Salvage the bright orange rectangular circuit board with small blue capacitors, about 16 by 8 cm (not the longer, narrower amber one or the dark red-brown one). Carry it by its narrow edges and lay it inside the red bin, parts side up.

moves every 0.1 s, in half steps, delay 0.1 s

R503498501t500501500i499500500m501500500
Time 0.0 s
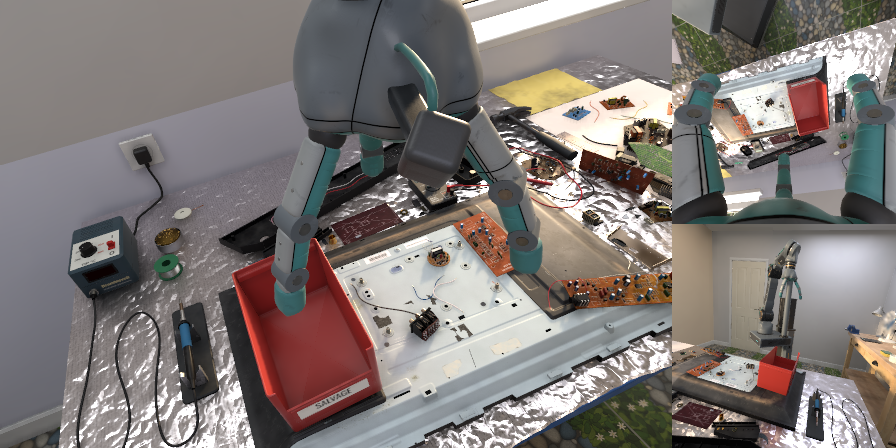C541 R501548309500600500409500540142t500418647i571541647m429541647e566501267

R510508513500498500500t500503501i496498502m504498502
R520526535500496500500t500507502i491495503m509495503
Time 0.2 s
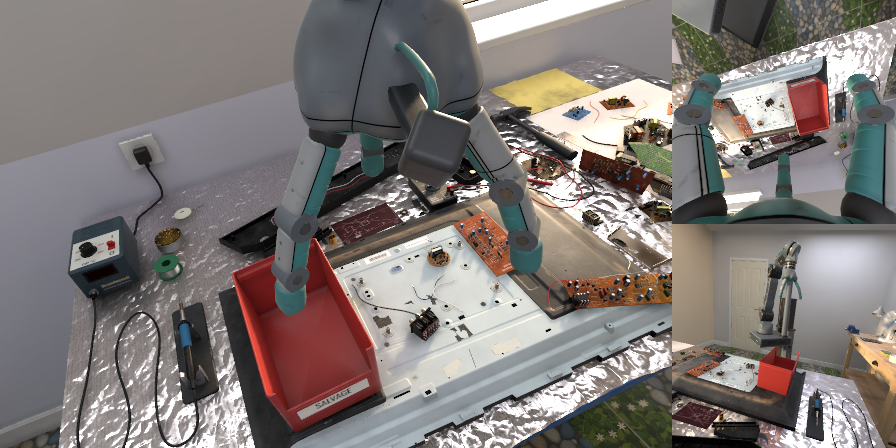C541 R502548309500600500409500540142t500419647i570541647m430541647e566502267

R532546558500492500500t500503501i496497502m504497502
R540560578500488500500t500509502i488493503m512493503
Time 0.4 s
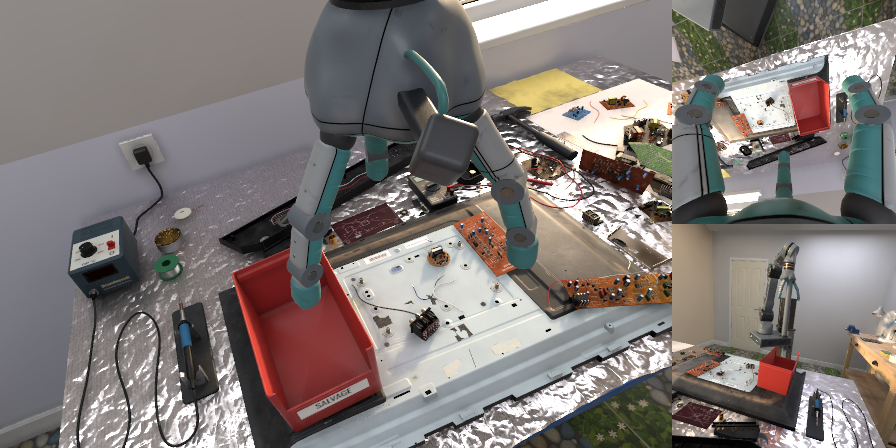C541 R503550312500600500408500539136t500423648i565538649m435538649e567502268

R547566589500484500500t500501500i499500500m501500500
R549570594500480500500t500510502i487493502m513493502
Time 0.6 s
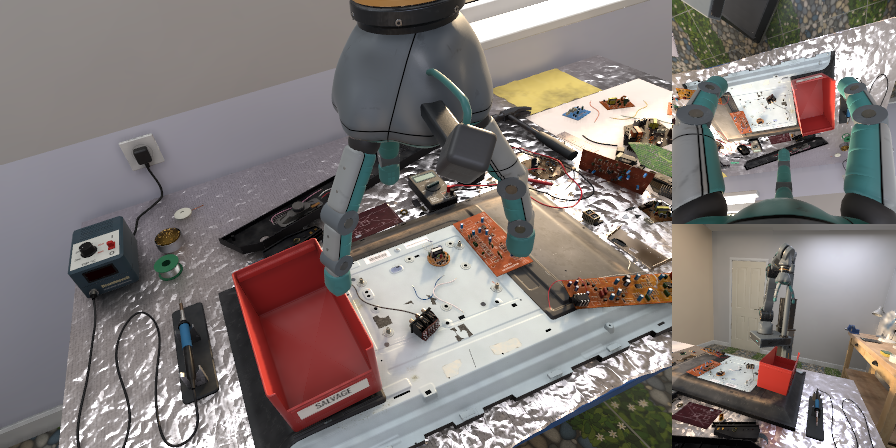C541 R507556319500600500406500535127t500426649i561535650m439535650e568502270

R550572596502478499500t500499499i502501499m498501499
R550574596502476499500t500510501i488493501m512493501
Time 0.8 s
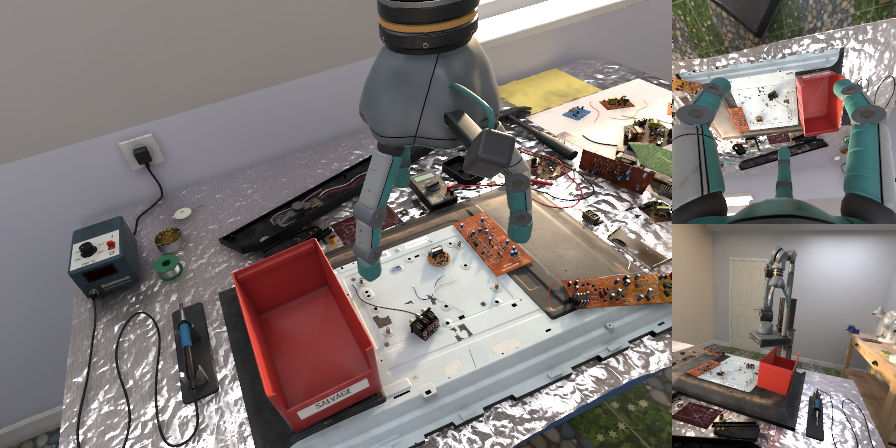C541 R511562328500600499404500529119t500429649i557533651m443533651e568503273

R550574596501476497500t500498498i505503498m495503498
R548572597501474497500t500508500i493496500m507496500
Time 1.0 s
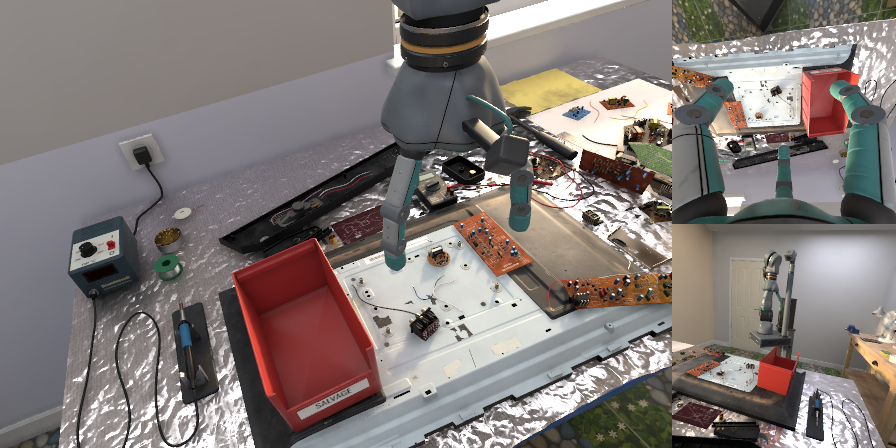C541 R515569336501600500402501522113t500432649i555532651m445532651e568504277

R548572597501474497500t500497498i508505497m492505497
R547574595502474499500t500496498i509505497m491505497
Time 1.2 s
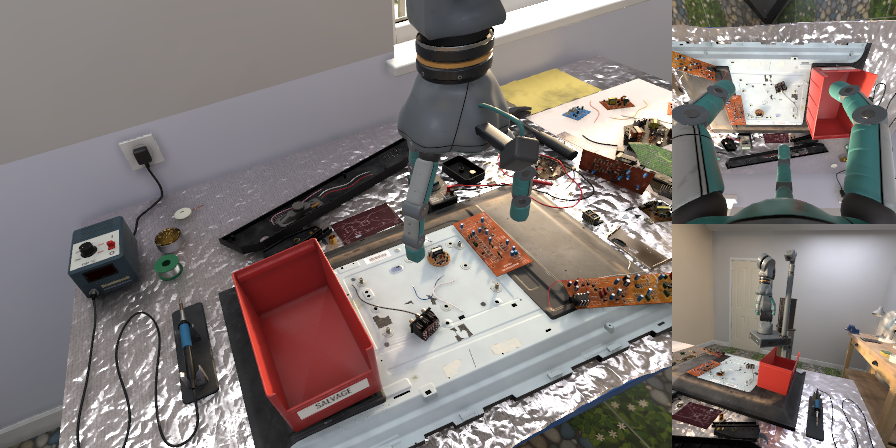C541 R519576345502600499401502514112t500434649i555532650m445532650e568506283

R549574594502474499500t500494498i507504497m493504497
R550574596502472499500t500499499i505502498m495502498
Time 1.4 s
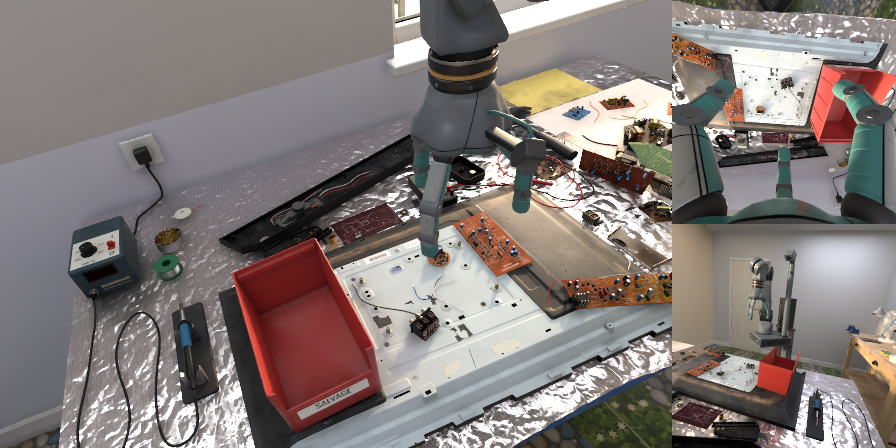C541 R523583353502600500400502506124t500430647i561535648m439535648e567509288

R550572596502472499500t500503500i500499500m500499500
R548572597502474499500t500503500i501500499m499500499
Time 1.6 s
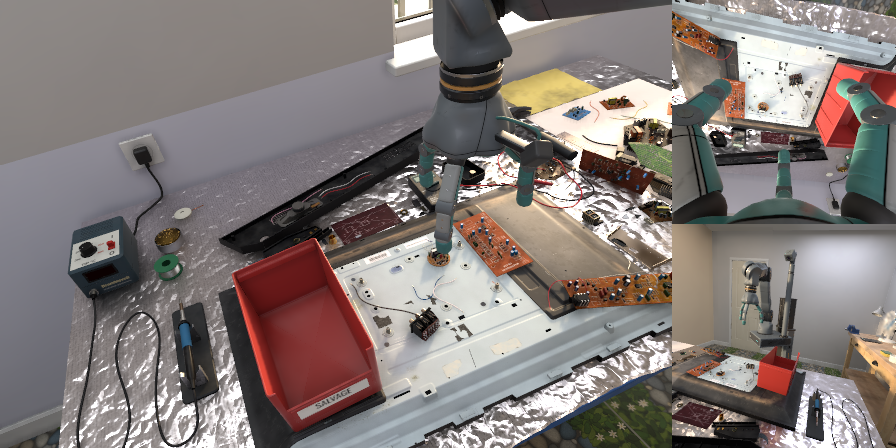C541 R528589362502600500400502498127t500430647i562536647m438536647e567512294

R549574594502476499500i497498500m503498500
R549574594502476499500t500501500
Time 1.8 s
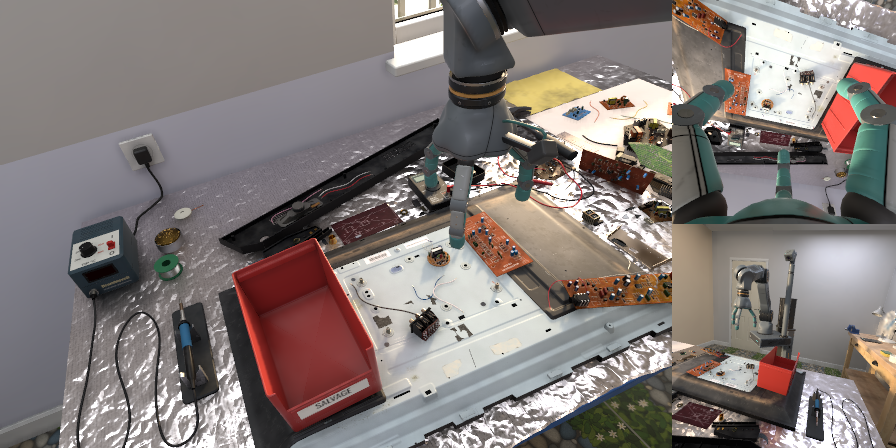C541 R532596370502600500401502490125t500432647i562536647m438536647e567516301

R548578591502476499500t500501500i496498500m504498500
R545582589502478499500t500503501i495497501m505497501
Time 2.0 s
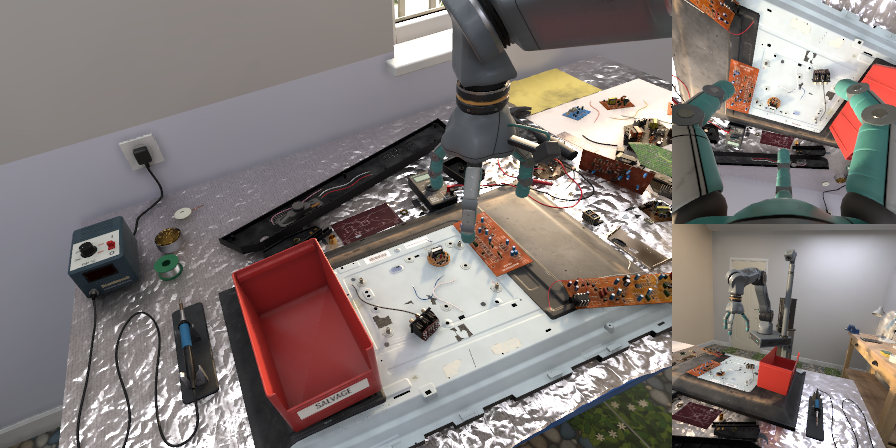C541 R536603379503600500402503482121t500432647i560534647m440534647e568521308

R543588584502480499500t500513501i483491502m517491502
R541592580502484499500t500503501i494497501m506497501
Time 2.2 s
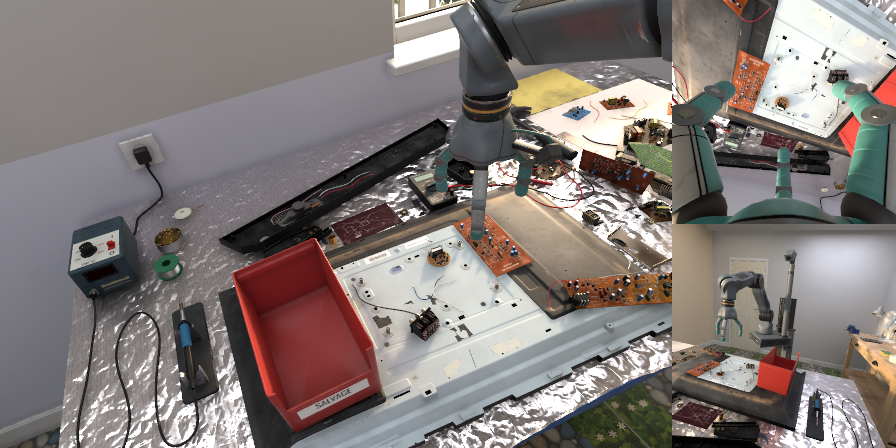C541 R540610387503600500403503476116t500434647i557533647m443533647e568527314

R538598573502488499500t500510500i485492500m515492500
R535602566502492499500t500492499i509505498m491505498
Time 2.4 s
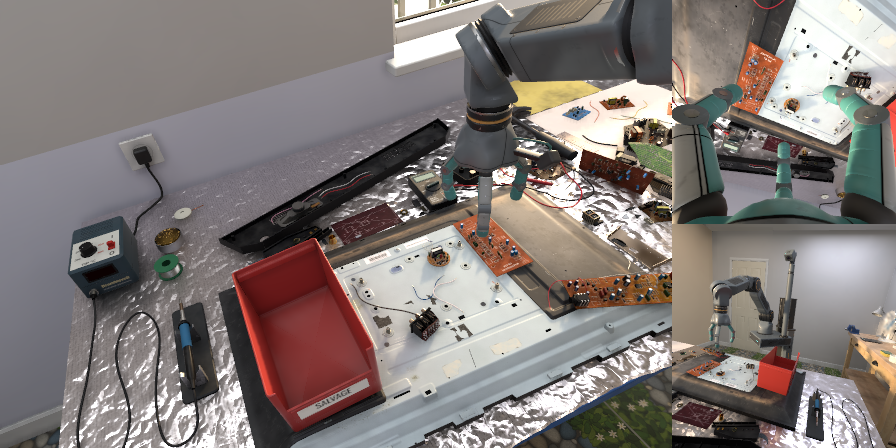C541 R544619394503600500404503471100t500440648i549529649m451529649e569534321

R528602555
R523596544
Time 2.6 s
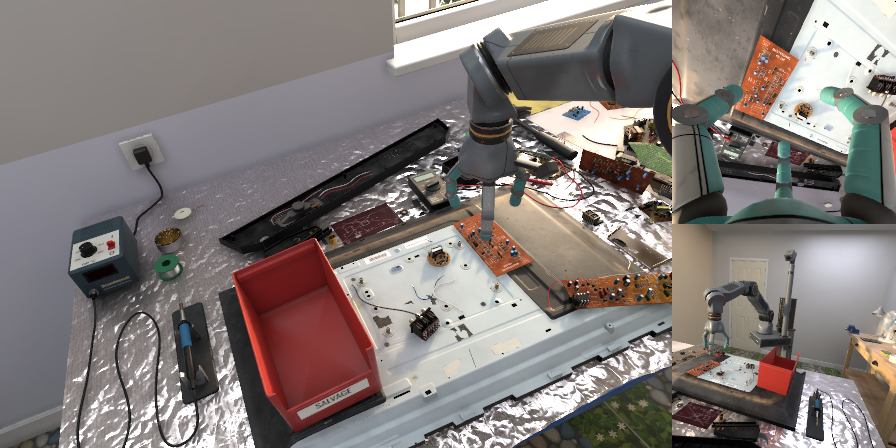C541 R547628400504600500405504469101t500438648i550529648m450529648e569542326

R516582532t500497499i505503499m495503499
R511566521
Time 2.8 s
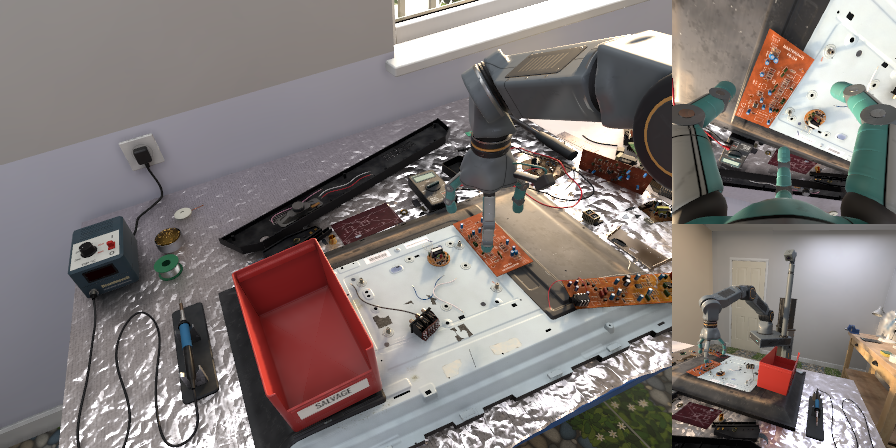C541 R548637404504600501405504468116t500433647i557533647m443533647e570549331

R507542512
R504520505
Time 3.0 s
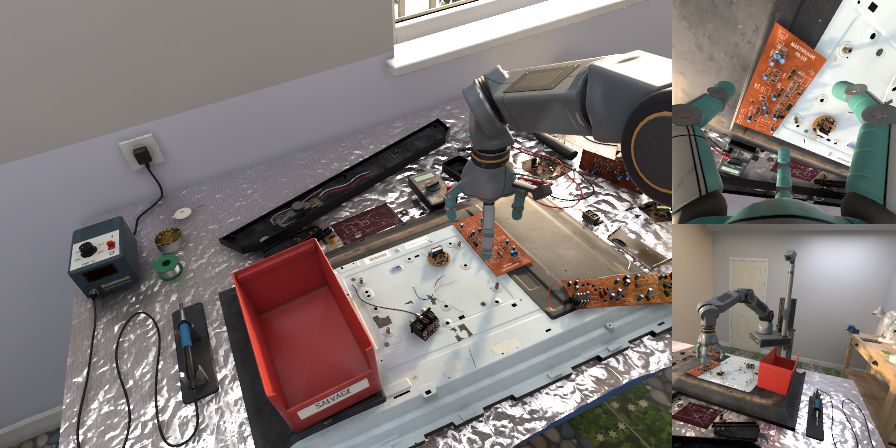C541 R549642405504600501405504468117t500433646i558533647m442533647e570555333

hold
hold
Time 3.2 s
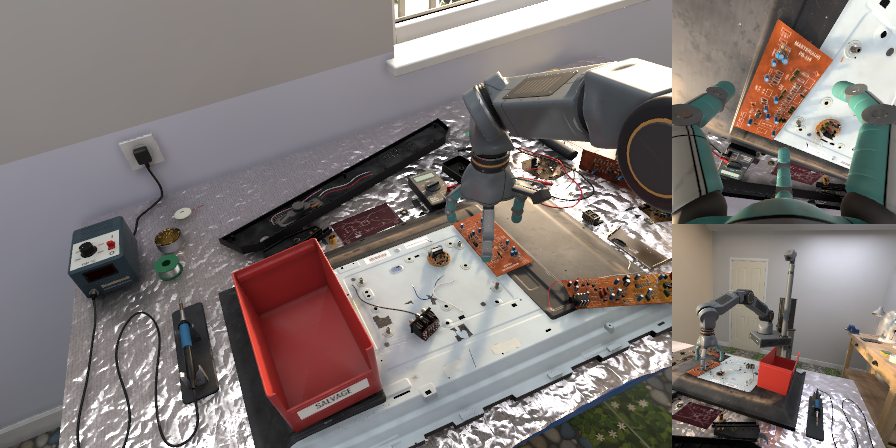C541 R550644406504600501405504468117t500433646i558533647m442533647e570556334

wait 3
R501496497
R503494497
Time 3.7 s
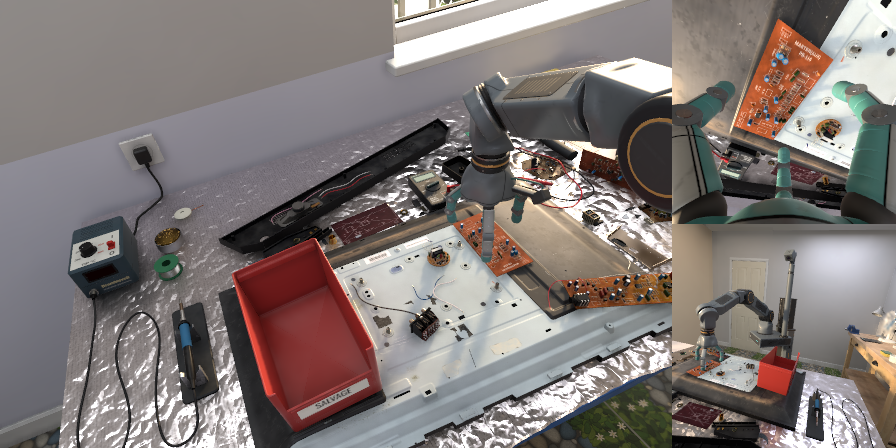C541 R549644406504600501405504469117t500433646i558533647m442533647e570556334

hold
hold
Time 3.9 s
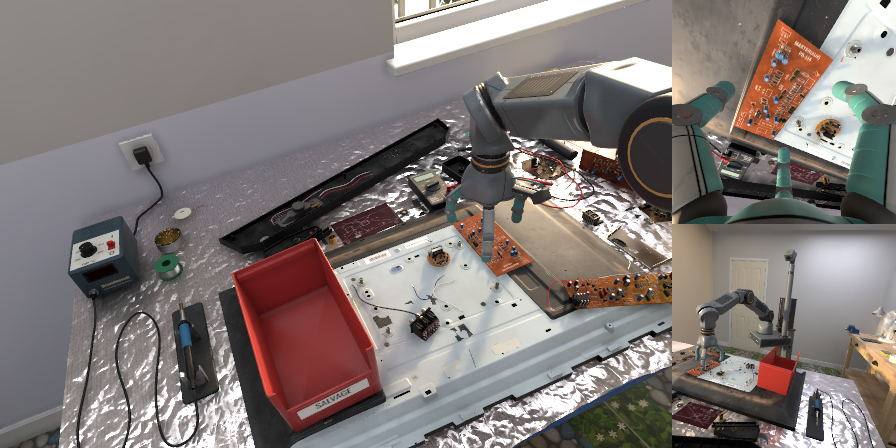C541 R550644406504600501405504468117t500433646i558533647m442533647e570556334

hold
R501500497
R502504499
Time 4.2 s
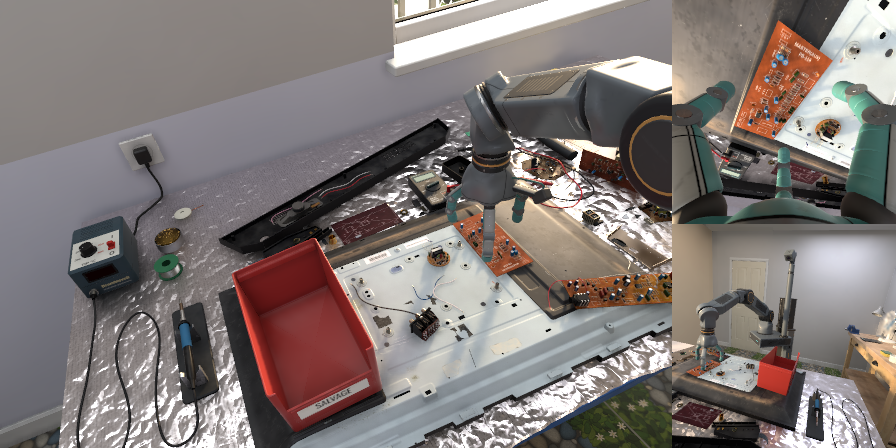C541 R550644406504600501405504468117t500433646i558533647m442533647e570556334

R502508499
R503510501
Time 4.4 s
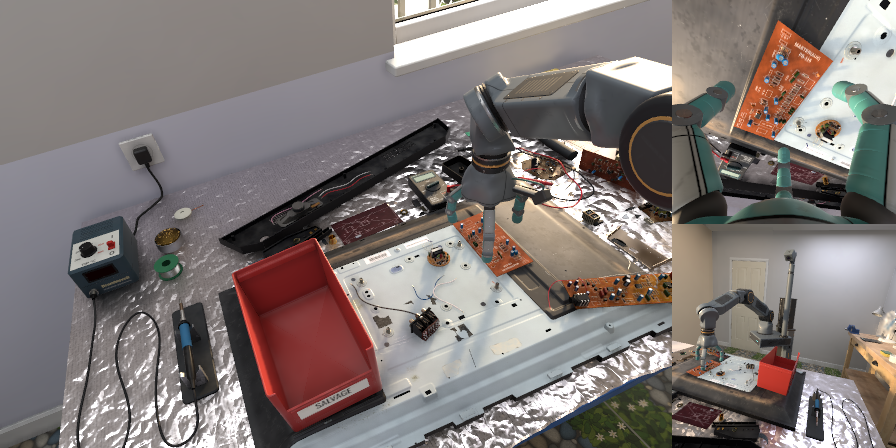C541 R550644406504600501405504468117t500433646i558533647m442533647e570556334

R502510499
R502510499
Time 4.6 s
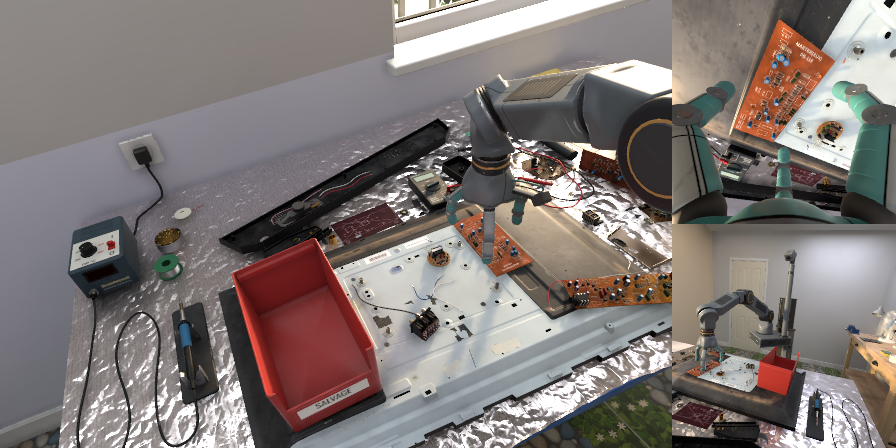C541 R550645406504600501405504468117t500433646i558533647m442533647e570557334

R502512499500498500500
R503512501
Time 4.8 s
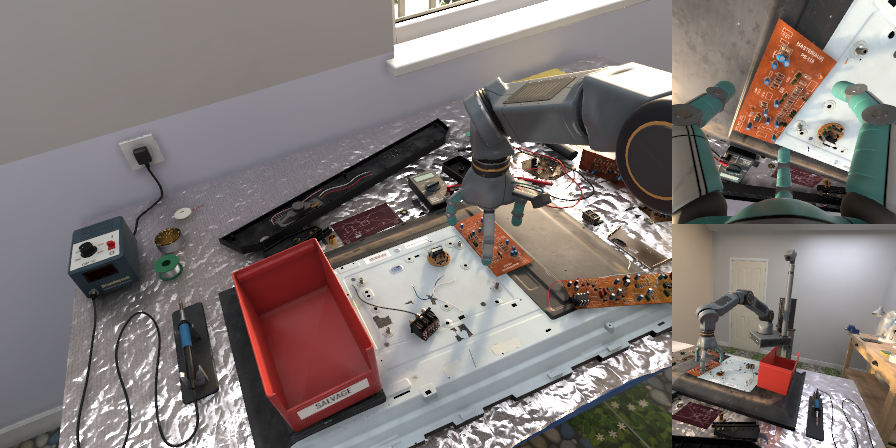C541 R550647406504600501405504468117t500433646i558533647m442533647e570557334

R503512501
R503512501
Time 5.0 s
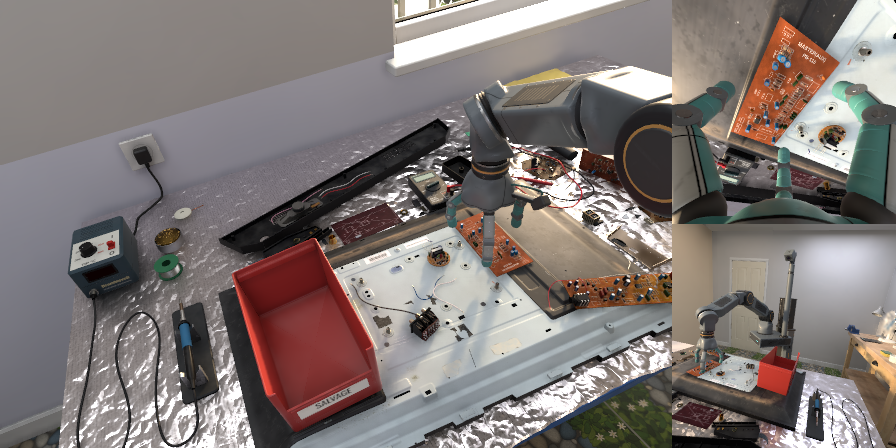C541 R550648406504600501405504468117t500433646i558533647m442533647e570558335

R503512501
R503510501
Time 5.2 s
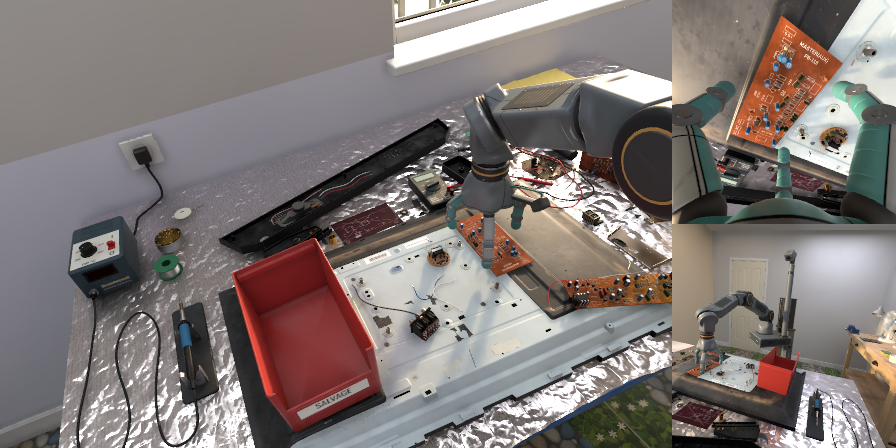C541 R550649406504600501405504468117t500433646i558533647m442533647e570559335

R502510499
R501508497
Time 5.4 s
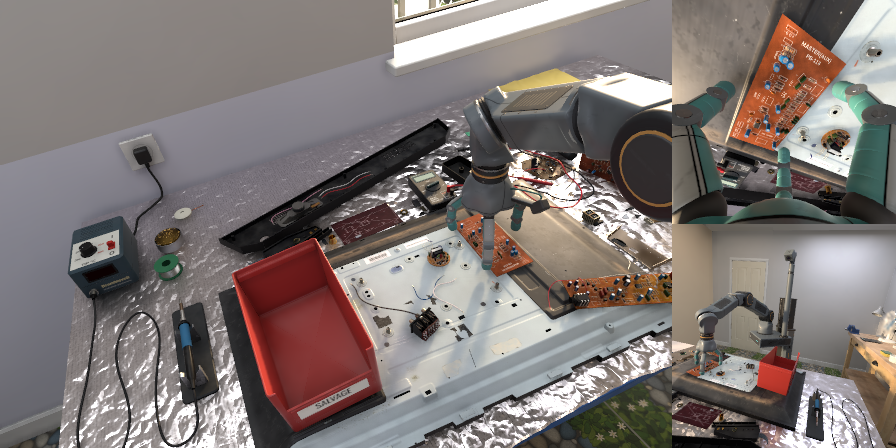C541 R550650407504600501405504468117t500433646i558533647m442533647e570560335

R501510497
R501508497
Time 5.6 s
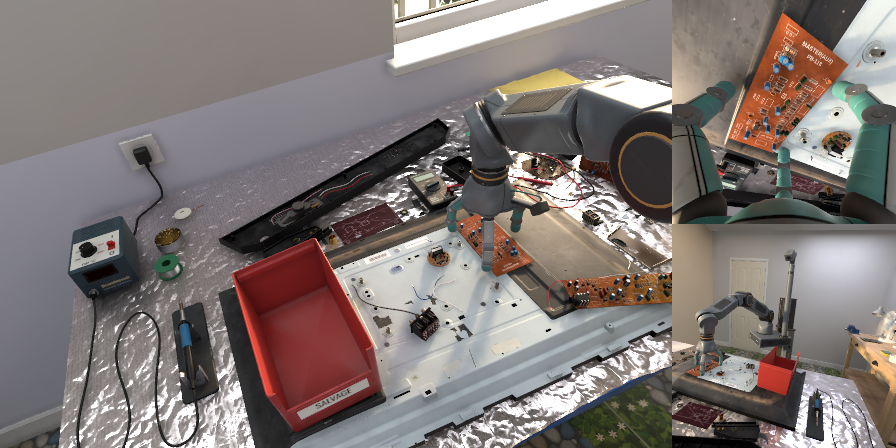C541 R550651407504600501405504468117t500433646i558533647m442533647e570560336

R502510499
R501498497
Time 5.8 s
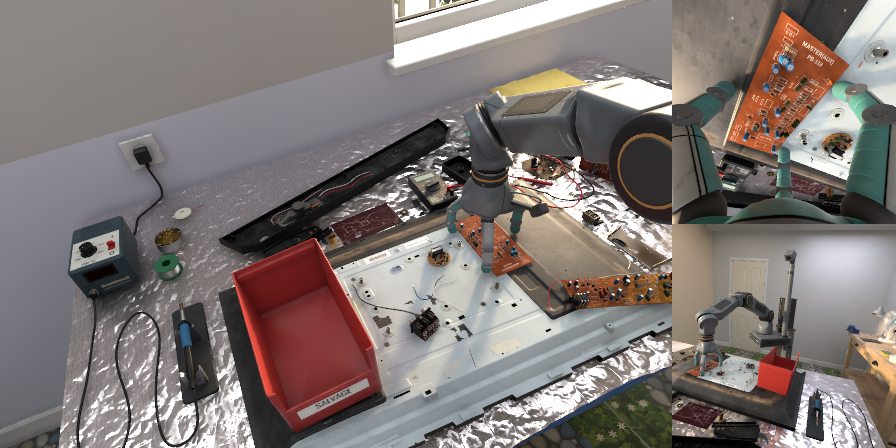C541 R550652407503600501405504468117t500433646i558533647m442533647e570561336

hold
hold
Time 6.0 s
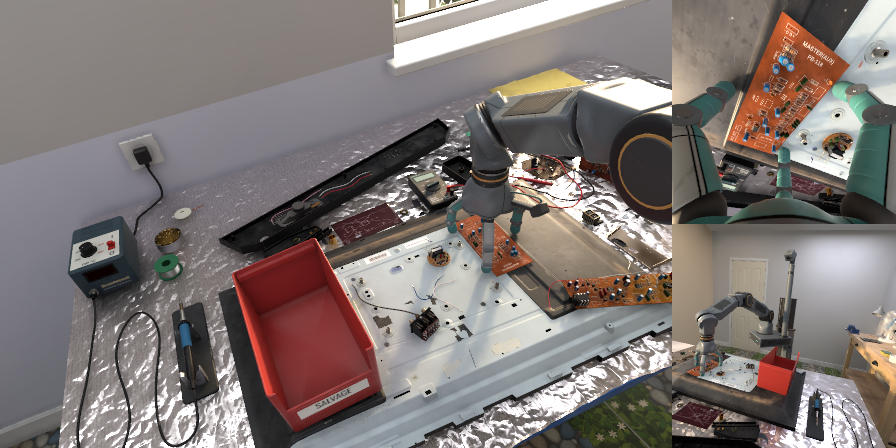C541 R550652407503600501405503468118t500433646i558533647m442533647e570561336

hold
hold
hold
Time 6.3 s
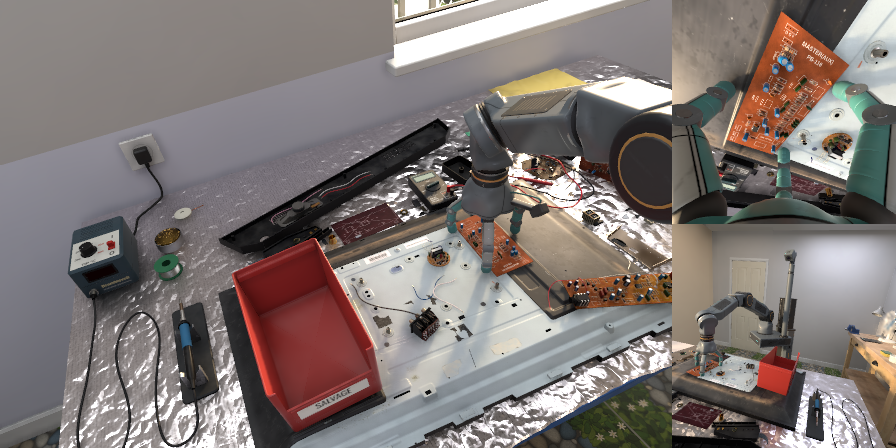C541 R550652407503600501405504468118t500433646i558533647m442533647e570561336

R510496502499500503500t500502500i498499500m501499500
R519494505498500505500t500504500i496498500m503498500
R525494509497500508500t500508501i495497501m505497501
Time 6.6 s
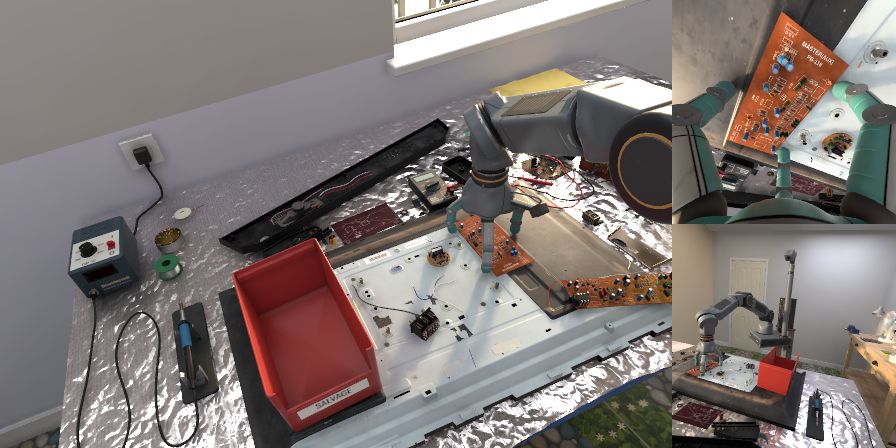C541 R550652407503600501405503468117t500433646i558533647m442533647e570561336

R525494507498500510500
R517496504t500502500i496497500m504498500
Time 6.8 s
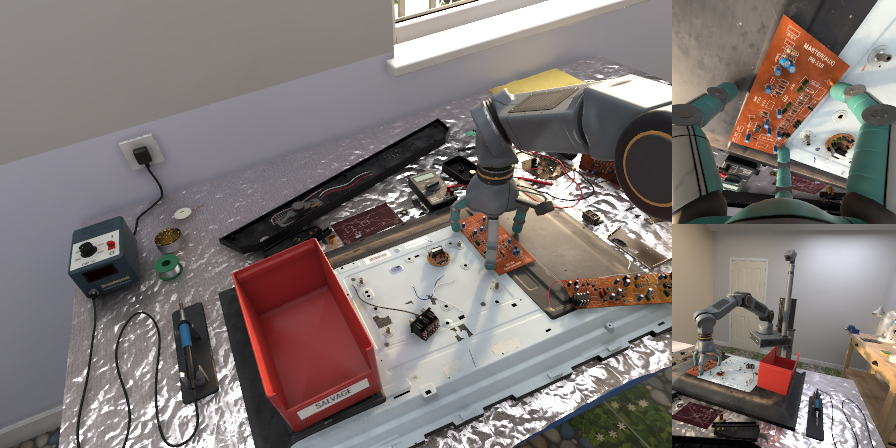C541 R552652408501600500405501468111t500437647i555532647m444532647e572561336

hold
Rt500500499i497498499m503499499
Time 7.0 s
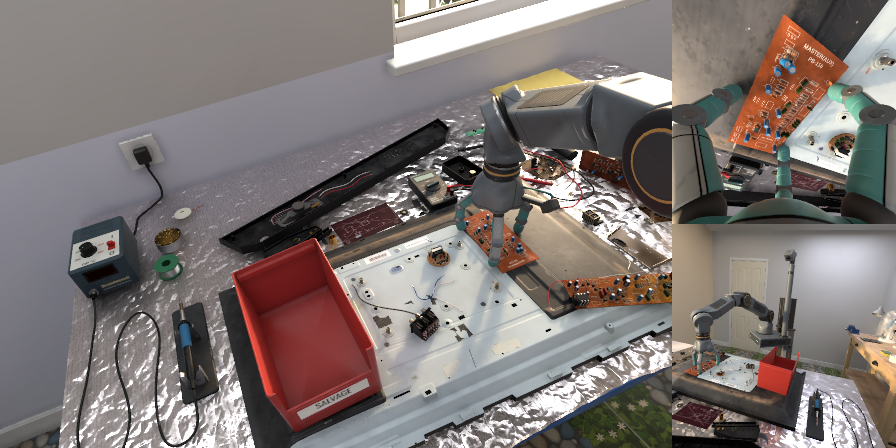C541 R554651408498600500405498468105t500441647i553531647m447531647e574561337

Rt500502500i496498500m504498500
Rt500503500i496498500m504498500
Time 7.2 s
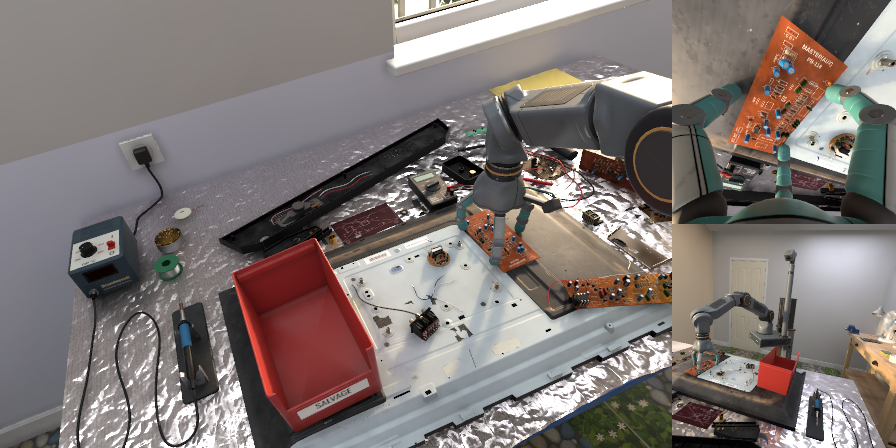C541 R554651408498600500405498467103t500440647i551529647m449530647e574561337

Rt500504500i495497500m504497500
Rm504497500
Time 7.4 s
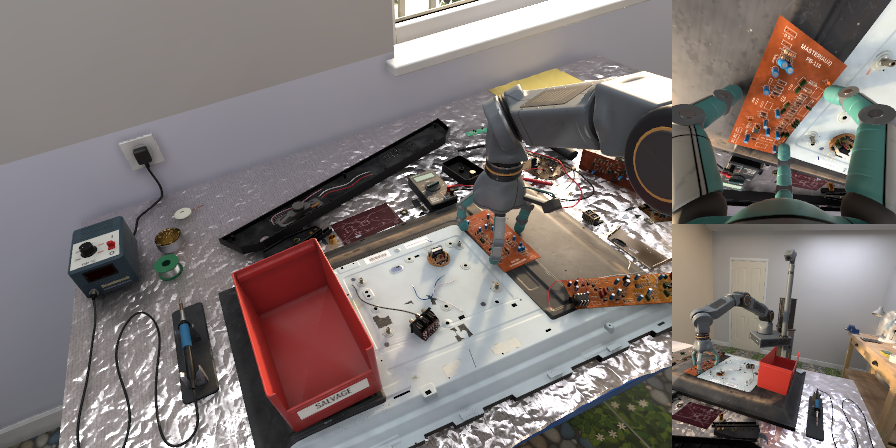C541 R554651408498600500405498468099t500441647i549528647m451529647e574561337

Rt500503500i496497500m504497500
Rt500498500i496497500m504497500
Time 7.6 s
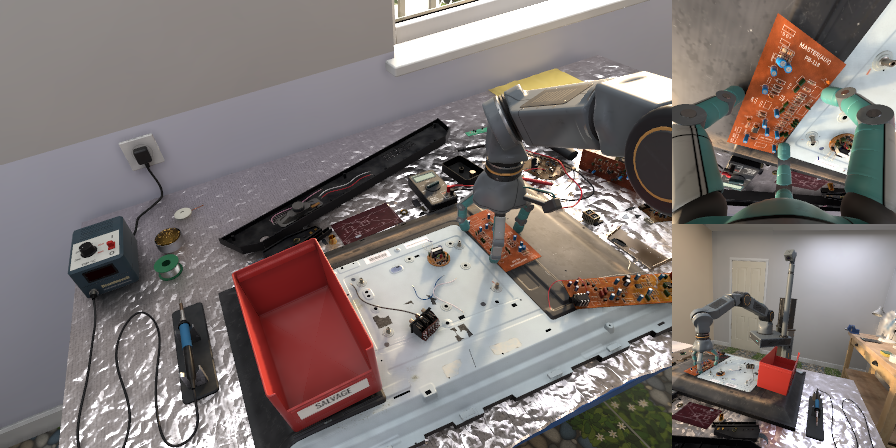C541 R554651408498600500405498468094t500443646i547527647m453528647e574561337

Ri499500500m504497500
Ri501500500m504497500
Rm504497500
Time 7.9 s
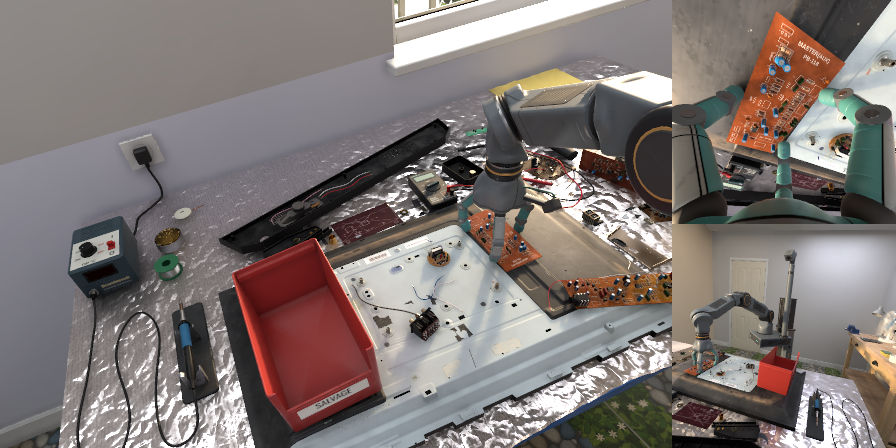C541 R554651408498600500405498468092t500442646i545526647m455526647e574561337

Rm504497500
Rt500504500i498499500m501499500
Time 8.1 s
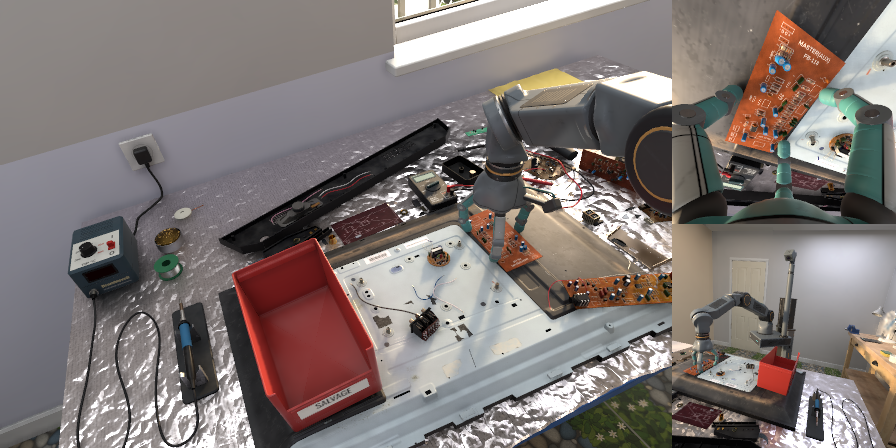C541 R554651408498600500405498468092t500441646i546526647m457525647e574561337

Rt500507500i494497500m503498500
hold
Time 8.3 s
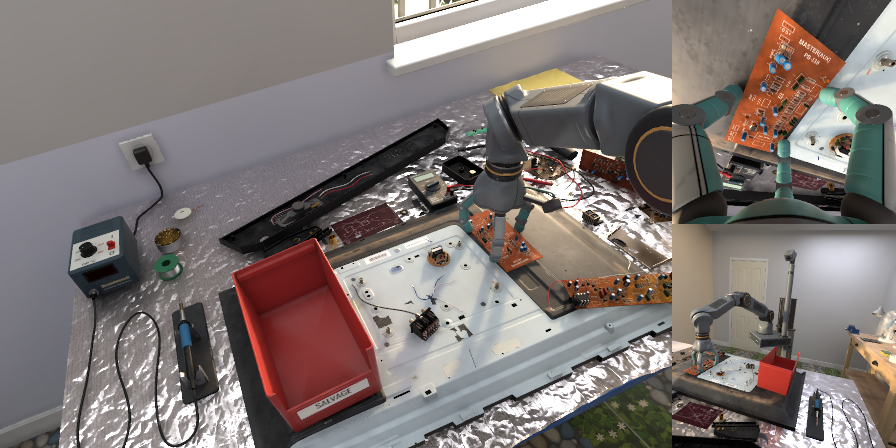C541 R554651408498600500405498468091t500441646i546526647m458525647e574561337

Rt500506500m504497500
Ri498497499m504496499
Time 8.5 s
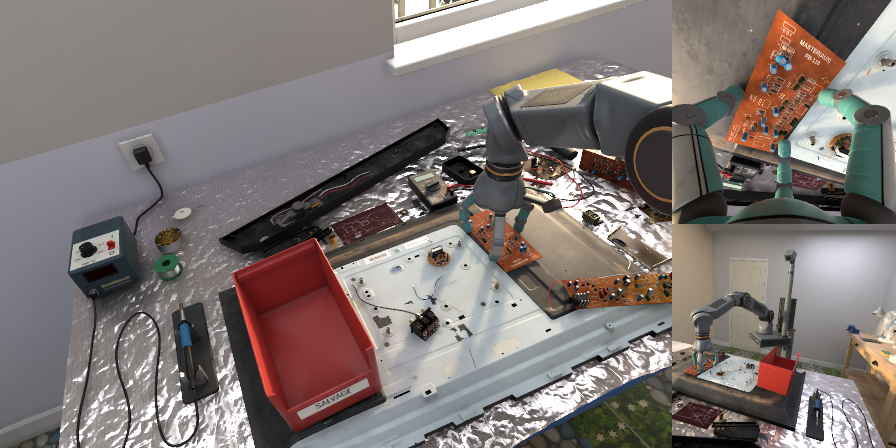C541 R554651408498600500405498468088t500443646i543526647m458525647e574561337

hold
Ri499496500m502496500
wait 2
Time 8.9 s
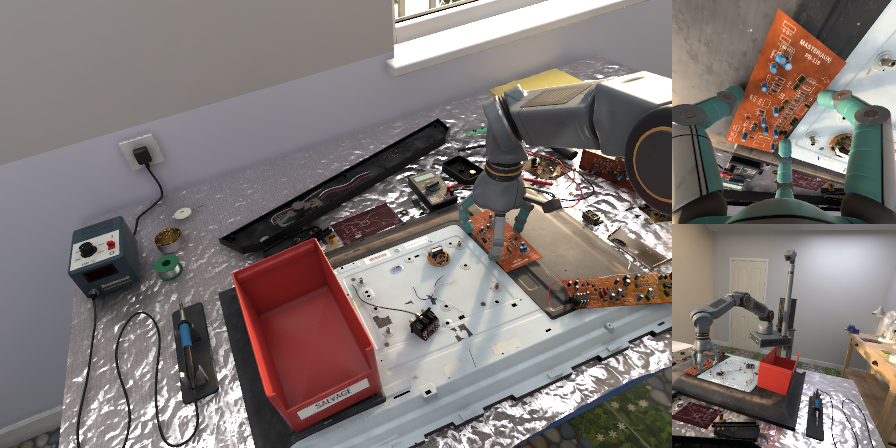C541 R554651408498600500405498468087t500443646i542526646m460525647e574561337

R502496499
R502494499
R502490499
R501486497m500495499
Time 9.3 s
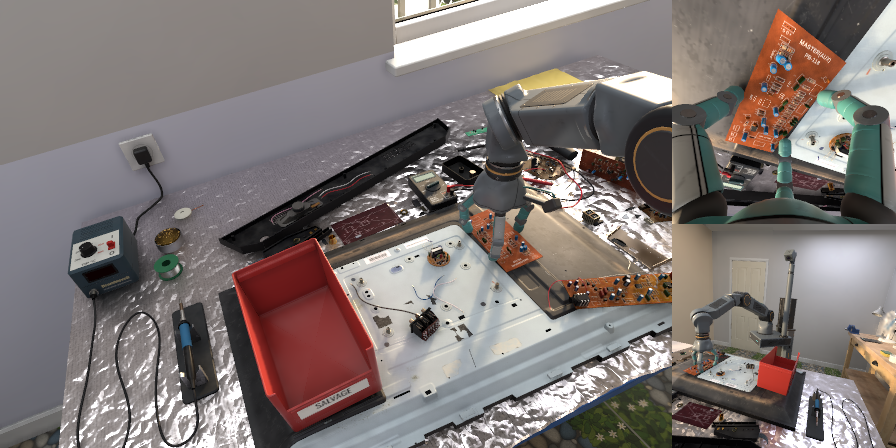C541 R554651408498600499405498468087t500443646i542526647m460525647e574561337

R501474497
R499460498
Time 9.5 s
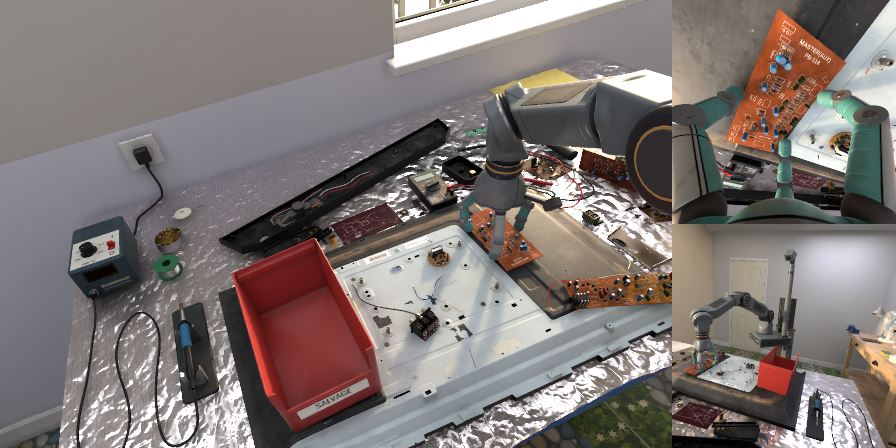C541 R554650408498600500405498468087t500443646i542526647m460525647e575560337

R496442495
R487428490
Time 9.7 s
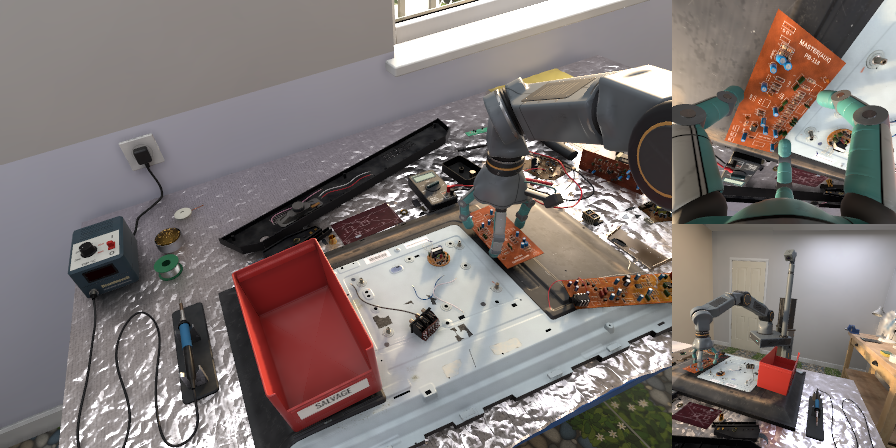C541 R554648408498600500405498468087t500443646i542526647m459525646e575559336

R471418478
R451414467
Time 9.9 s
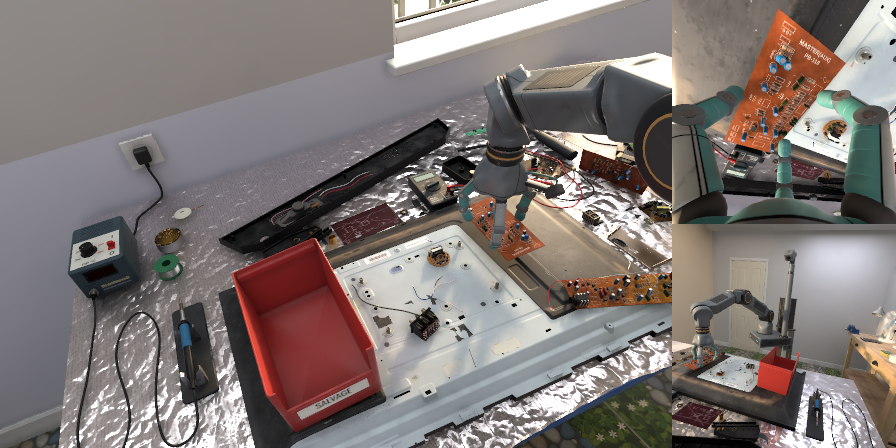C541 R554642408498600500405498468087t500443646i542526647m459525646e574556335

R427424453499498498500
R413438444
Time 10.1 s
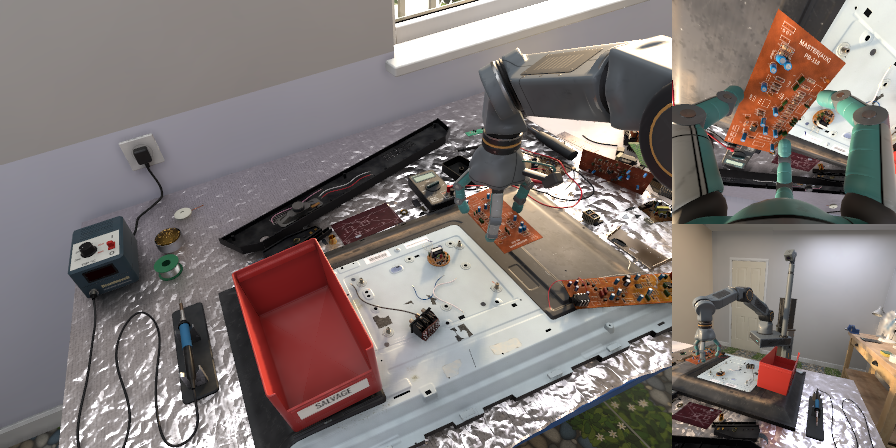C541 R550635405498600500405498468087t500443646i542526647m459525646e573551332

R404450439501498497500
R403452437501498497500
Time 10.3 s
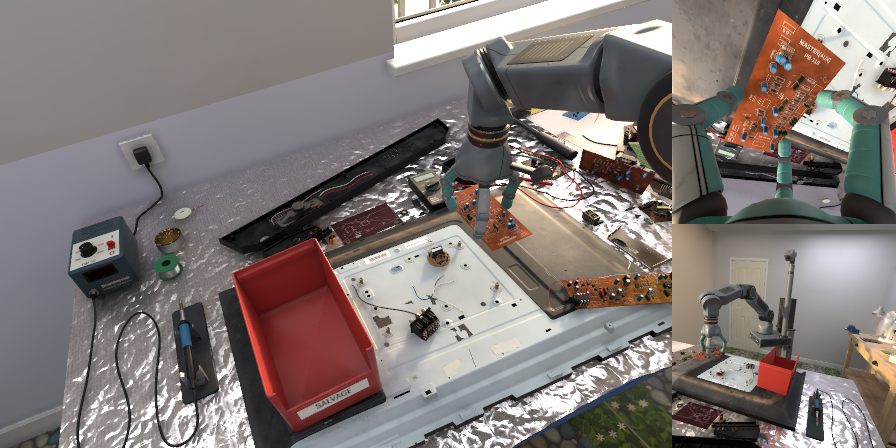C541 R542629401499600500406499467087t500443646i542526647m459525646e569547329

R401456436
R401456436499498498500
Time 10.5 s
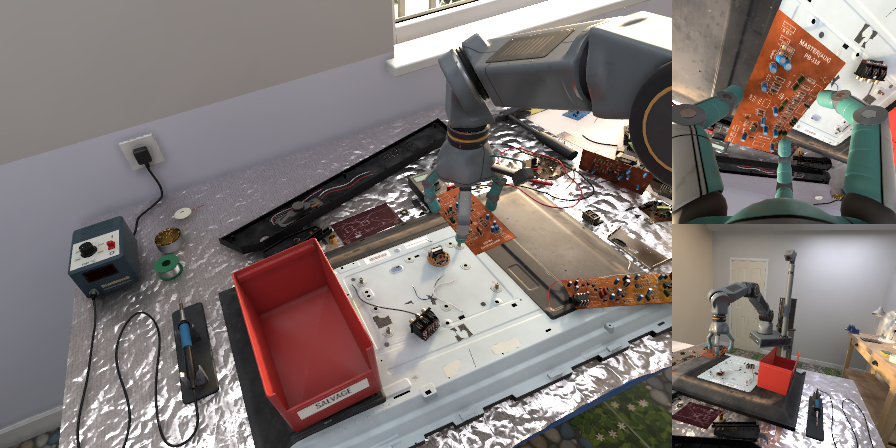C541 R534625396500600500406500466087t500443646i542526647m459525646e564543325

R400458434501498497500
R400460434501498497500i501496500m501496500
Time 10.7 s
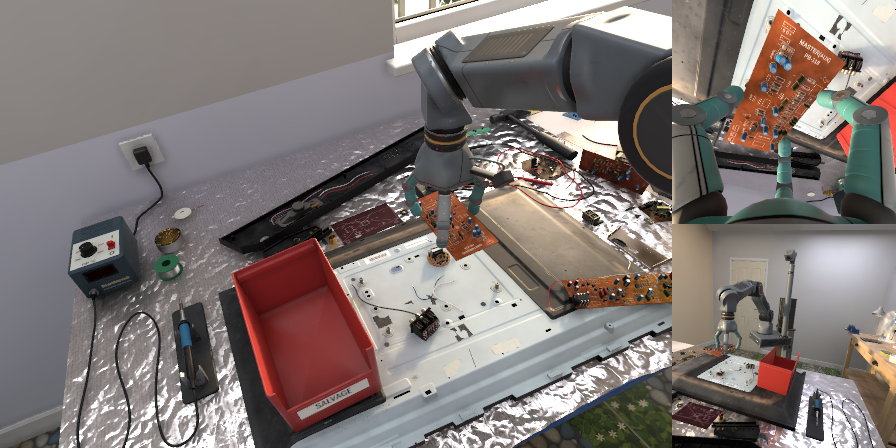C541 R525621390500600500406500466087t500443646i542526647m459525646e560541322

R397466433501498497500
R398470435501498497500
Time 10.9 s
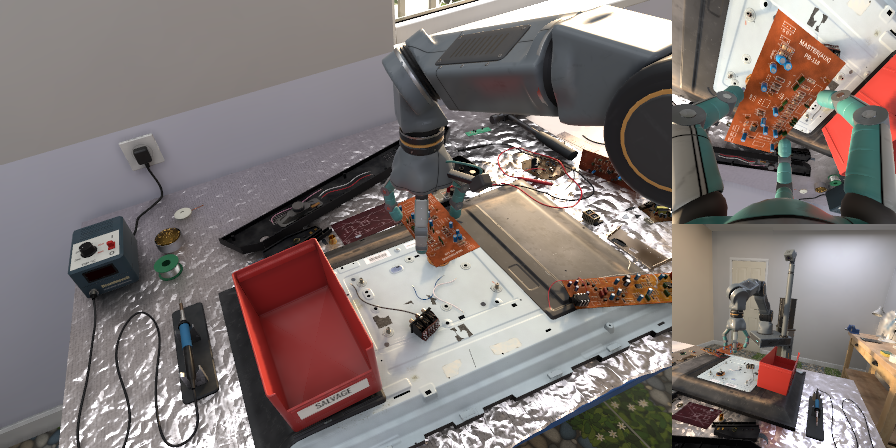C541 R516618385501600501406502465087t500443646i542526647m459525646e555540318

R396476436
R395482434499498498500
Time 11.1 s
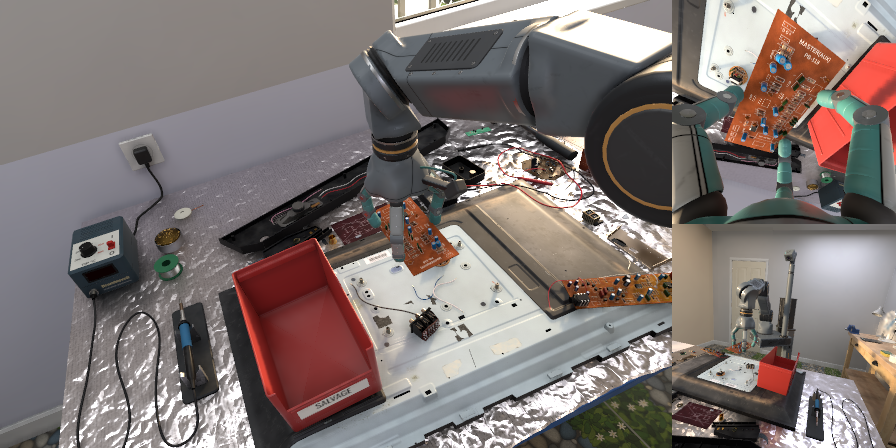C541 R506615379502600501406503465087t500443646i542525647m459525646e550540315

R395488434499498498500
R395494432501498497500
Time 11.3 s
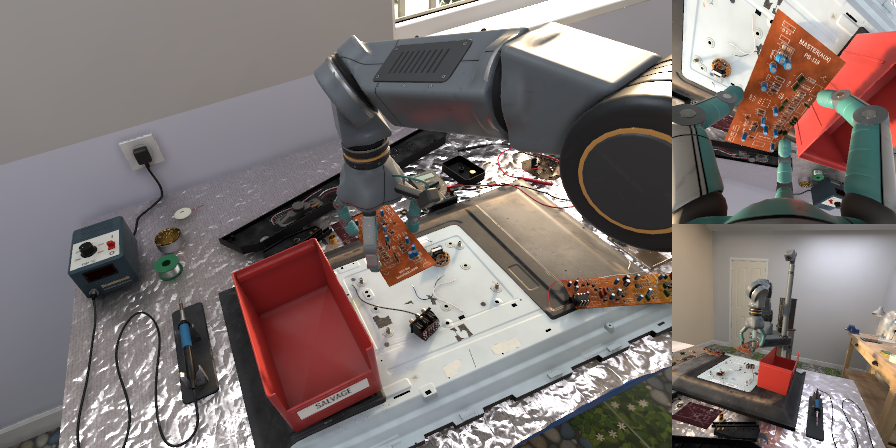C541 R497613374503600502407503465087t500443646i542525647m460525646e545541312

R397496433
R400498434504500498500
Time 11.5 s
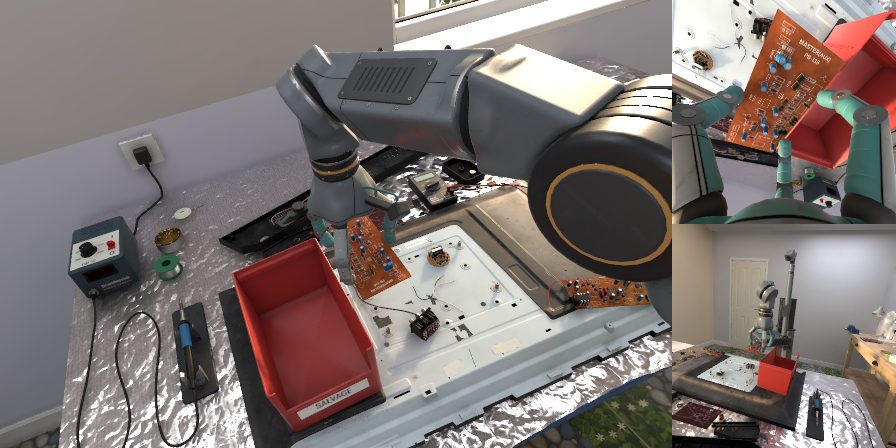C541 R488613368504600502407504464087t500443646i542525647m460525646e539545309

R406496438508500503500
R415494445511498504500
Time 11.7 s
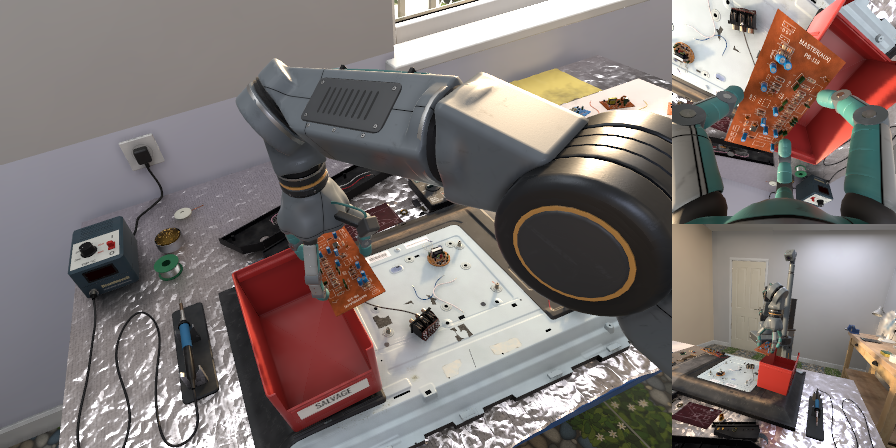C541 R478613362505600502407505464087t500443646i542525647m460525646e533549307

R432490453513498505500
R447492464511498506500
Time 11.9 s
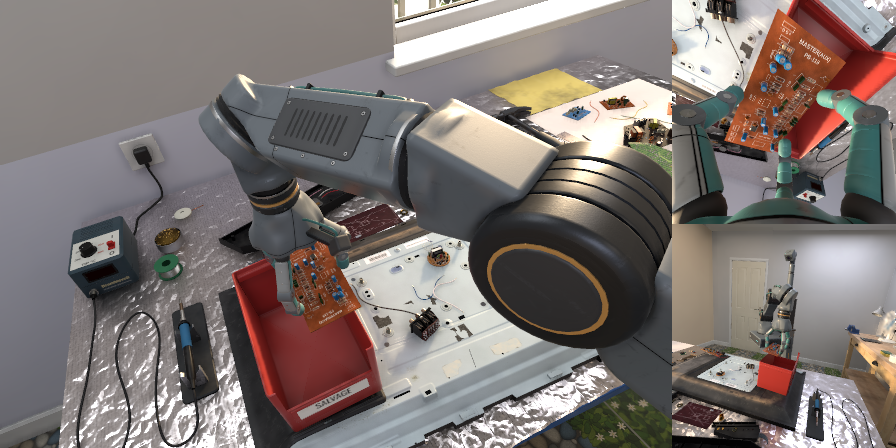C541 R470613357504600506407506464087t500443646i542525647m460525646e529551304

R468492477
R486494488503500503500
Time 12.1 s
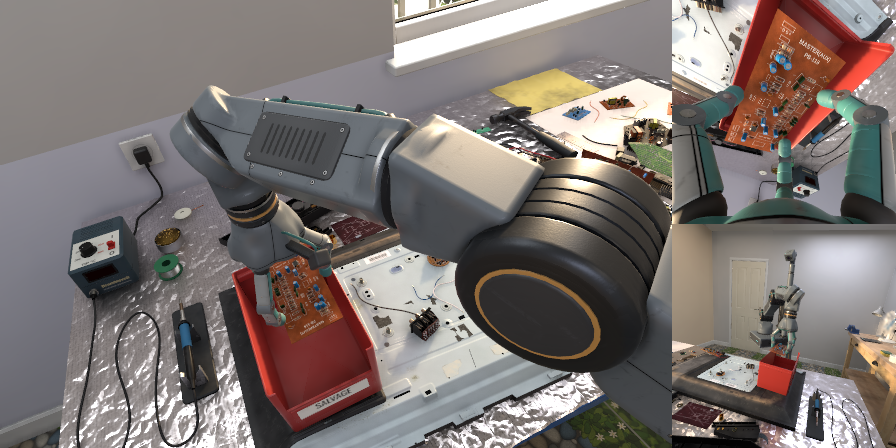C541 R465612354503600509407506464087t500443646i542525647m460525646e527551301

hold
R502498499
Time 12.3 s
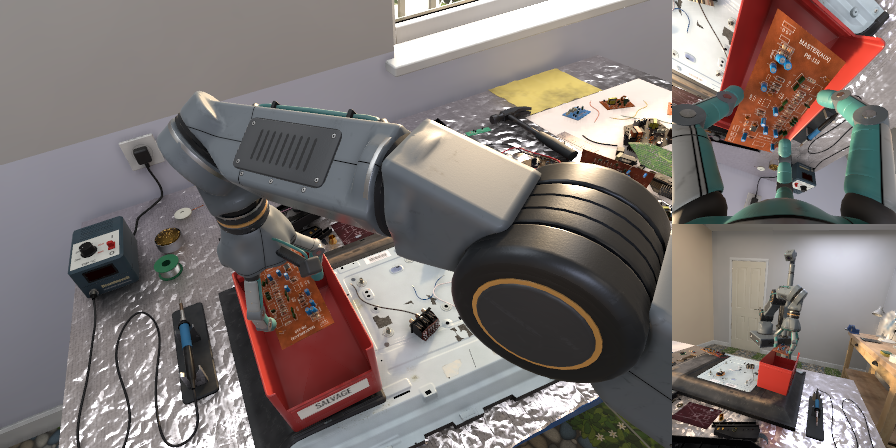C541 R463612353501599511407505463087t500443646i542525647m460525646e526551299

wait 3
R504498500
R505500502
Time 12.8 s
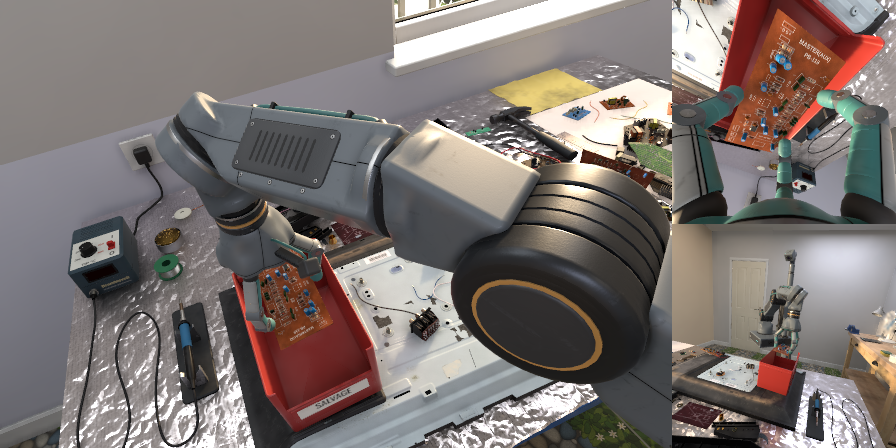C541 R463612353501599511407505464087t500443646i542525647m460525646e526551299

hold
hold
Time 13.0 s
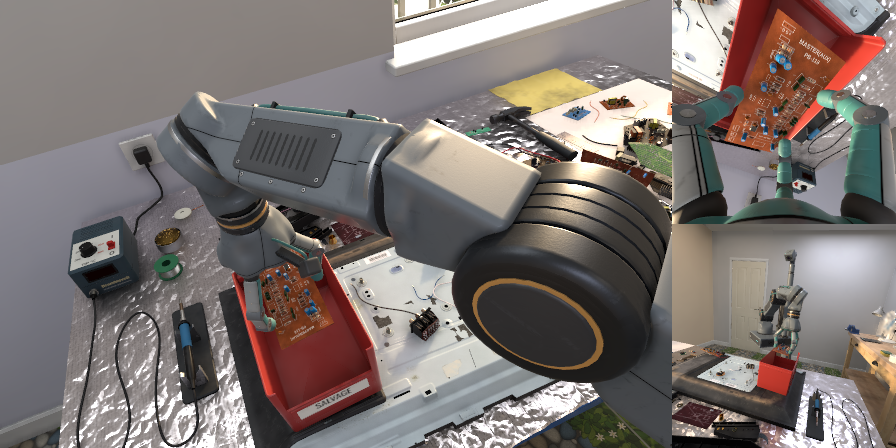C541 R463612353501599511407505464087t500443646i542525647m460525646e526551299

hold
R505520496496500500500
R506546493492500497500
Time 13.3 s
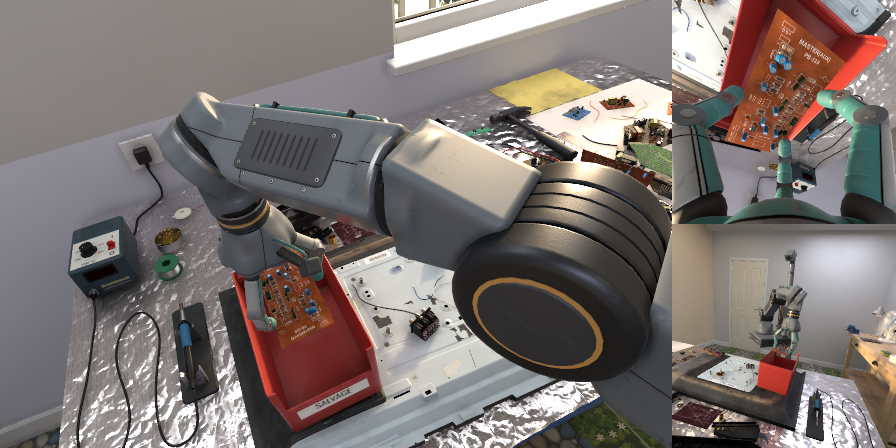C541 R463612353501599511407505464087t500443646i542525647m460525646e526551300

R507572495489500494500
R507588497487500495500
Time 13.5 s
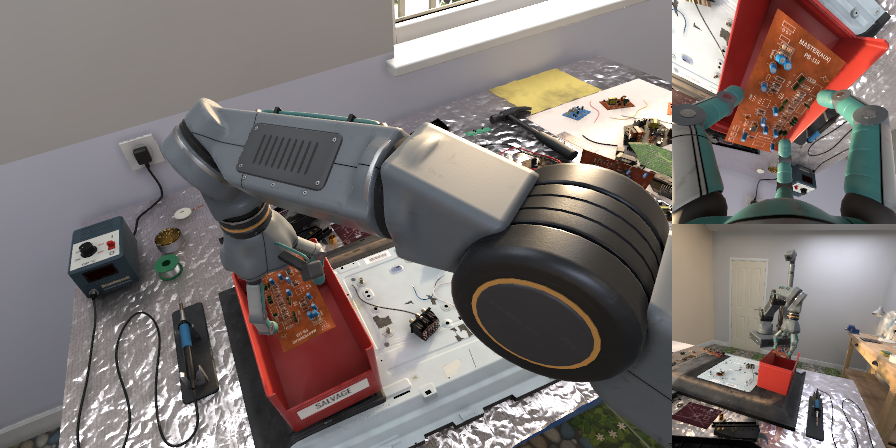C541 R463615353502600509407505464087t500443646i542525647m460525646e526552300

R508598499
R509602501493500499500
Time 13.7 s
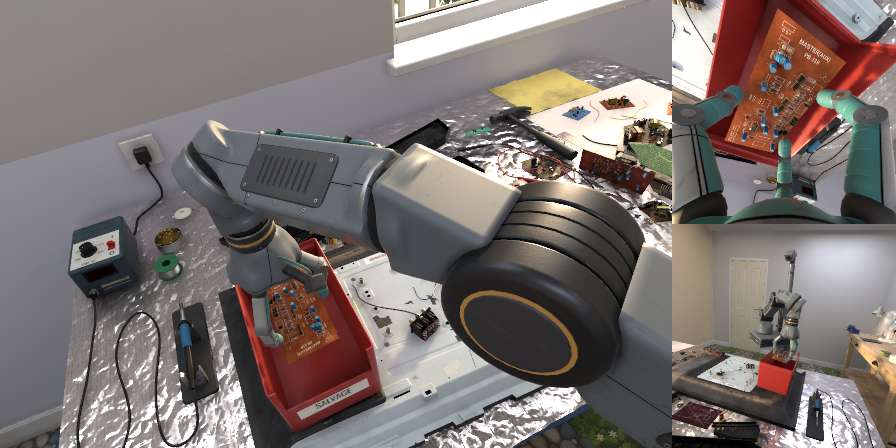C541 R464623352504600505407506463087t500443646i542525647m460525646e524557302

R509596501
R510588502
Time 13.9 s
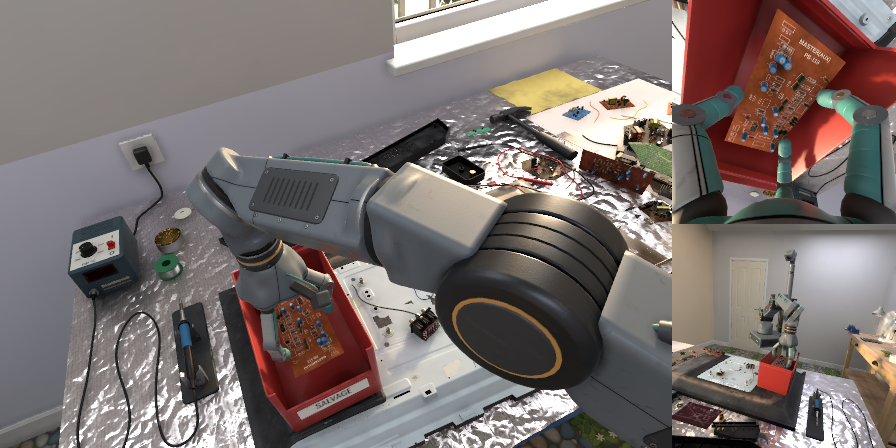C541 R464632352505600503407505463087t500443646i542525647m460525646e524560303

R510574502
R507560501
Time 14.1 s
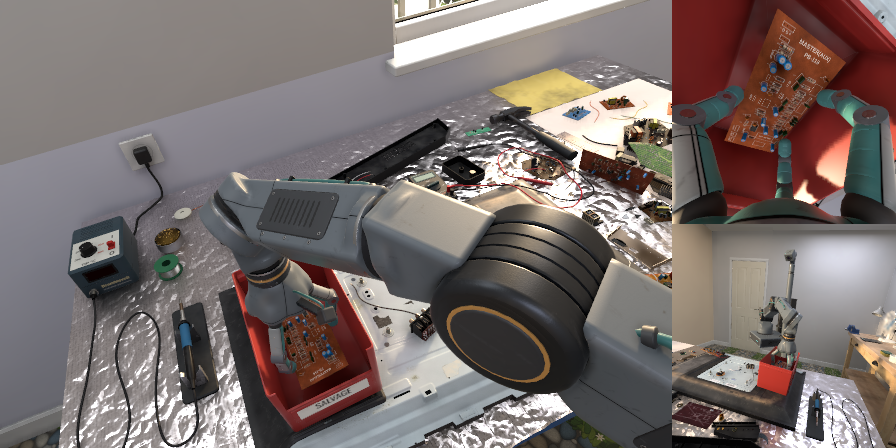C541 R465640352505600502407505463087t500443646i542525647m460525646e523563304

R504546500
R504532500
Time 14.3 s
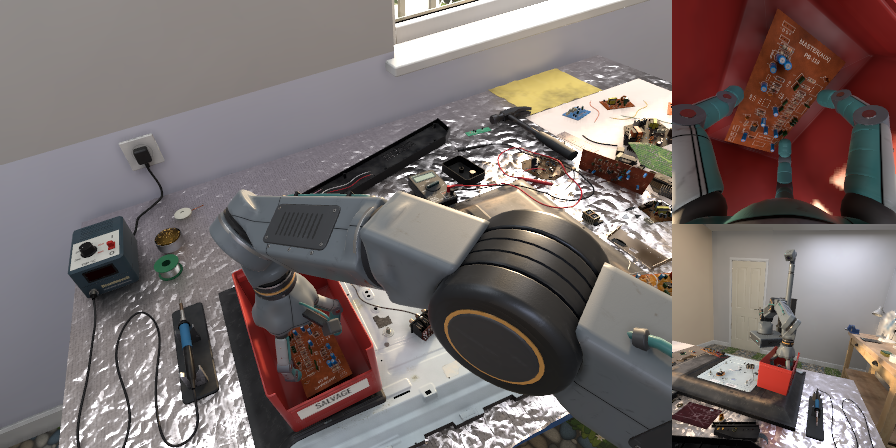C541 R465646352505600502407505463087t500443646i542525647m460525646e523565305

R504518500
hold
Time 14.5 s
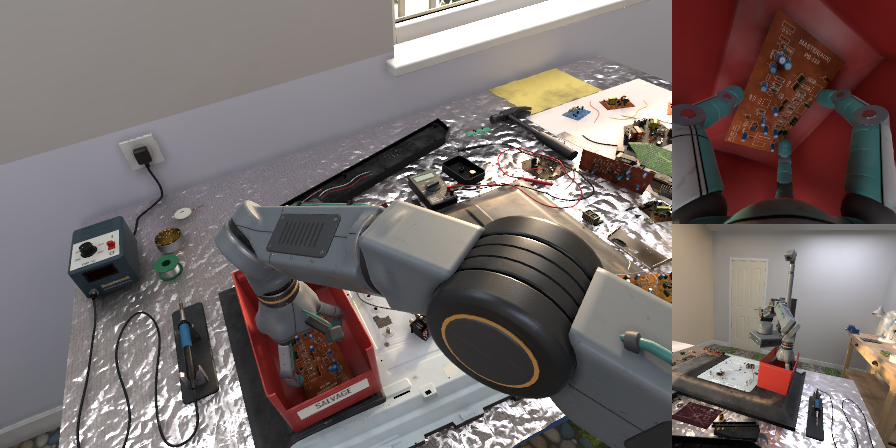C541 R466650353505600502407505463087t500443646i542525647m460525646e523566305

hold
hold
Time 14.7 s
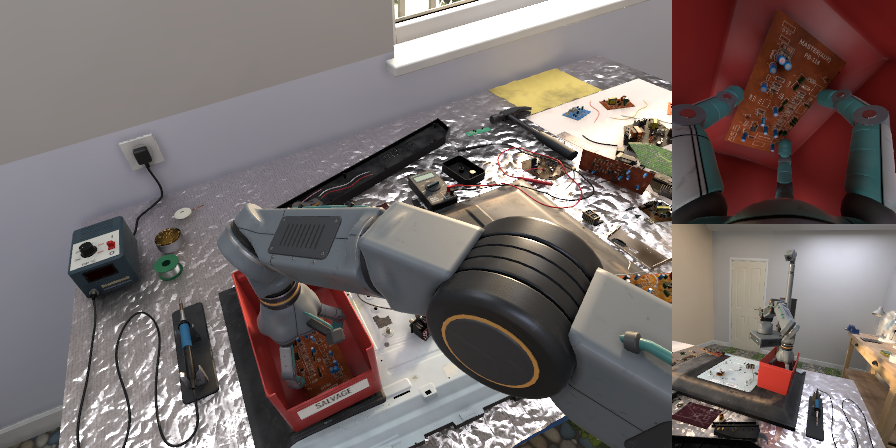C541 R466650353505600502407505463087t500443646i542525647m460525646e523566305

R502498499
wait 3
Rt500503500i500498500m500497500
Rt500501500i500499500m500499500
Rt500498500i502501500m498501500
Rt500496500i504502500m496502500
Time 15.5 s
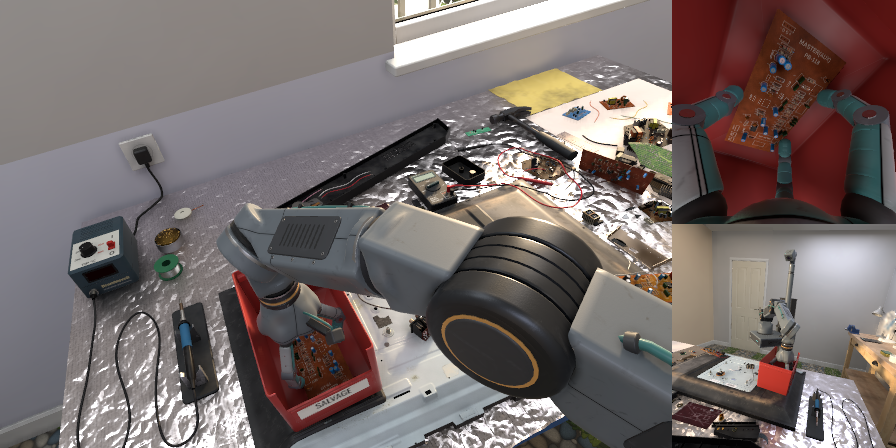C541 R466650353505600502407505463087t500442646i542526647m459525646e523566305

Rt500493500i510505500m489506500
hold
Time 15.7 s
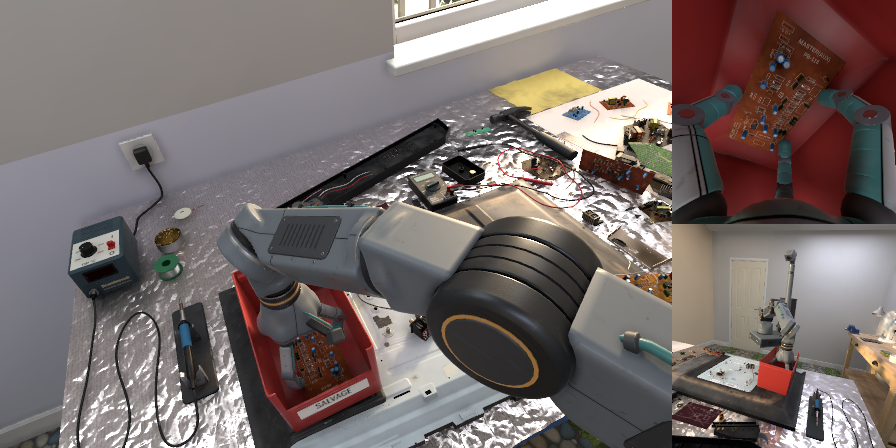C541 R466650353505600502407505463092t500440646i545527647m457526647e523566305

Rt500497500m492503500
hold
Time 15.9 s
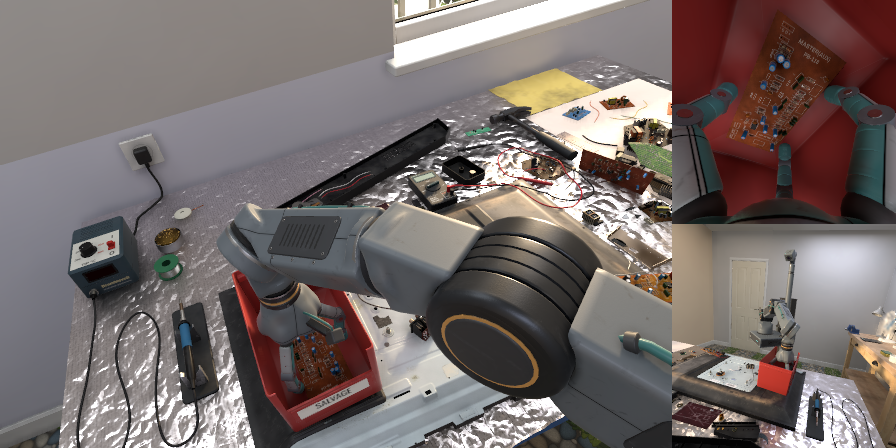C541 R466651353505600502407505463105t500435646i551530647m450530647e523566305

R502492499t500501500
R502480499
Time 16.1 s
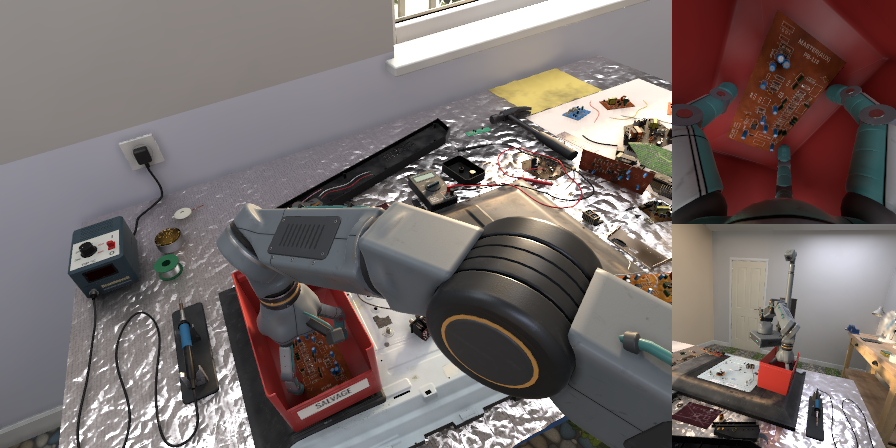C541 R466651353505600502407505463107t500435646i552530647m448530647e523566305

R499460498t500501500
R497438497t500504500
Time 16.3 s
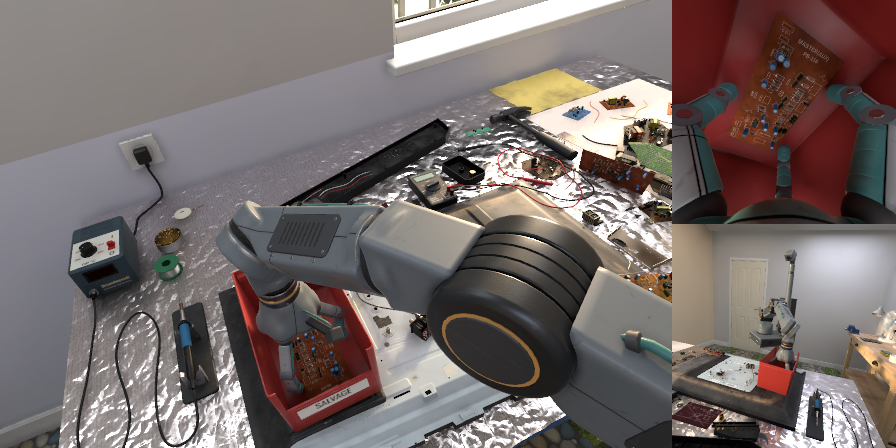C541 R466649353505600502407505463106t500436646i552530647m448530647e523566305

R497418497
R496400495
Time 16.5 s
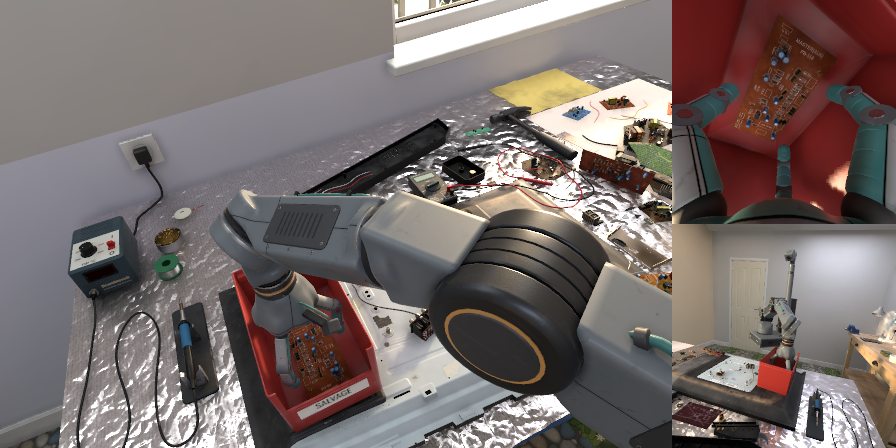C541 R465643352505600502407505463105t500438646i552530647m448530647e523564304

R496388495503500501500
R493378494508500503500
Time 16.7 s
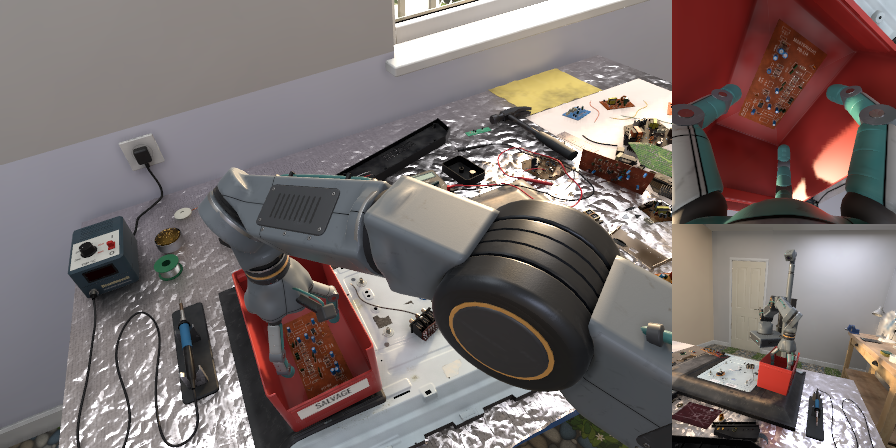C541 R464634352504600502407505463104t500440646i552530647m448530647e524561304

R495378493512500503500
R495384493513500505500
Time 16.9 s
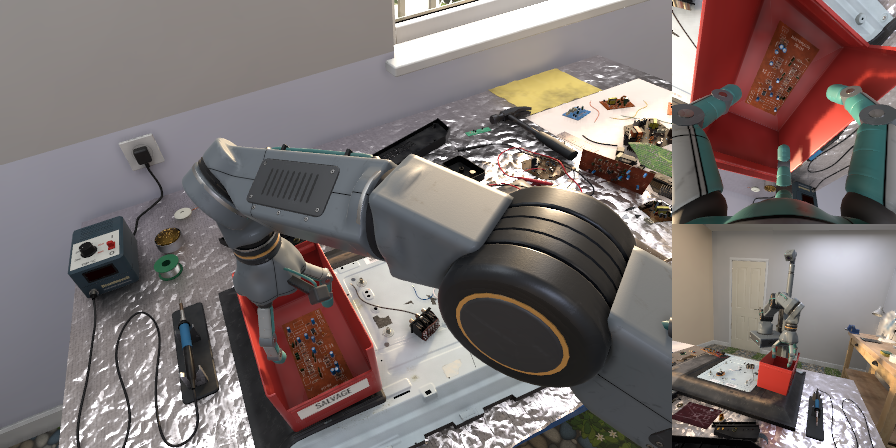C541 R464624352503600505407505463104t500440646i552530647m448530647e525557302

R495394493513500505500
R496408495513500505500
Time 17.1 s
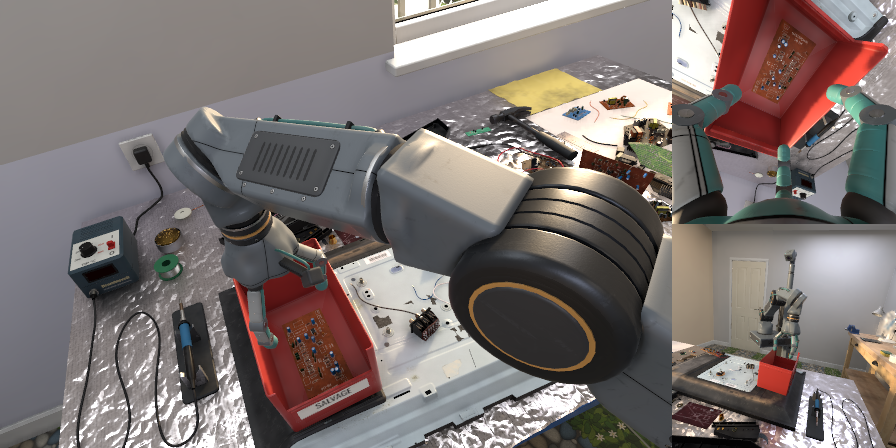C541 R463614352502600509407505463104t500440646i552530647m448530647e526552300

R498428496512500503500
R501458497
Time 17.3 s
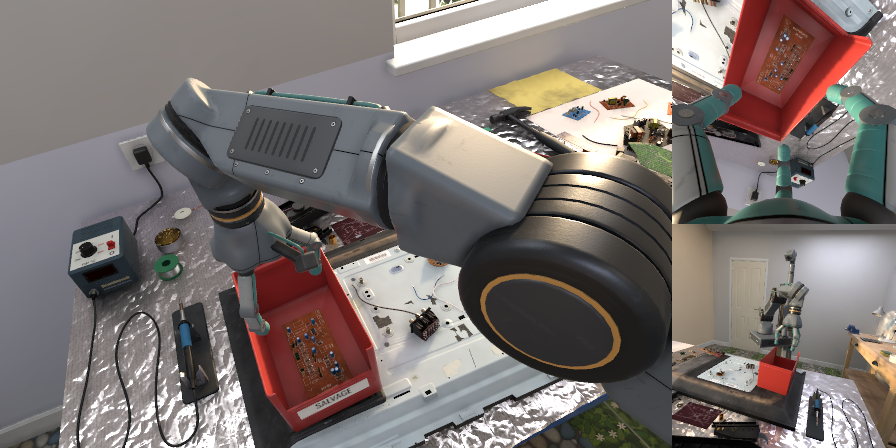C541 R462606351500599513407505464104t500440646i552530647m448530647e526548298

R502482499503500501500
hold
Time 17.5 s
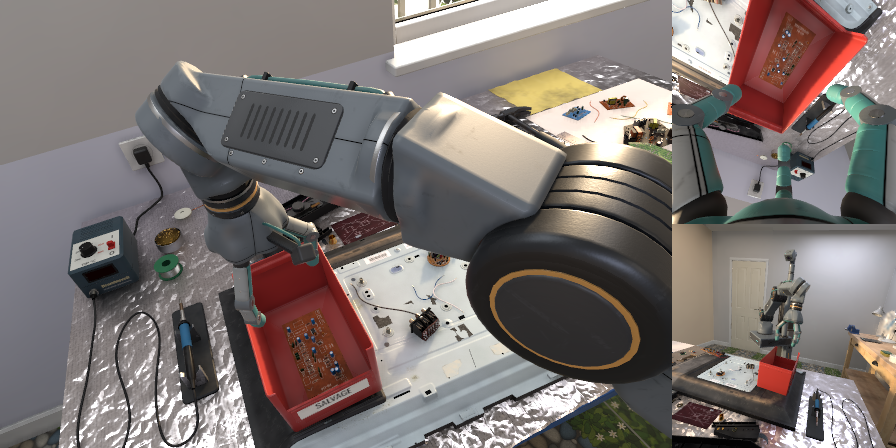C541 R462602351500599515407505464104t500440646i552530647m448530647e527546297

hold
hold
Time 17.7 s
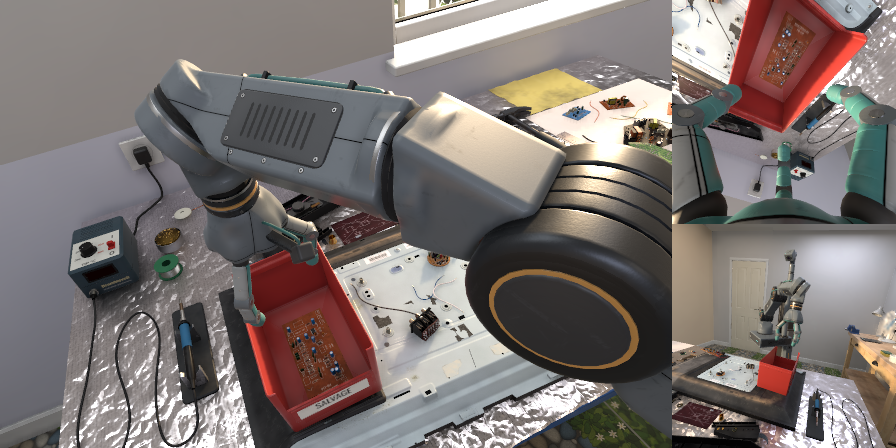C541 R462602351500599515407505464104t500440646i552530647m448530647e527546297

hold
hold
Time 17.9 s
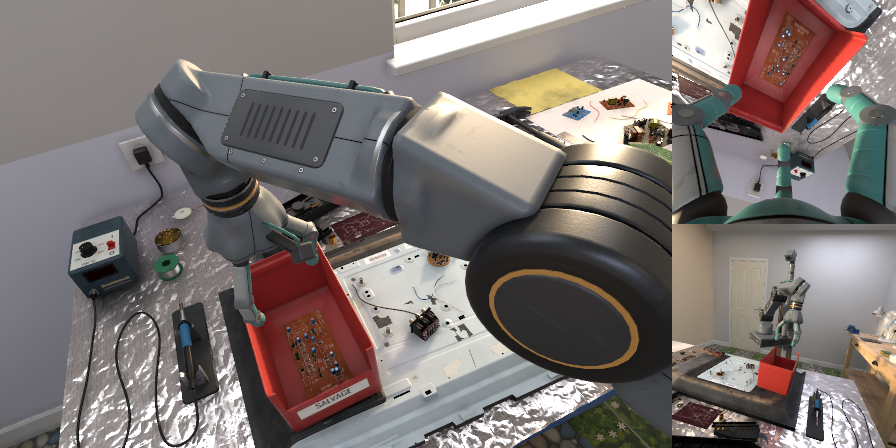C541 R462602351500599515407505464104t500440646i552530647m448530647e527546297

hold
hold
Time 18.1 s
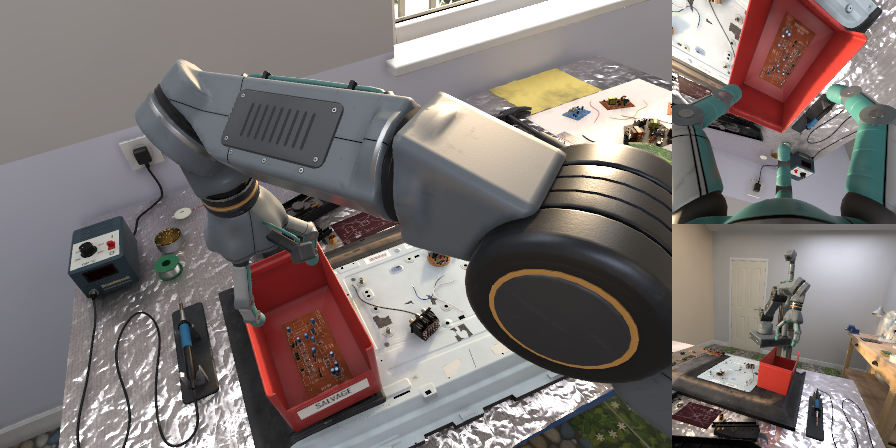C541 R462602351500599515407505464104t500440646i552530647m448530647e527546297

hold
hold
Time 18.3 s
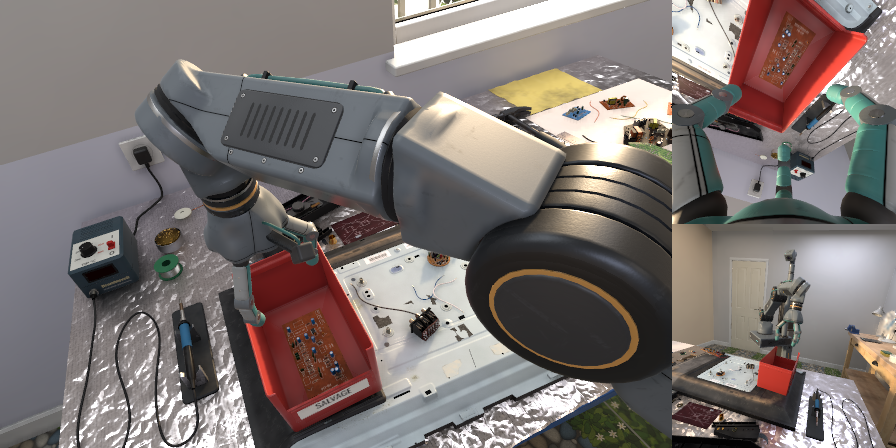C541 R462602351500599515407505464104t500440646i552530647m448530647e527546297

done
